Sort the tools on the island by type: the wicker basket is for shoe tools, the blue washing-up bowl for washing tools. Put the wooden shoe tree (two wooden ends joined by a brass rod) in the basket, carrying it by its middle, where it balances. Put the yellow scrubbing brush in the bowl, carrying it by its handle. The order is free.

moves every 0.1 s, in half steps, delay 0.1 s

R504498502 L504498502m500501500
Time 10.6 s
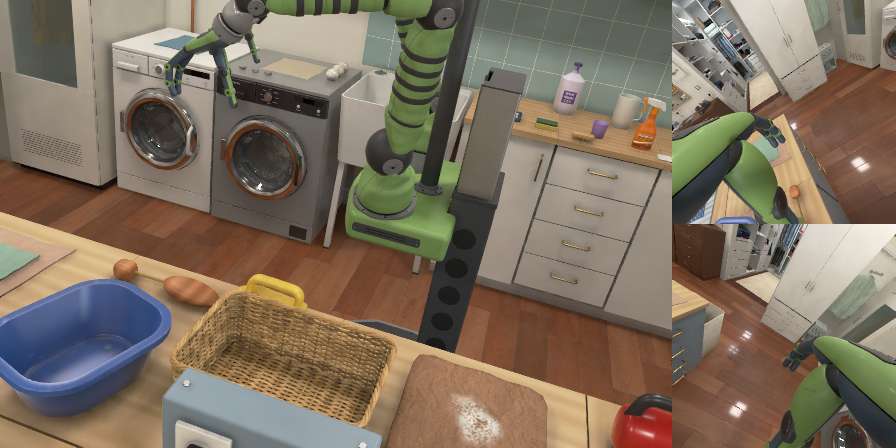C528 R443616701500600500405500532118t515472641i523610644m506610644e556547731 L443608577500600500595500468118t515527641i523390644m506390644e560546583

L512506495498494500500t500495502i500506500m500506500
L525522484496484500500t500489502i500512500m500512500
L538538472494472499500t500489502i500512500m500512500
L549550463492462497500t500491503i500512500m500512500
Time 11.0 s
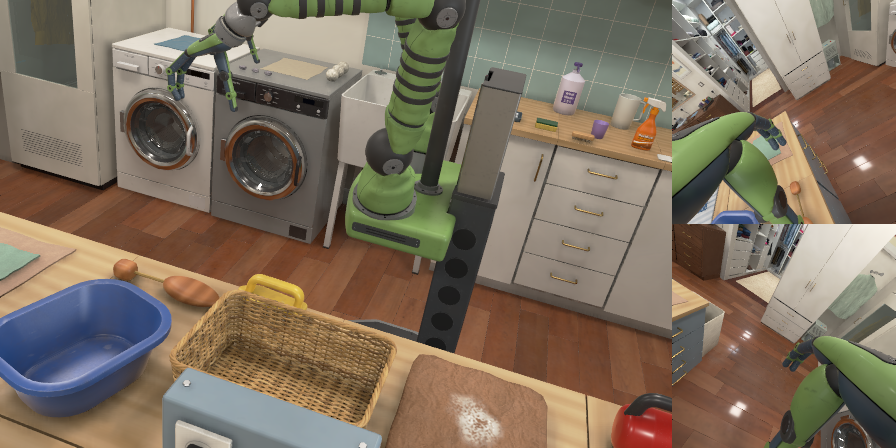C528 R443616701500600500405500532118t515472641i523610644m506610644e556547731 L445610575500600499596499473106t515520643i523398644m506398644e561546584

L555556459492456497500t500491501i500512500m500512500
R502498502 L558560457492454497500t500491500i500512500m500512500
L558562455491454495500t500495498i500512500m500512500
L558562455491454495500t500498498i500512500m500512500
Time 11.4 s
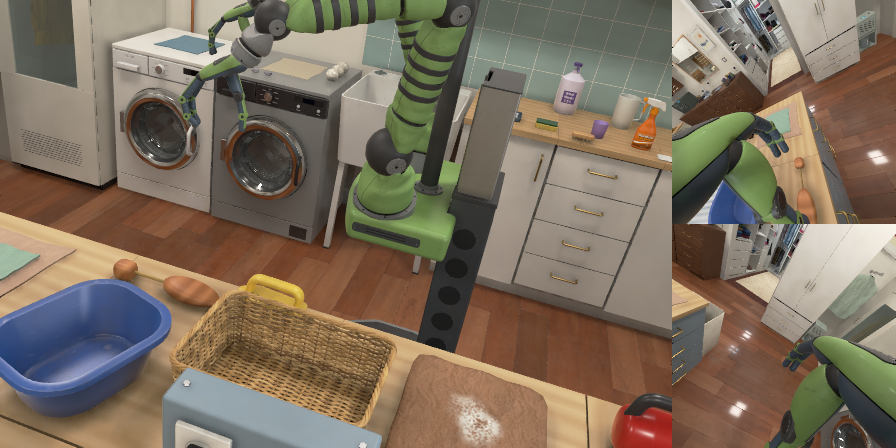C528 R443616701500600500405500532118t515472641i523610644m506610644e556547731 L455621567504600495600496501080t515510646i523415644m506415644e568545591

L556562453491454493500t500499497i500512500m500512500
L558562453491454493500t500494499i500506500m500506500
L558564453491454493500t500491502i500505500m500505500
L558564453491456493500t500488502i500503500m500503500
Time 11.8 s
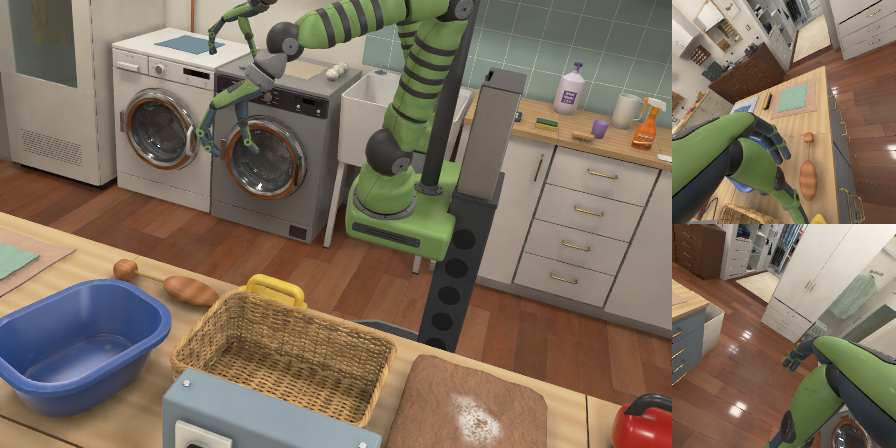C528 R443616701500600500405500532118t515472641i523610644m506610644e556548731 L464632558510599492596493528065t515506644i523426644m506426644e568543599

L556564455493456493500t500489502i500503500
L556562453493456491500t500489501
L556562453495454490500t500497501i500504500m500502500
L556564451495454490500t500485502i499511497m500506498
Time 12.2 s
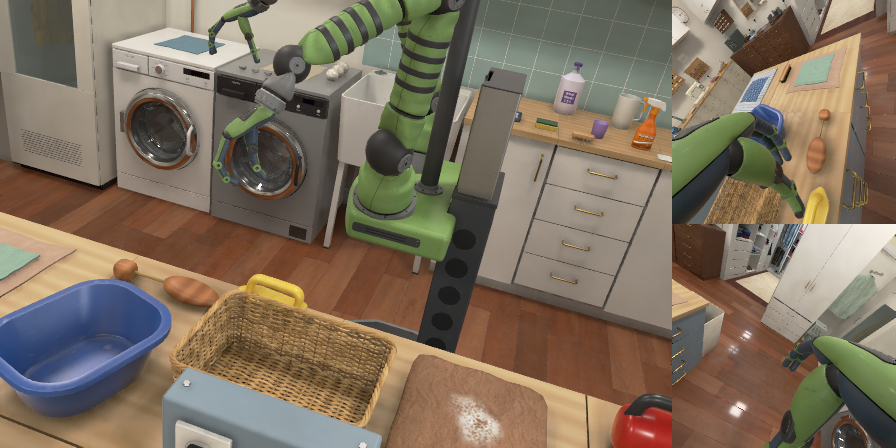C528 R443616701500600500405500532118t515472641i523610644m506610644e556547731 L474643550517598492585490552049t515493646i523429644m506429644e562542606

L554566453495454490500t500497500i500499500m501500500
L554568453495454490500t500490501i500503499m500502499e421498519
L552570455497456490500t500504499i501493501m500497501e416500508
L550574457497456490500e415504494
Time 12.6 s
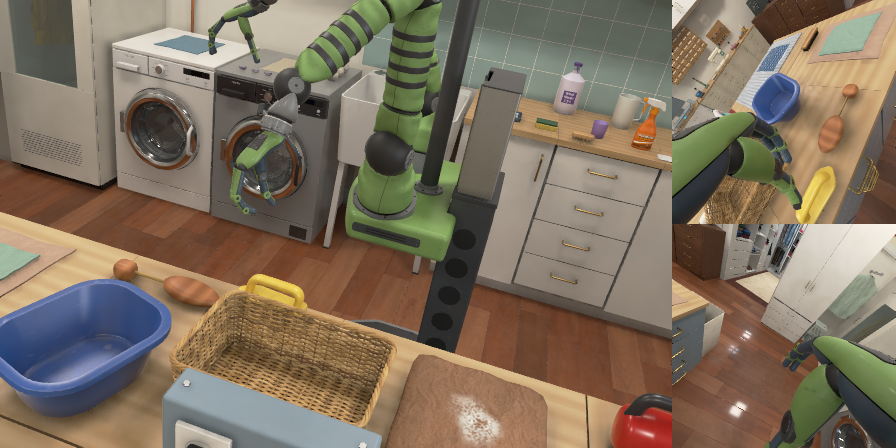C528 R443616701500600500405500532118t515472641i523610644m506610644e556547731 L482653543523597495570487570039t515486647i523433643m506431643e554541609

L547576460499456490500i500496501e417508475
L543580462499454490500
L537580467499458492500e436516434
L532582471499464494500e461520405
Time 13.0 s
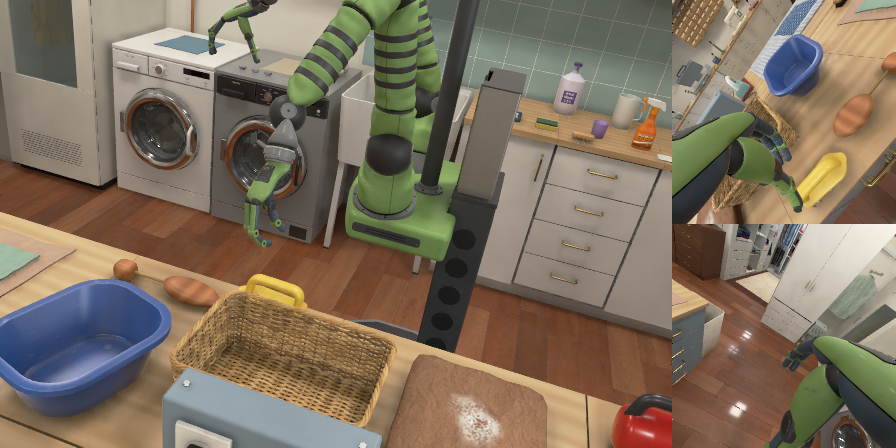C528 R443616701500600500405500532118t515472641i523610644m506610644e556547731 L489666537530595502549483586046t515490646i523429644m506429643e540542606

L524580480500476496500e486524389
L517578486500486498500
L509562493
L506536497
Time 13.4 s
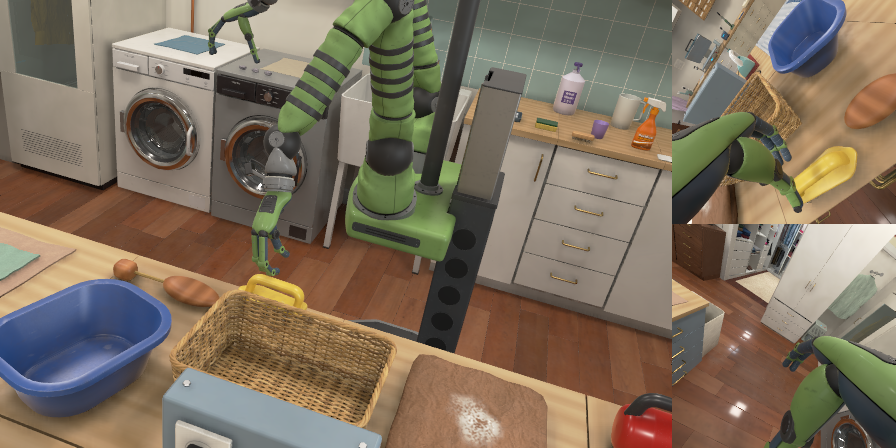C528 R443616701500600500405500532118t515472641i523610644m506610644e556547731 L493680533532595506536482592046t515490646i523429644m506429644e535546589

hold
hold
hold
hold
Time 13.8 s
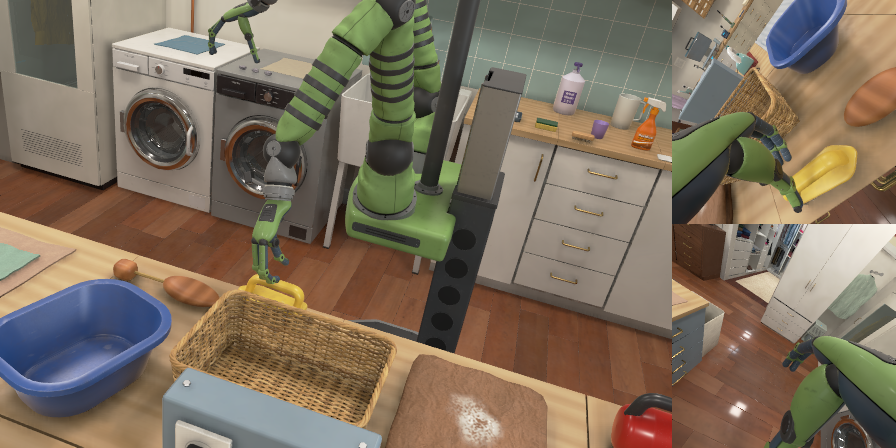C528 R443616701500600500405500532118t515472641i523610644m506610644e556547731 L493683533532595506535482592046t515490646i523429644m506429644e535548582

hold
hold
L506496501
hold
L506496503
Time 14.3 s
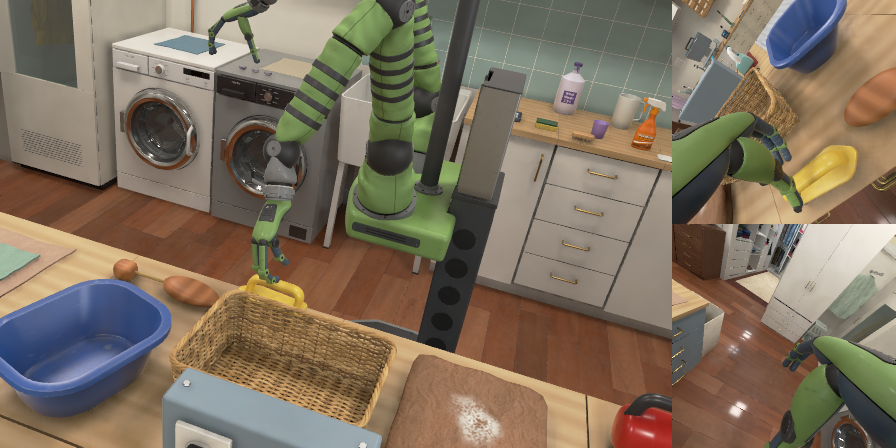C528 R443616701500600500405500532118t515472641i523610644m506610644e556547731 L493683533532595506536482592046t515490646i523429644m506429644e535548582

hold
hold
hold
L499514508
L495532512498500500500
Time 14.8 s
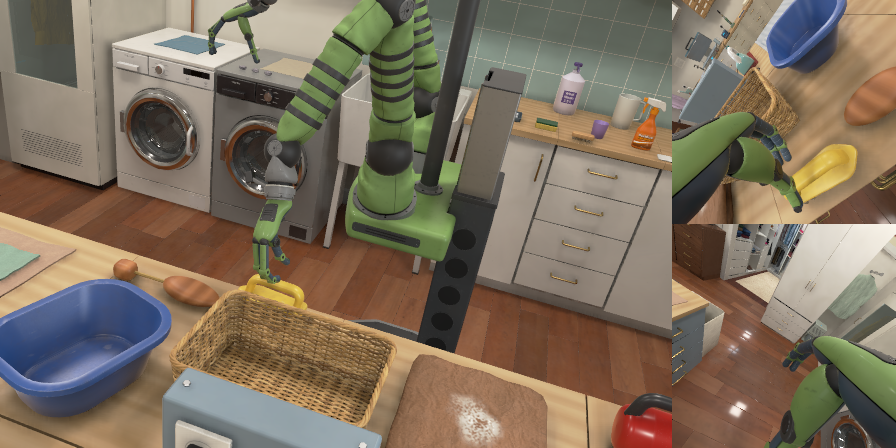C528 R443616701500600500405500532118t515472641i523610644m506610644e556547731 L493683533532595506535482592046t515490646i523429644m506429644e535548582

L495548512
L497554506
L500548504
L502540502
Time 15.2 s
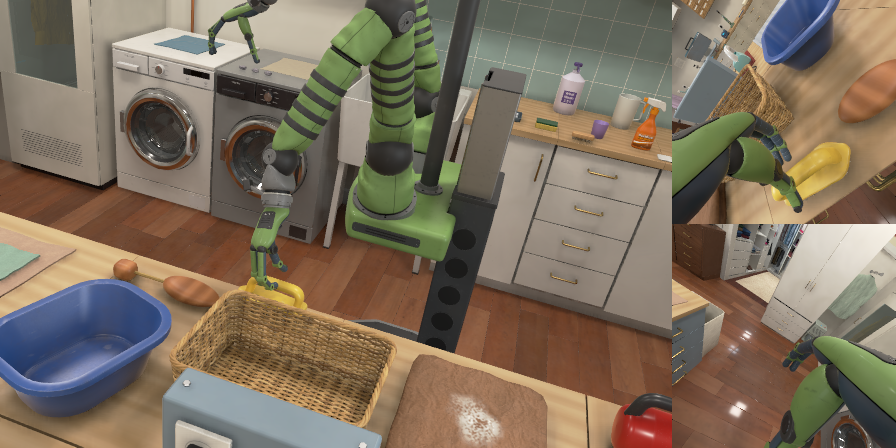C528 R443616701500600500405500532118t515472641i523610644m506610644e556547731 L492689534532595505535483592046t515490646i523429644m506429644e535552573

L502524502
hold
hold
Lt500497500i500503500m500503500
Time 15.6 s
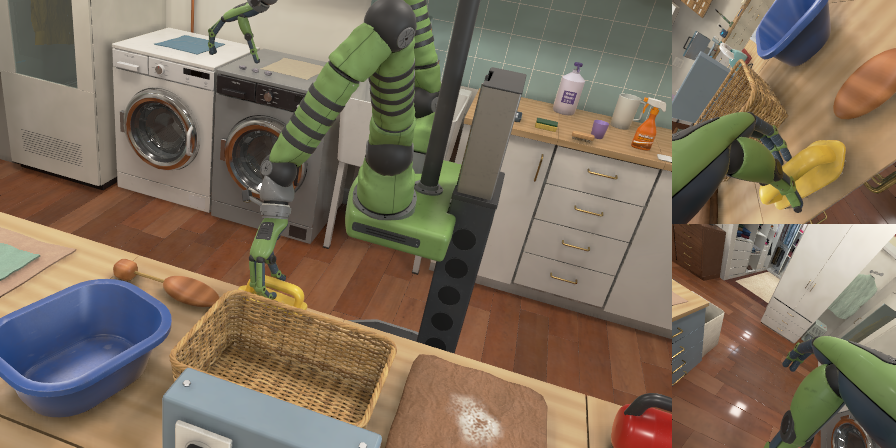C528 R443616701500600500405500532118t515472641i523610644m506610644e556547731 L492695534532595505536483592046t515490646i523429644m506429644e535556565

Lt500495500i500505500m500505500
Lt500495500i500505500
Lt499500500i500505500m500505500
Lt500502500i500505500m500505500
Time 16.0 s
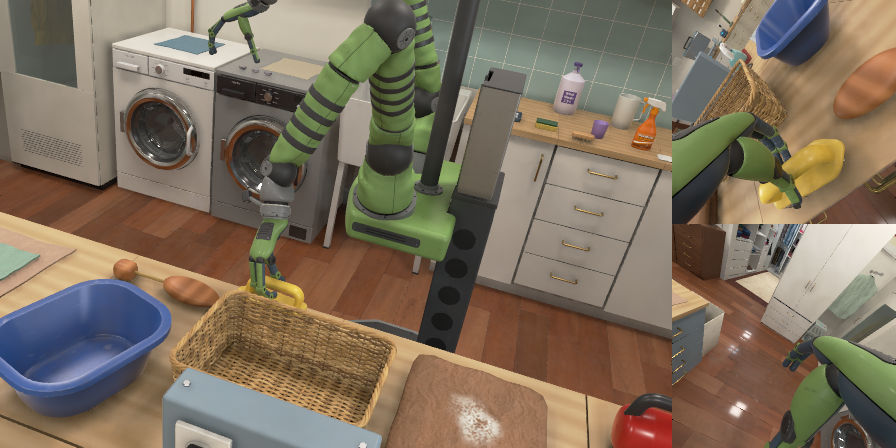C528 R443616701500600500405500532118t515472641i523610644m506610644e556547731 L492695534532595505536483592037t515485646i523433644m506433643e535556565

Li500505500m500505500
Lt500501500i500505500m500505500
Li500505500m500505500
Li500505500m500505500
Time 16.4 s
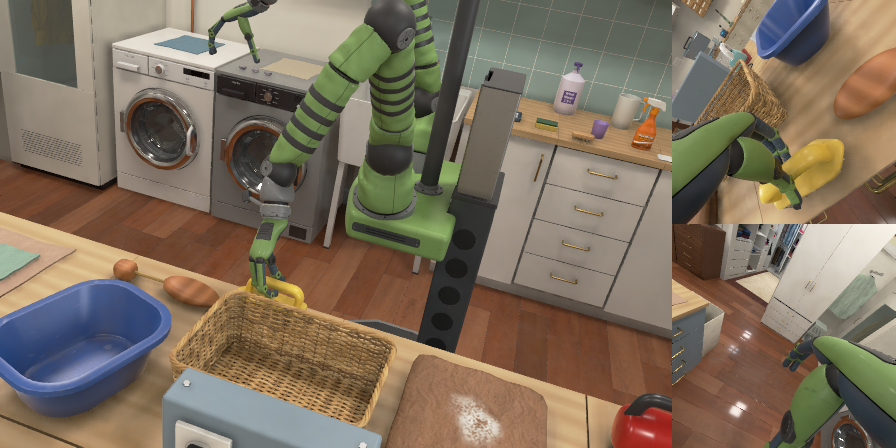C528 R443616701500600500405500532118t515472641i523610644m506610644e556547731 L492695534532595505536483592033t515487646i523439644m506439644e535556565

Li500505500m500499500
Li500505500
Li500505500
Lt500495500i499503498m500503499
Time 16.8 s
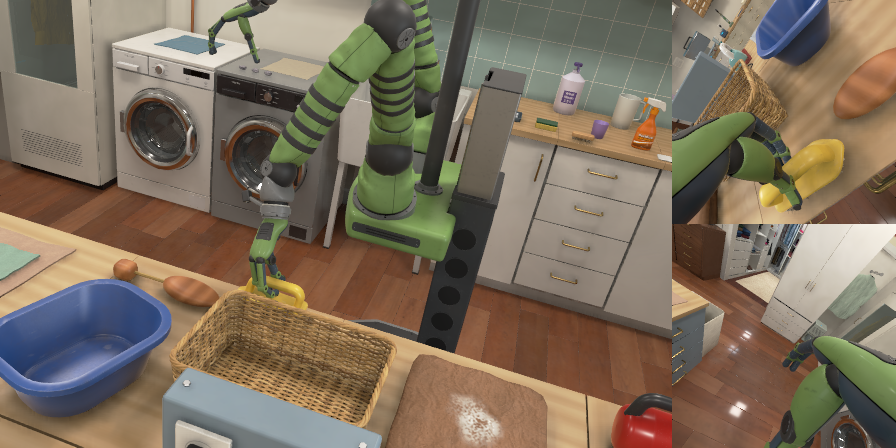C528 R443616701500600500405500532118t515472641i523610644m506610644e556547731 L492695534532595505536483592030t515488646i523445644m506440644e535556565

Lt500483501i498508496m500507498
Lt501473501i497514493m500510497
Lt501472500i497517492m500509496
L502494502t502473500i497519492m499511496
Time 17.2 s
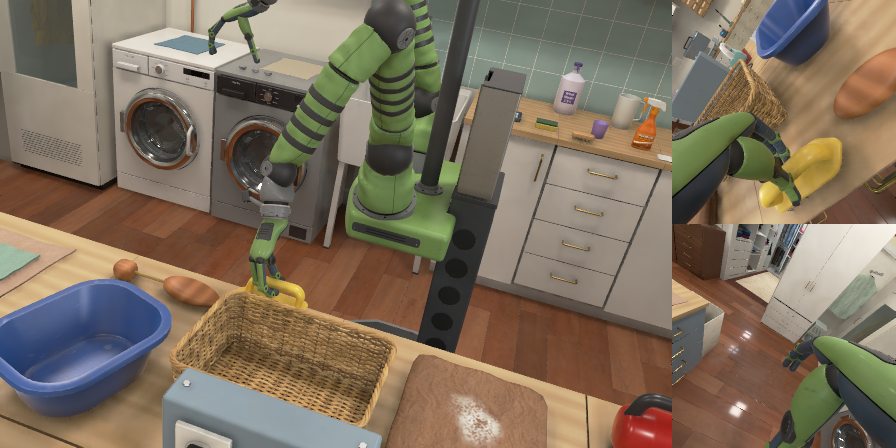C528 R443616701500600500405500532118t515472641i523610644m506610644e556547731 L492695534532595505536483592023t515481647i523446644m506442644e535556565

L504484502t502474499m499512495
L504472502t502475499
L504456502
L502444502
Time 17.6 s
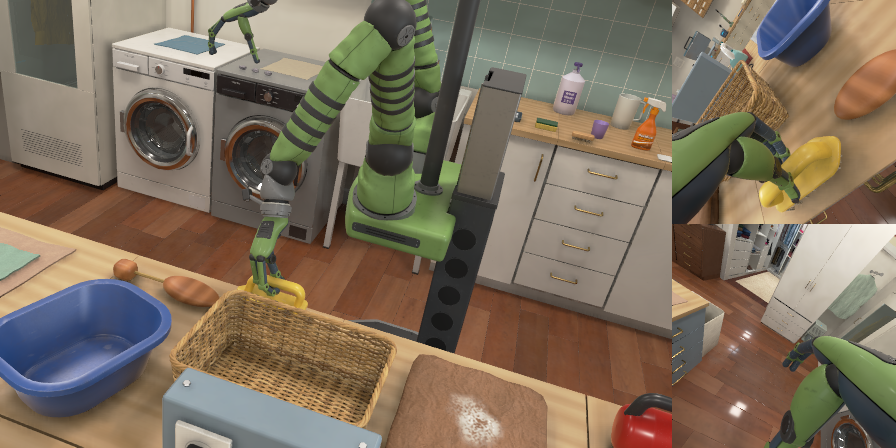C528 R443616701500600500405500532118t515472641i523610644m506610644e556547731 L493693534532595505535483592021t515480648i523446644m506442644e535554568

L502436500
L502436500
L502454500
L500474502
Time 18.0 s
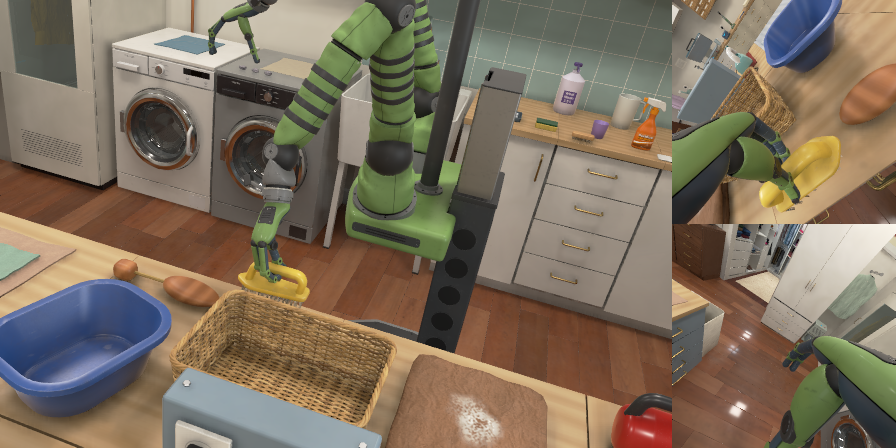C528 R443616701500600500405500532118t515472641i523610644m506610644e556547731 L493684534532595505535483592021t514480648i523446644m506442644e535548581

L502490502
hold
hold
hold
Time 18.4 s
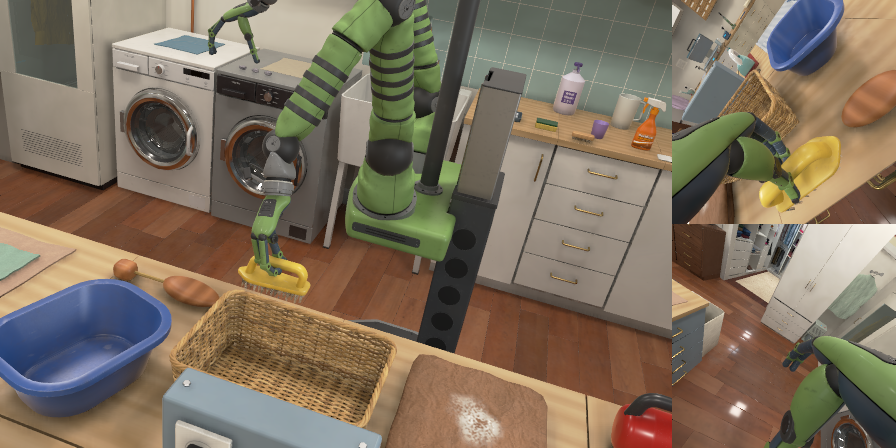C528 R443616701500600500405500532118t515472641i523610644m506610644e556547731 L492681535532595505536483592021t514480648i523446644m506442644e535547585

L500468500500510500500
L496440496500522500500
L481408488500534500500
L466398477500542500500
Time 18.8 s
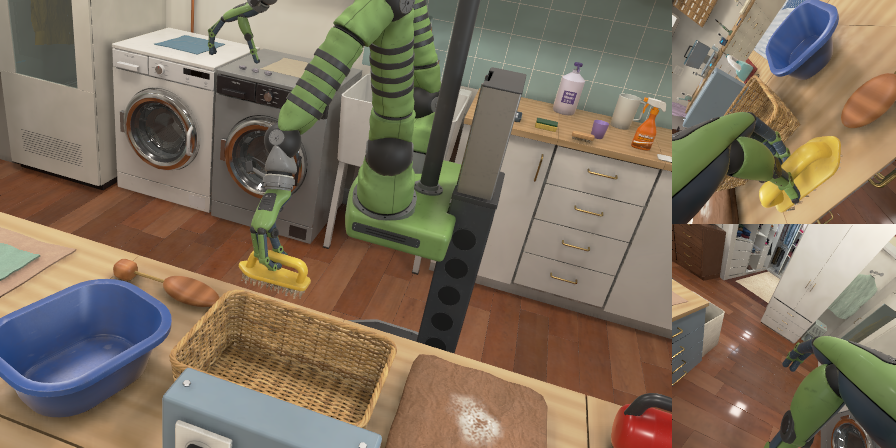C528 R443616701500600500405500532118t515472641i523610644m506610644e556547731 L491674534532595502544483588021t514480648i523446644m506442644e536544594

L444406459500546502500
L429424444500548502500
L416448433500548500500
L409466428500548500500
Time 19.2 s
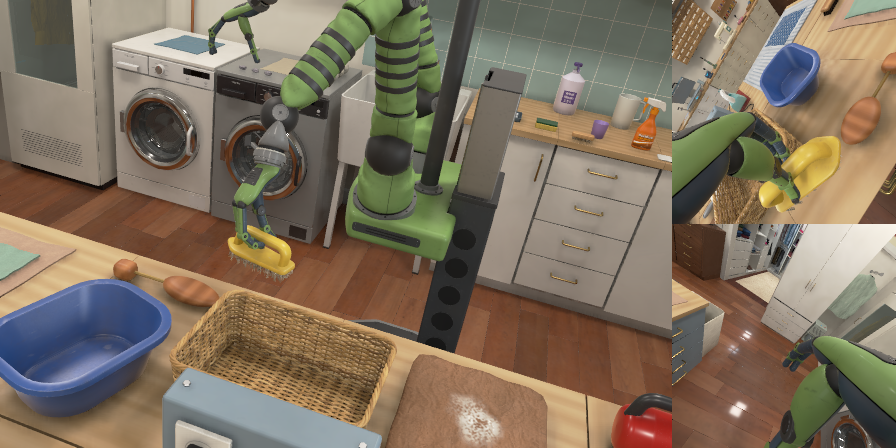C528 R443616701500600500405500532118t515472641i523610644m506610644e556547731 L482661527531595495563483575021t514480648i523446644m506442644e540543596

L405482426500548500500
L405490424500550500500
L405494424498550500500
L405496424498548502500
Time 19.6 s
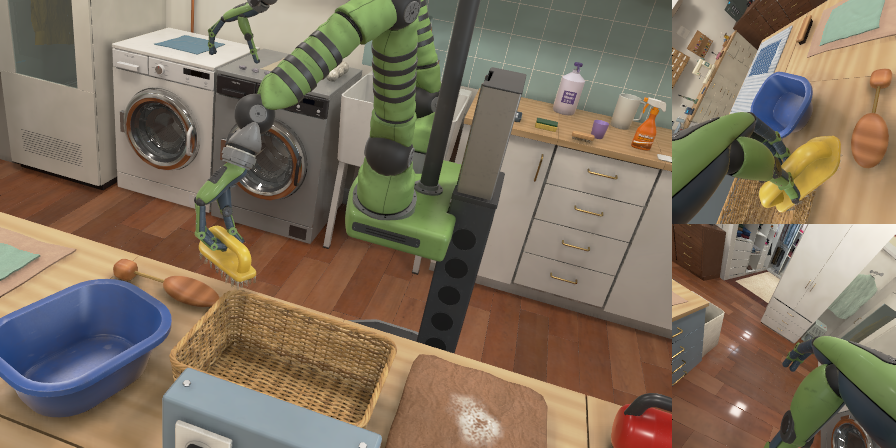C528 R443616701500600500405500532118t515472641i523610644m506610644e556547731 L466658514530595487582482555021t514480648i523446644m506442644e537548582

L405496424498548502500
L405498424498548502500e467560405
L405498422500550502500
L407498422500548502500
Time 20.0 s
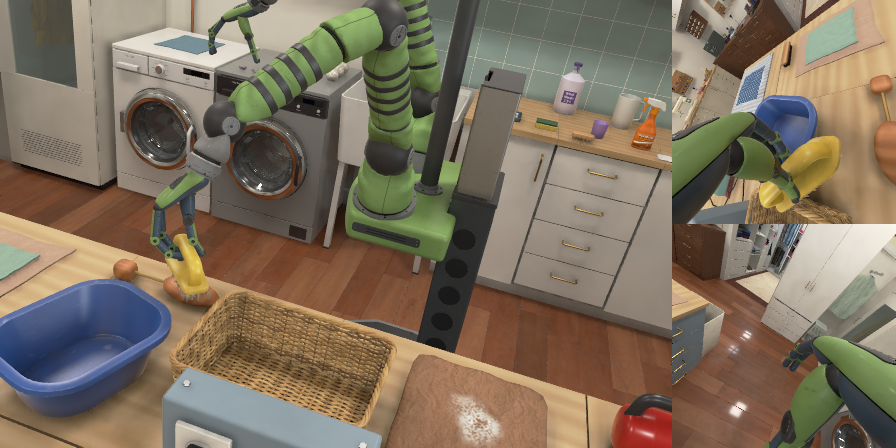C528 R443616701500600500405500532118t515472641i523610644m506610644e556547731 L449658500525595479594482530021t514480648i523446644m506442644e531556567

L407496422500548502500
L407496424498548502500
L405498424498550502500
L405504424498548502500
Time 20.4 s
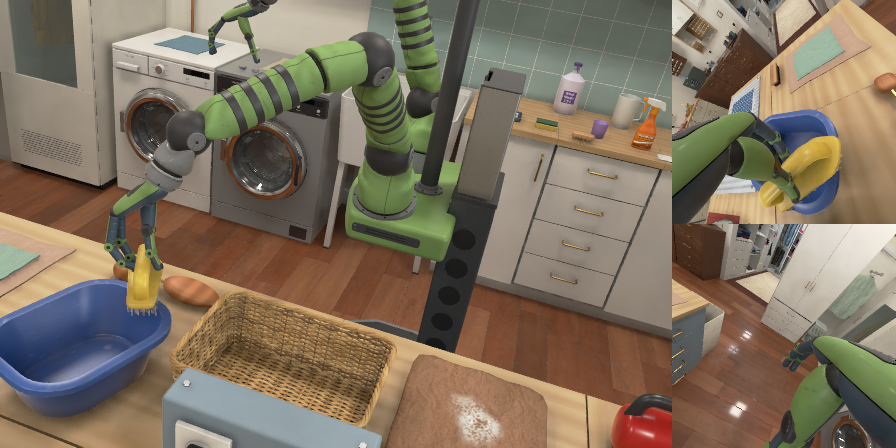C528 R443616701500600500405500532118t515472641i523610644m506610644e556548731 L432658487518595473598483503021t514480648i523446644m506442644e525570550

L409520428500548500500
L417542431500546500500
L435572446498542500500
L454596458498534502500i497517493
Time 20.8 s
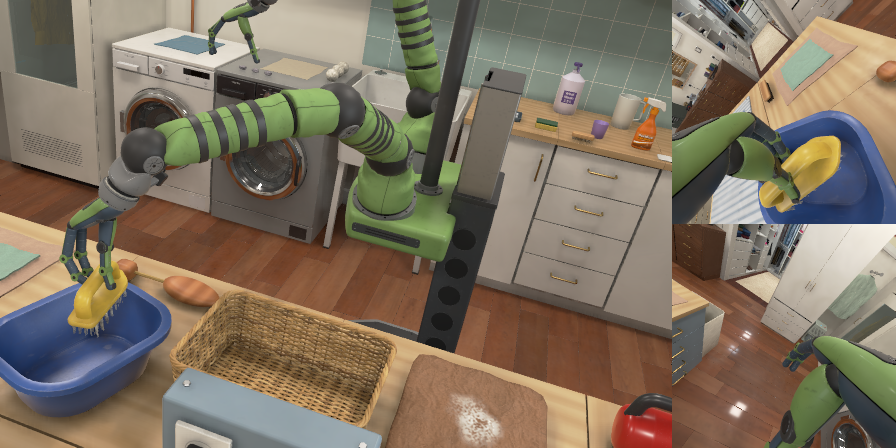C528 R443616701500600500405500532118t515472641i523610644m506610644e556547731 L415665473509595470595483473021t514480648i523446644m506442644e510599534

L474610476498522502500
L489610487
L498602496
L500586500e501550484
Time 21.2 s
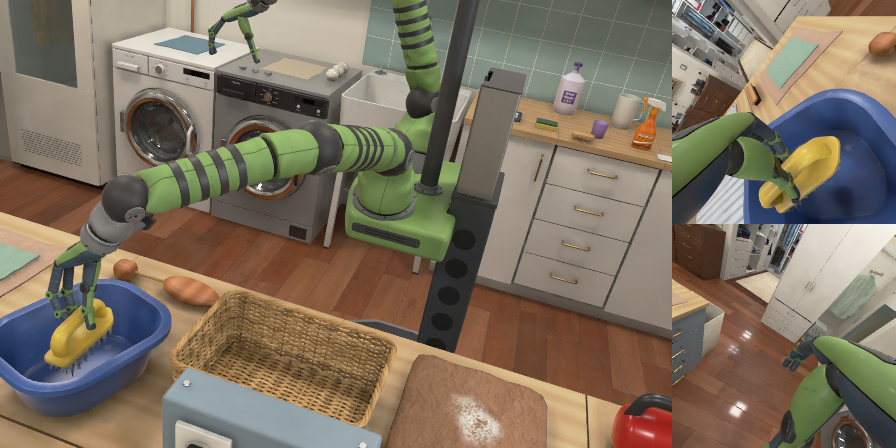C528 R443616701500600500405500532118t515472641i523610644m506610644e556547731 L411681470505595469592483464021t515480648i522446644m506442644e506611532

L502568502e501538488
L502548502e501532490
L504528502e498516496
Le498510498
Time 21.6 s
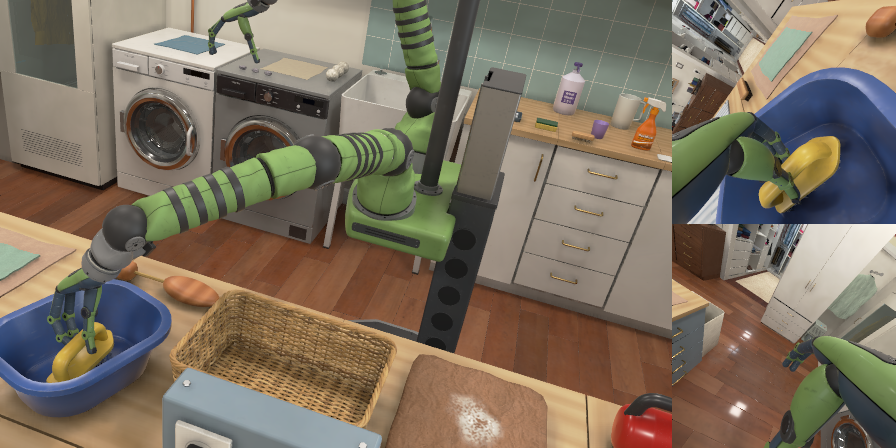C528 R443616701500600500405500532118t515472641i523610644m506610644e556547731 L410693470505595469592483464021t515480648i522446644m506442644e506617529

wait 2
Lt501488500i499509497m500506498
Lt501500500i500501500m500501500
Lt500501500i500499500m500499500
L502498502t500501500i500499499m500498499
Lt500501500i500498499m500498499
Lt500502500i499498499m500497499
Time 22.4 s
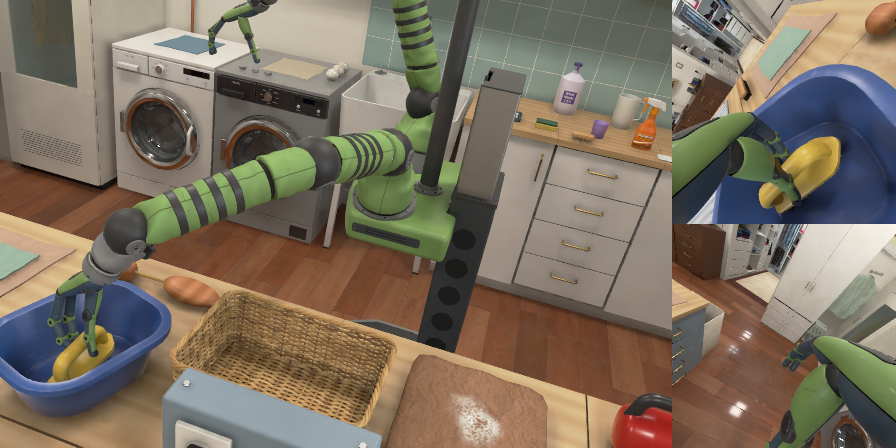C528 R443616701500600500405500532118t515472641i523610644m506610644e556548731 L411694470505595469592483464026t515483647i522444645m506440644e506618529

Lt500510499i500487500m500489500
Lt500512498i500484499m500490500
Lt500509498i501489499m500493500
Lt500501499i501497500
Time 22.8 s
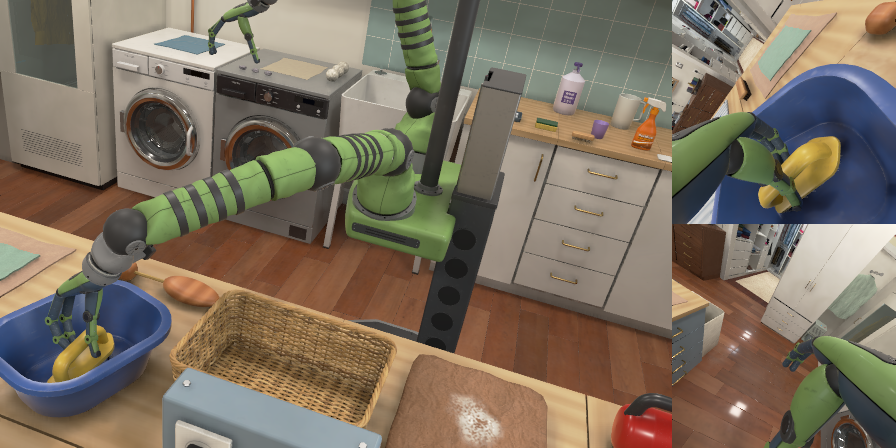C528 R443616701500600500405500532118t515472641i523610644m506610644e556548731 L410694470505595469592483464048t514493646i522430644m506430644e506618529

Lt500496500
Lt500495500
Lt500497500
hold
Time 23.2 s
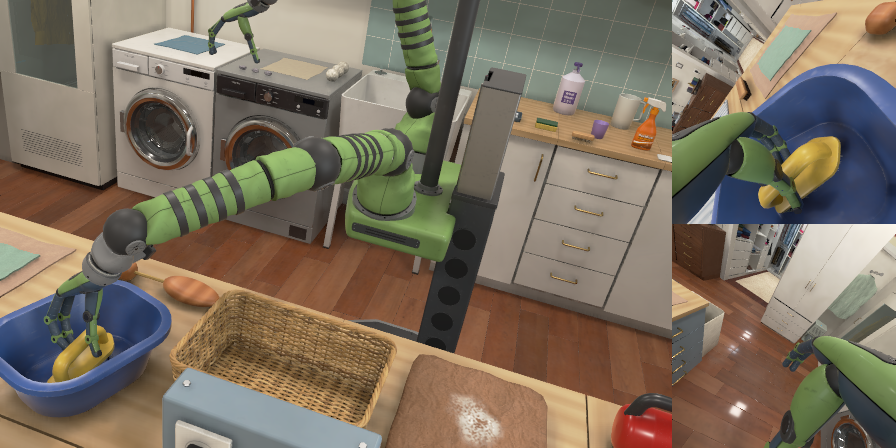C528 R443616701500600500405500532118t515472641i523610644m506610644e556548731 L410694470505595469592483464045t515490646i523429644m506429644e506618529

hold
L502464502
L504432504
L505392510
L510376521t500503500i500498500m500498500
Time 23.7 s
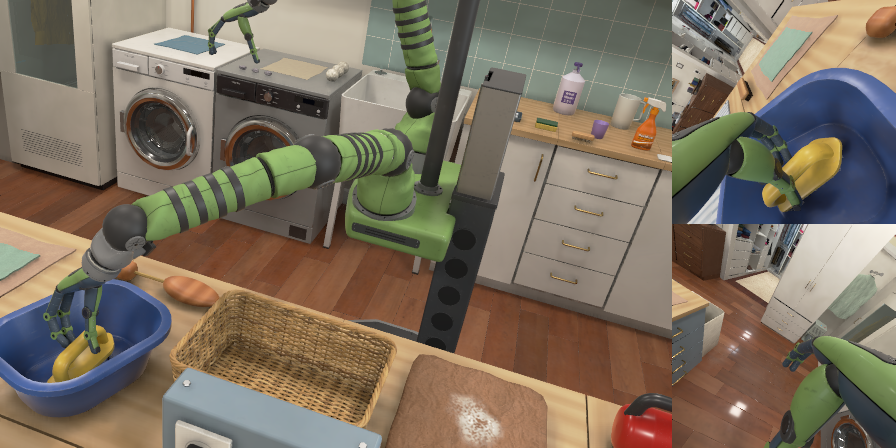C528 R443616701500600500405500532118t515472641i523610644m506610644e556548731 L410688470505595468592483464044t515488646i523430644m506429644e506614530

L520380546500502500500t500509499i500492500m500492500
L530398570500504500500t500514498i500487500m500487500
L535428581504516500500t500517497i500483500m500484500
L537458579506528499500t500513498i500487500m500487500
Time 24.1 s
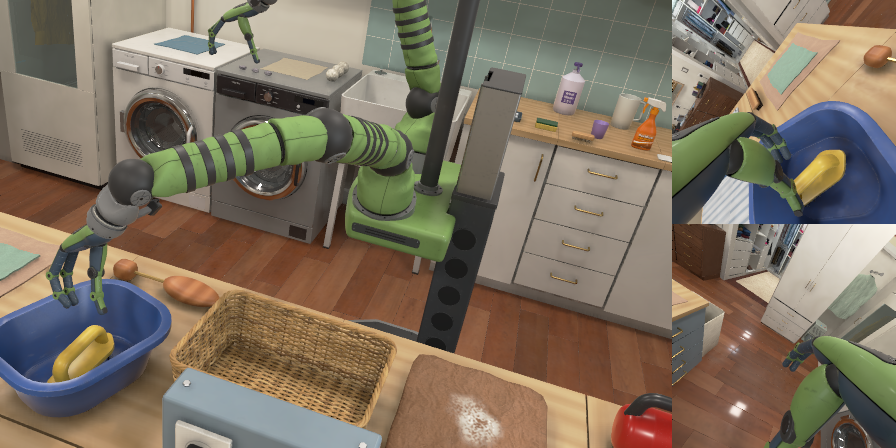C528 R443616701500600500405500532118t515472641i523610644m506610644e556548731 L413670478504595468591483463064t515498645i523420644m506419644e514597534

L535480573510540499500t500508498
L532492569510544501500e541492484
L530494570512546499500
L532496569512546499500
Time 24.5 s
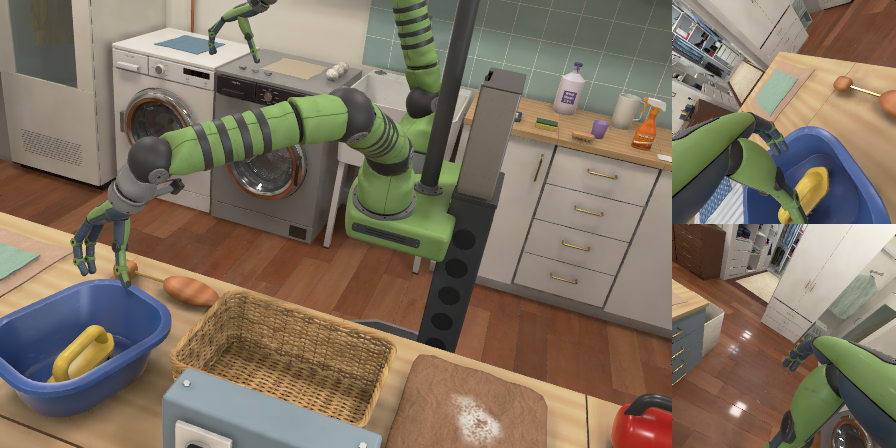C528 R443616701500600500405500532118t515472641i523610644m506610644e556547731 L418666490498596472581485443084t515508643i523409644m506409644e521593533

L532498569512546497500
L532498569512546497500
L530498570510544497500
L530498568510544497500
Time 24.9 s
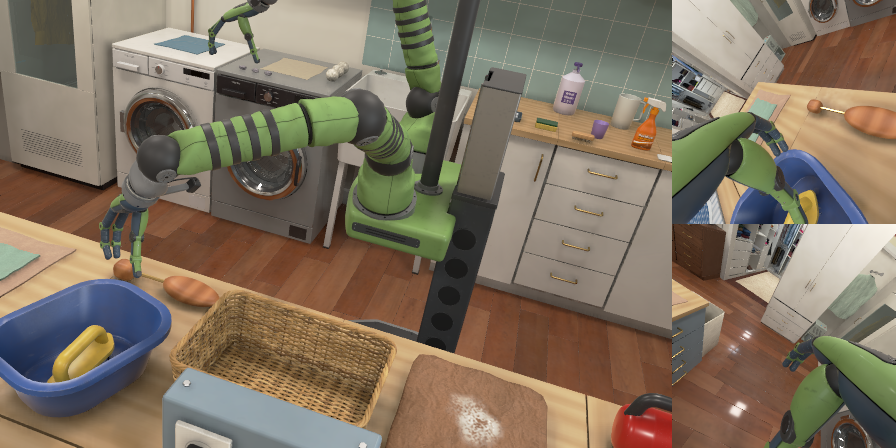C528 R443616701500600500405500532118t515472641i523610644m506610644e556547731 L423666502493598479563488423084t515508643i523409644m506409644e525593531

L530498568510544495500
L530498570509546493500
L528502570509546493500
L528506570509546493500
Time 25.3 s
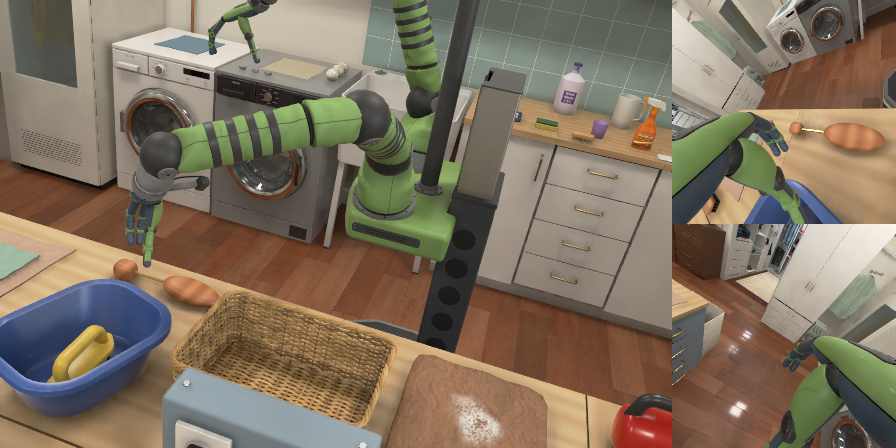C528 R443616701500600500405500532118t515472641i523610644m506610644e556547731 L428666514491599486541491409084t515508643i523409644m506409644e526593531

L528510568509546493500e493518493
L528514566507546493500e489520493
L528522564507546491500
L526528562505546491500
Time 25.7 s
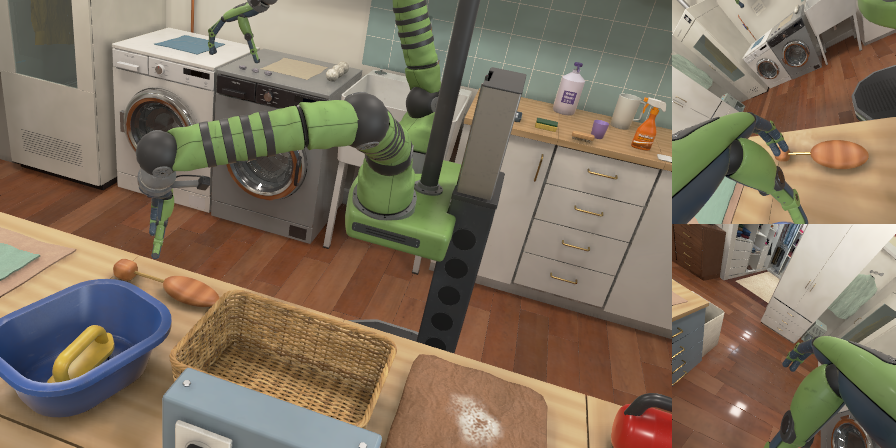C528 R443616701500600500405500532118t515472641i523610644m506610644e556548731 L432669525492599493515495401084t515508643i523409644m506409644e525595530

L523538558505546490500
L521544554505546490500
L518552547505546490500
L516558541503544492500
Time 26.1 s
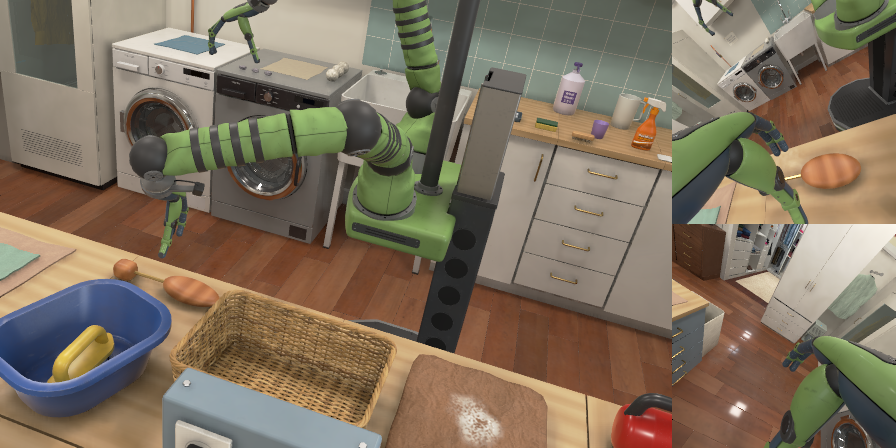C528 R443616701500600500405500532118t515472641i523610644m506610644e556548731 L435674534495600497491497400084t515508643i523409644m506409644e521598530

L515572535503534494500
L513582529502522496500
L510584521
L507576513500504498500
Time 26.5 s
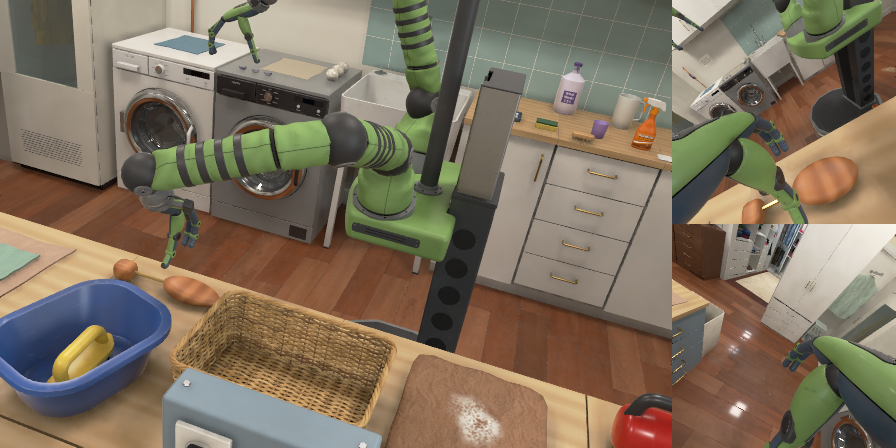C528 R443616701500600500405500532118t515472641i523610644m506610644e556548731 L438688540499600500469500405084t515508643i523409644m506409644e516607528

L505552508
Le497520494
hold
hold
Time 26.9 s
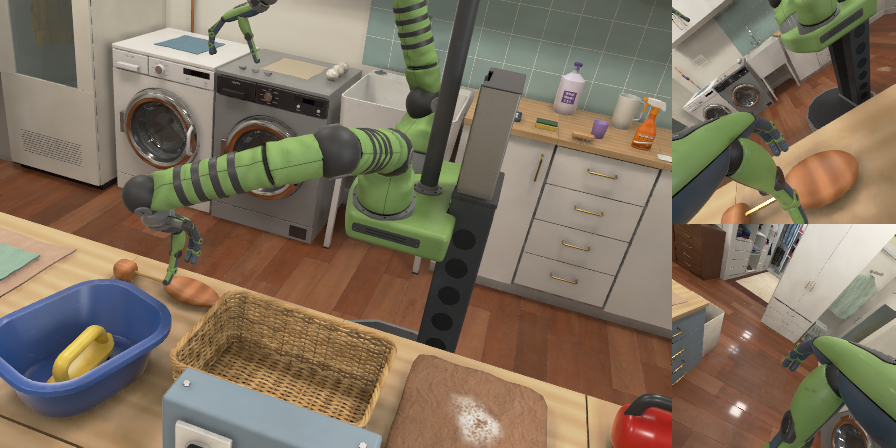C528 R443616701500600500405500532118t515472641i523610644m506610644e556548731 L438696541500600500468500405084t515508643i523409644m506409644e514610527

hold
hold
L502516498
L500536496
L500552496
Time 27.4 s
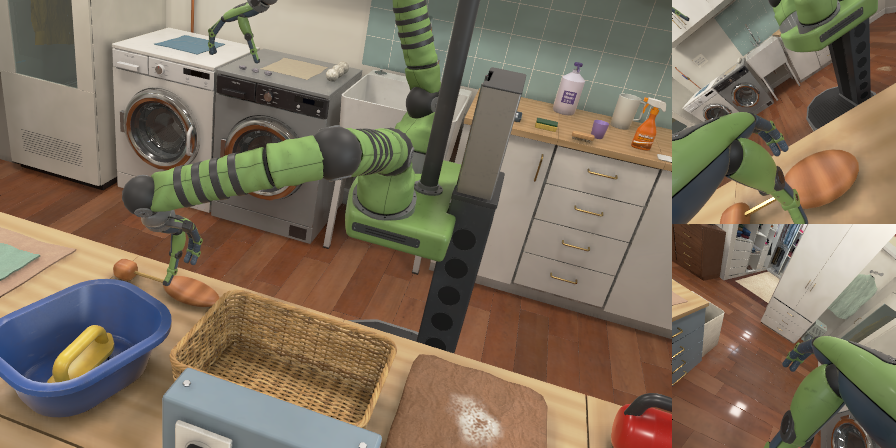C528 R443616701500600500405500532118t515472641i523610644m506610644e556547731 L438697541500600500468500405084t515508643i523409644m506409644e515611527

L500554498
L502546500
L502538502
L502522502
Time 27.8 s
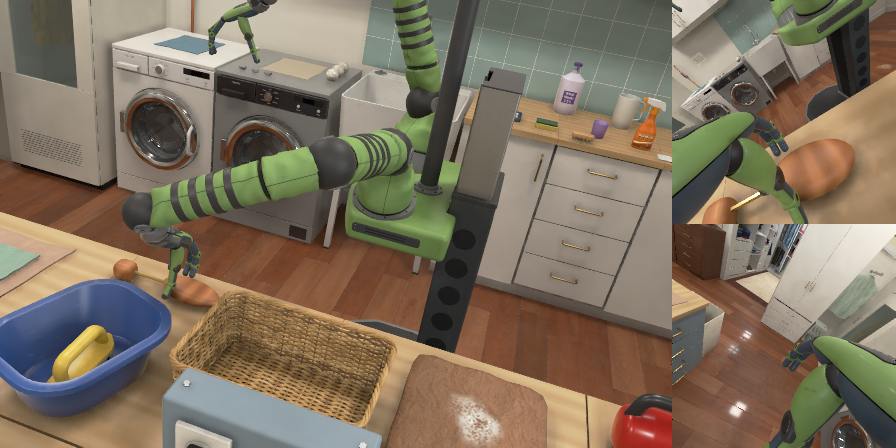C528 R443616701500600500405500532118t515472641i523610644m506610644e556547731 L438707541500600500468500405084t515508643i523409644m506409644e513617526

L502510502
hold
Li500502500m500503500
Li500505500m500505500
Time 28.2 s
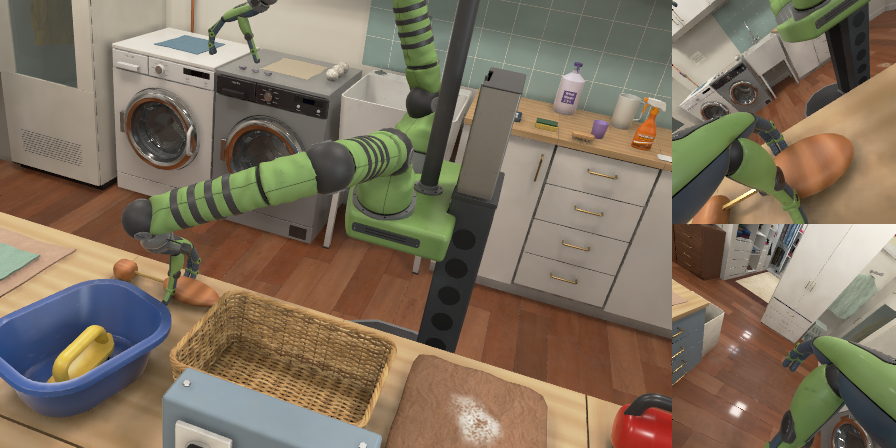C528 R443616701500600500405500532118t515472641i523610644m506610644e556547731 L438709541500600500468500405084t515508643i523409644m506409644e512618526

Lm500505500
Li500505500m500505500
Li500505500m500505500
Li500505500m500505500
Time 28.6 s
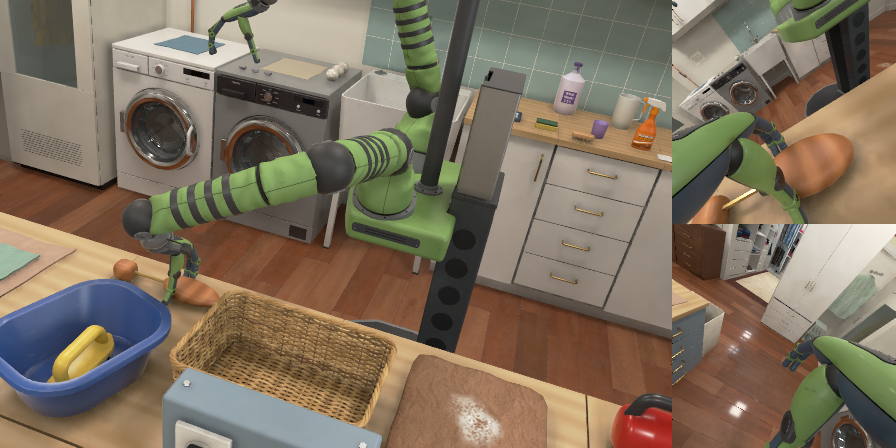C528 R443616701500600500405500532118t515472641i523610644m506610644e556547731 L438709541500600500468500405077t515508643i523416644m506416644e512618526

Li500505500m500505500
Li500505500m500505500
Li500505500m500505500
Li500505500m500505500
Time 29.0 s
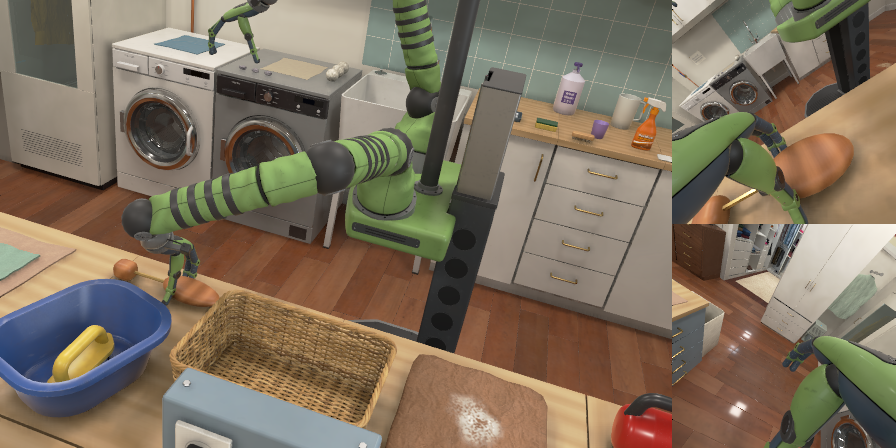C528 R443616701500600500405500532118t515472641i523610644m506610644e556547731 L438709541500600500468500405071t515508643i523422644m506422644e512618526

Li500501500m500505500
Lm500505500
Lm500505500
Lt500499501i500502500m500500499
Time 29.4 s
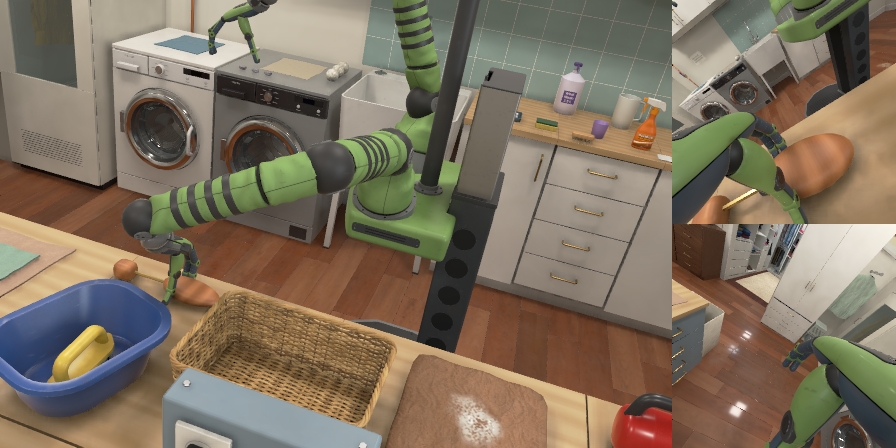C528 R443616701500600500405500532118t515472641i523610644m506610644e556547731 L438709541500600500468500405069t515509643i523423644m506427644e512618526

Lt500489503i499508498m500503499
Lt501478505i499515497m500506498
Lt501472505i498519495m500509497
L502486502m500509497
L502474502m500510497
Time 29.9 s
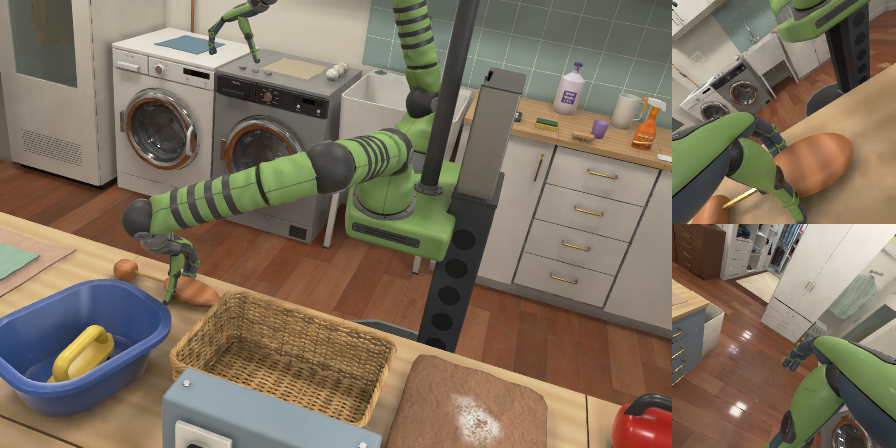C528 R443616701500600500405500532118t515472641i523610644m506610644e556547731 L438709541500600500468500405062t515503645i523424644m506427644e512618526

L502454502t501478503i499519495
L502442502e510474503
L502434502
L504434502
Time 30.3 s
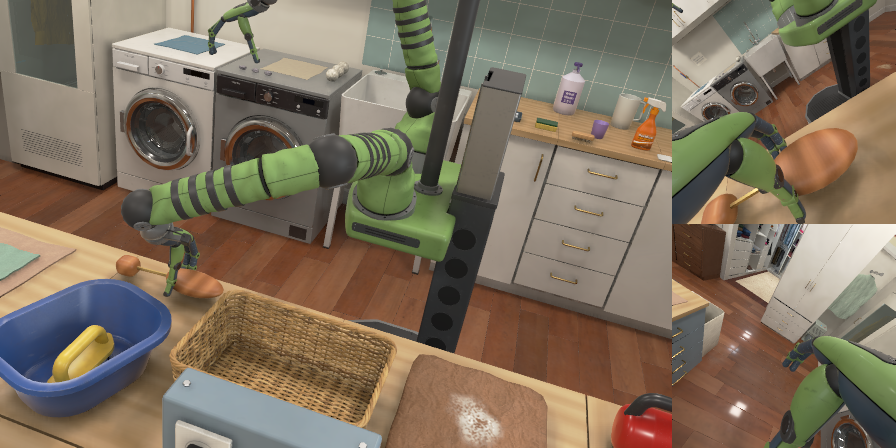C528 R443616701500600500405500532118t515472641i523610644m506610644e556547731 L438702541500600500468500405056t514499647i524425644m506431643e513615526

L504452502
L504472500
hold
hold
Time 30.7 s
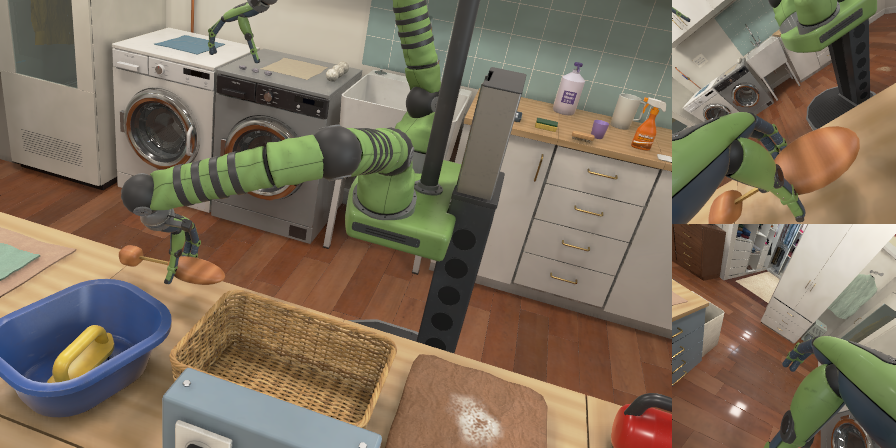C528 R443616701500600500405500532118t515472641i523610644m506610644e556547731 L438695541500600500468500405055t514498647i524425644m506431643e515610527

L502496502
Lt501483502i498519495m500505498
hold
L502492502
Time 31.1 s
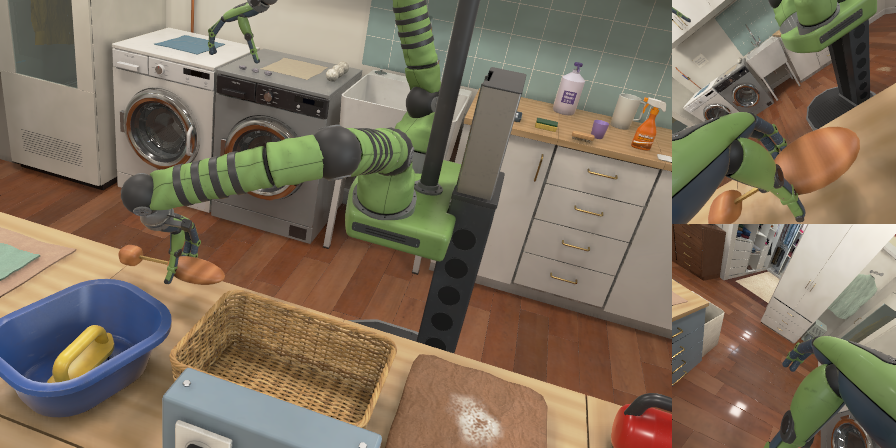C528 R443616701500600500405500532118t515472641i523610644m506610644e556547731 L438695541500600500468500405055t514498647i524425644m506431643e515610527

L502464502500498502500
L504430500500494502500
L511396493500492502500
L520378482500490500500t502484502m500505499
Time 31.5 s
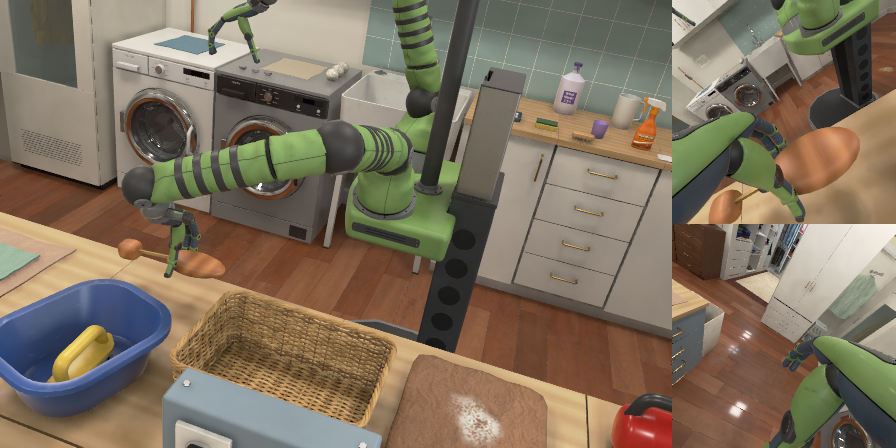C528 R443616701500600500405500532118t515472641i523610644m506610644e556547731 L438687540500600500471500404055t514498647i524425644m506431643e517605528

L539376462500488500500e545438512
L553386445500488500500
L574410425500486500500
L584436412500488500500
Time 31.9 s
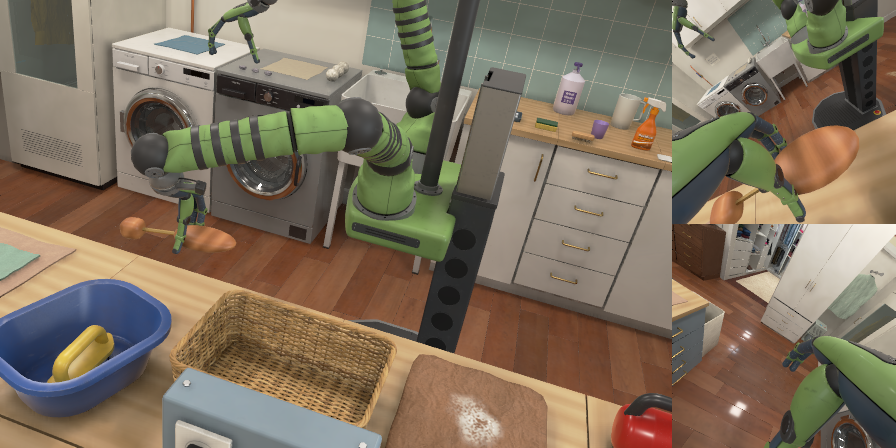C528 R443616701500600500405500532118t515472641i523610644m506610644e556547731 L444670534500600500476500403055t515499646i524425644m506431644e523597530

L594462403500488500500
L597480399500488500500
L599490397500488500500
L599494397500488500500
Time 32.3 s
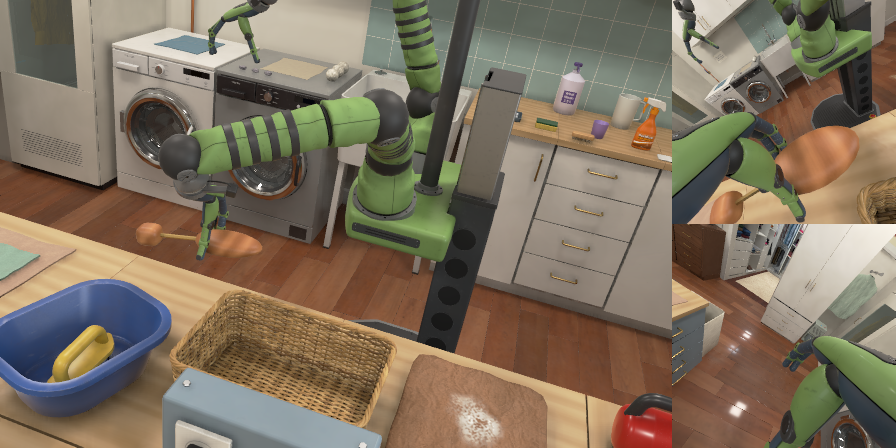C528 R443616701500600500405500532118t515472641i523610644m506610644e556548731 L459664518499600500483500401055t515499646i524425644m506431644e534591530

L599496397500488498500e553512485
L599498397500488498500t501485502m500504499
L601498396500488500500
L599498397500486500500
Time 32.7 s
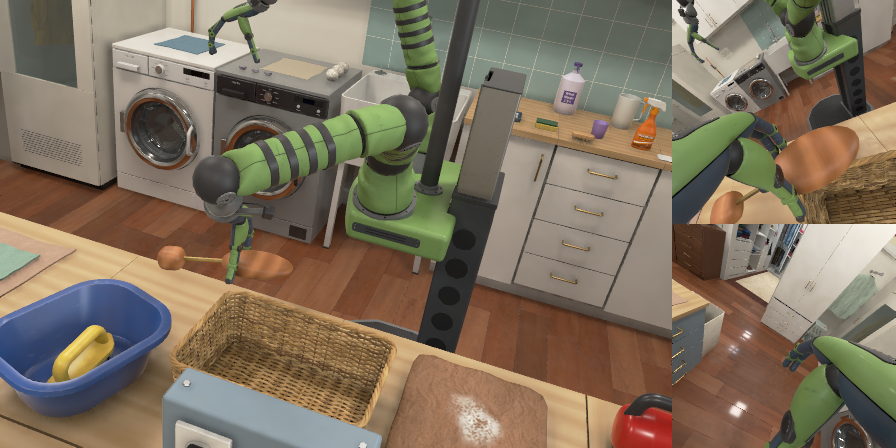C528 R443616701500600500405500532118t515472641i523610644m506610644e556547731 L475664500500600500490500400055t515499646i524425644m506431644e543592528

L601498396498486500500
L599498397498488498500
L599506399500488500500
L595518401500488500500
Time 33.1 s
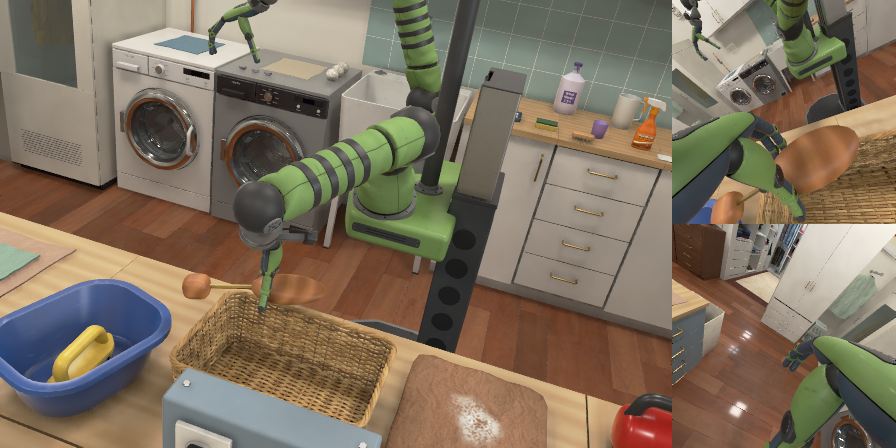C528 R443616701500600500405500532118t515472641i523610644m506610644e556547731 L491664482499600500498500400055t515499646i524425644m506431644e549595525

L586548412500488500500
L572578425498488498500
L548608450
L528624471e508578475
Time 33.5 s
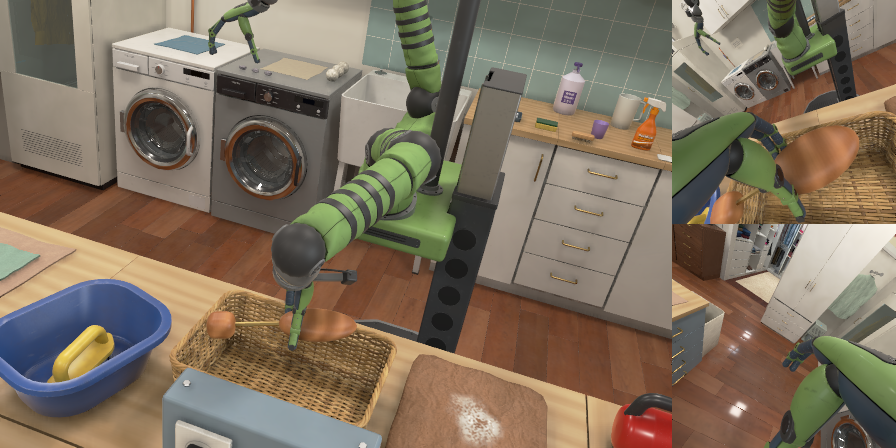C528 R443616701500600500405500532118t515472641i523610644m506610644e556547731 L506675466500600500506500400055t515499646i524425644m506432644e551609519

L511626489
L506622497
L502606502
L502590502
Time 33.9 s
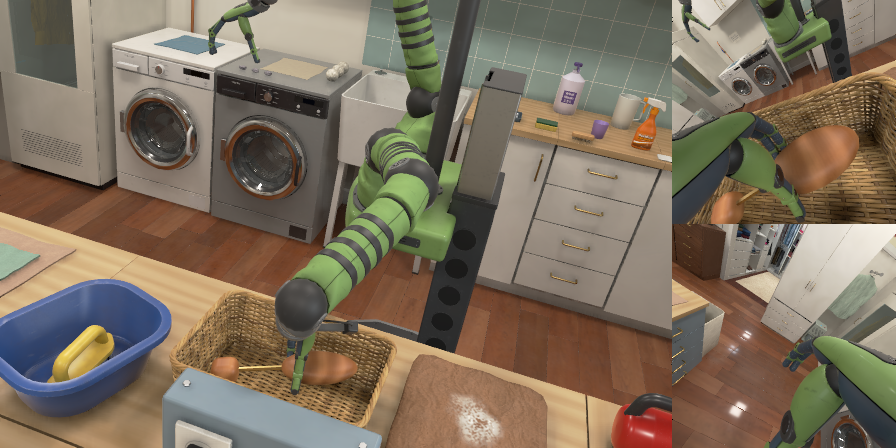C528 R443616701500600500405500532118t515472641i523610644m506610644e556547731 L507696464500600500506500400055t515499646i524425644m506432644e552620516

L500568502t501486502i497518496m500503499
L500550502
L500528502
hold
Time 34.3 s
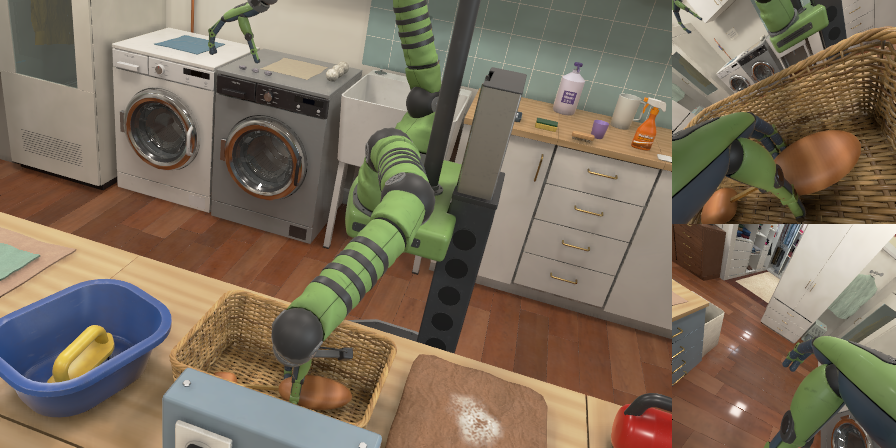C528 R443616701500600500405500532118t515472641i523610644m506610644e556547731 L507706464500600500506500400055t515499647i523425644m506432644e551625515

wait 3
L502500502t500493501i499509498m500501500
Lt500501500i500501500m500501500
Lt500501502i500499500m500499500
Lt501495501i500498500m500498500
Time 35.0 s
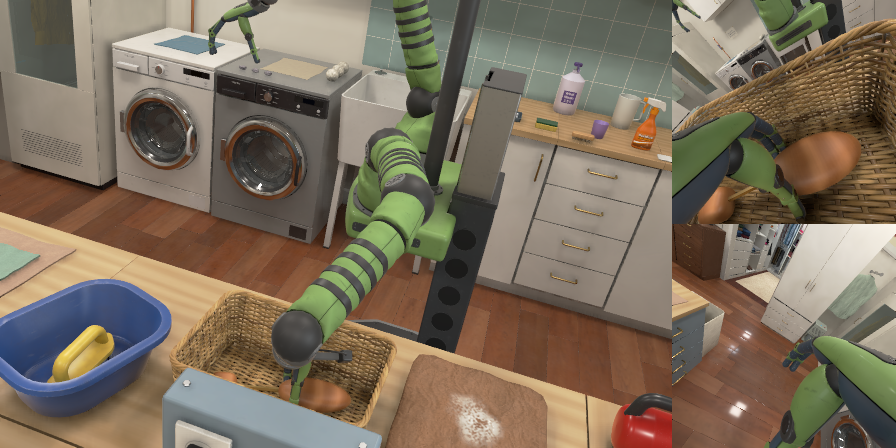C528 R443616701500600500405500532118t515472641i523610644m506610644e556547731 L507707464500600499506499400057t514500646i523424644m505431644e551625515

Lt500500499i500498500m500497500
Lt501501498i500497500m500497500
Lt501510498i500491500m500490500
Lt501516496i500488500m500486500
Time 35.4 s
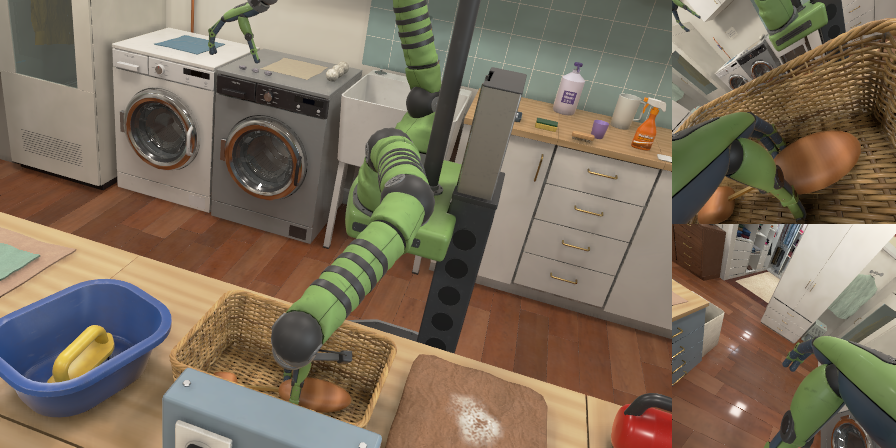C528 R443616701500600500405500532118t515472641i523610644m506610644e556547731 L507707464500600500506500400062t515502646i523421644m506428644e551626515

Lt501517495i500490499m500483499
Lt500509498
L502482502t500503500m500495500
L502456502t499498501
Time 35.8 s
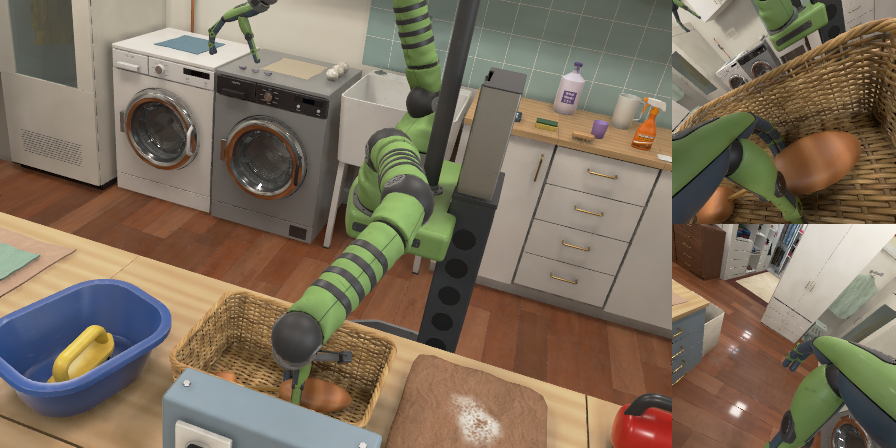C528 R443616701500600500405500532118t515472641i523610644m506610644e556547731 L507707464500600500506500400092t516518642i523410644m506411643e551626515

L502420502
L502392502t500497503
L502372502t500507500i500493501m501492500
L502362502t500507499i500492500m501491500e495446514
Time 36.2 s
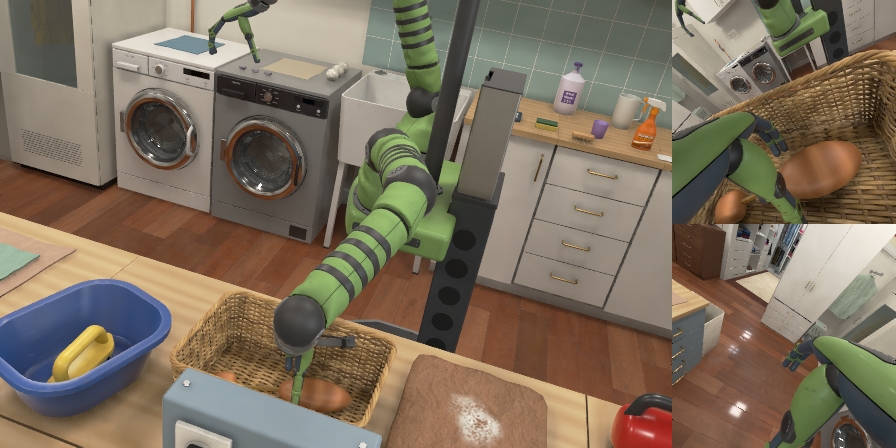C528 R443616701500600500405500532118t515472641i523610644m506610644e556547731 L507694464500600500506500400090t515514645i523409644m506410644e552617517

L502356502t500506498
L503356506t500499499m500497500
L508360519t500495500
L513370537e507410535
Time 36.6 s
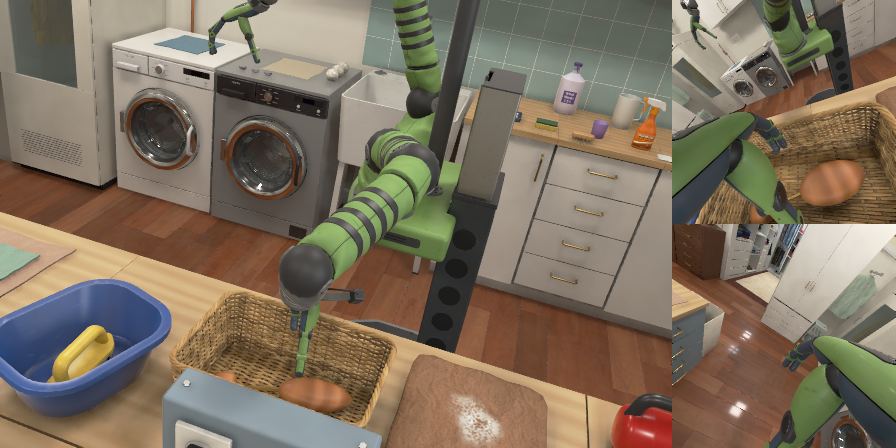C528 R443616701500600500405500532118t515472641i523610644m506610644e556548731 L507674464500600499506499400104t515521643i523402644m506402644e551610519

L519388555e514390549
L522410566e512380561
L519440558e507404554
L514468539e501444534
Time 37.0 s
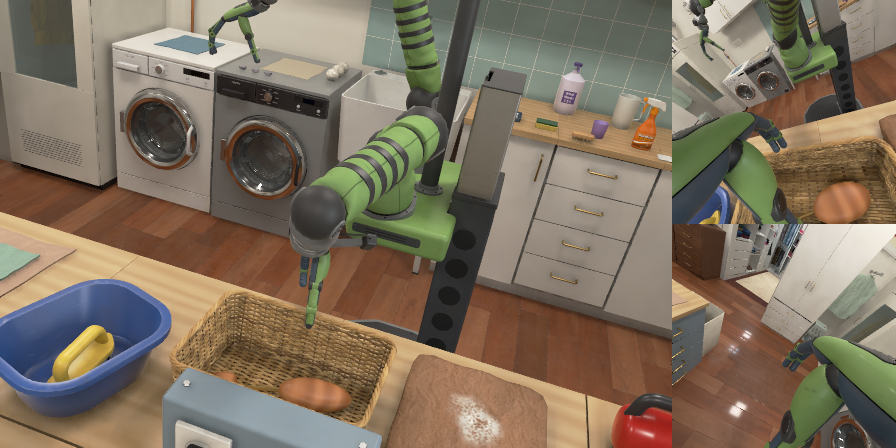C528 R443616701500600500405500532118t515472641i523610644m506610644e556547731 L509654472500600499506499400100t515517643i523402644m506401644e553592527

hold
hold
L502498502
hold
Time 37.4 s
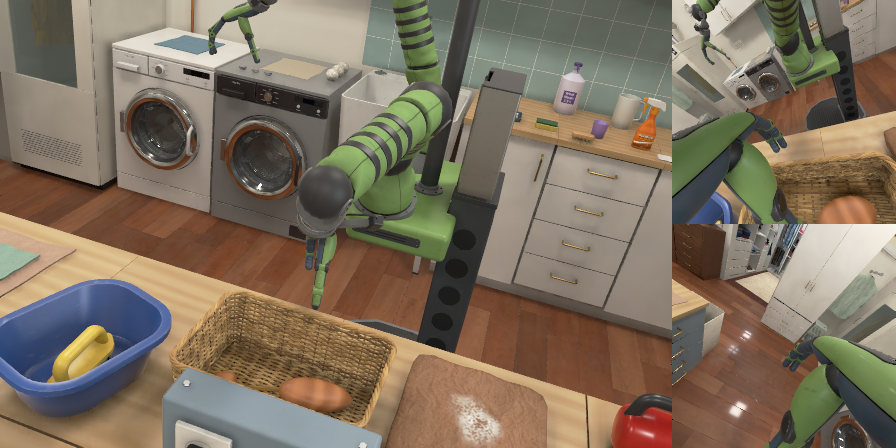C528 R443616701500600500405500532118t515472641i523610644m506610644e556548731 L511651476500600500506500400100t515517643i523402644m506401644e553585531

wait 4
L500496502
hold
hold
hold
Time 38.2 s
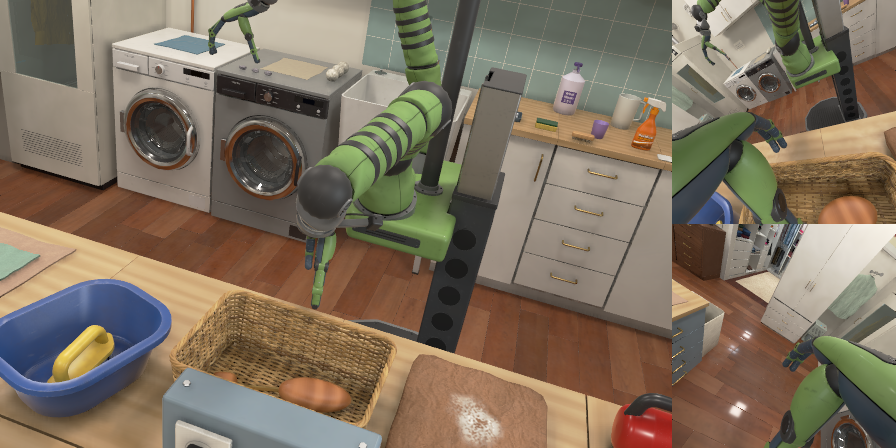C528 R443616701500600500405500532118t515472641i523610644m506610644e556547731 L510650476500600500506500400100t515517643i523402644m506401644e553585531

hold
hold
hold
hold
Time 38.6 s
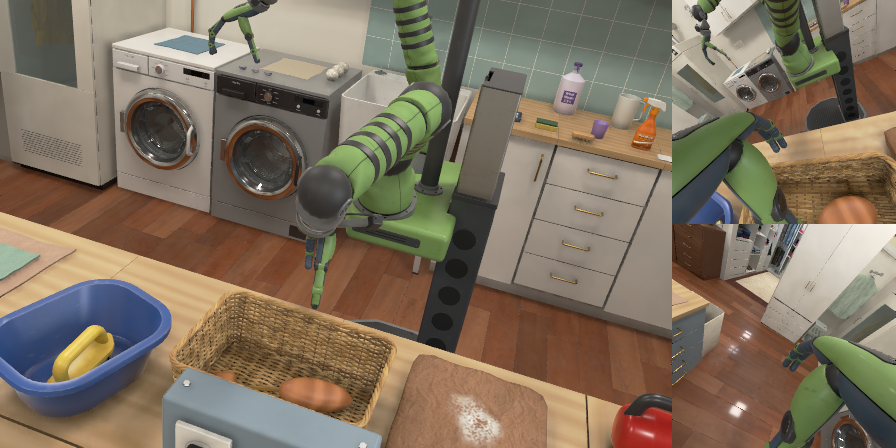C528 R443616701500600500405500532118t515472641i523610644m506610644e556547731 L510650476500600500506500400100t515517643i523402644m506401644e553585531

hold
hold
hold
hold
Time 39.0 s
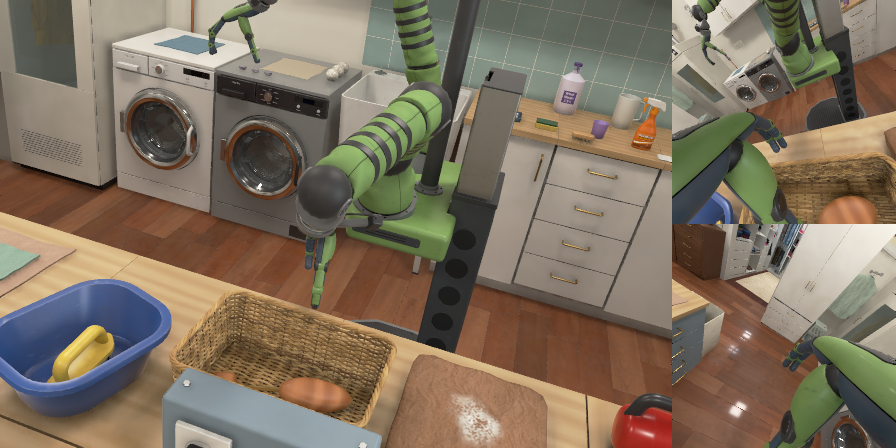C528 R443616701500600500405500532118t515472641i523610644m506610644e556547731 L510650476500600500506500400100t515517643i523402644m506401644e553585531

done
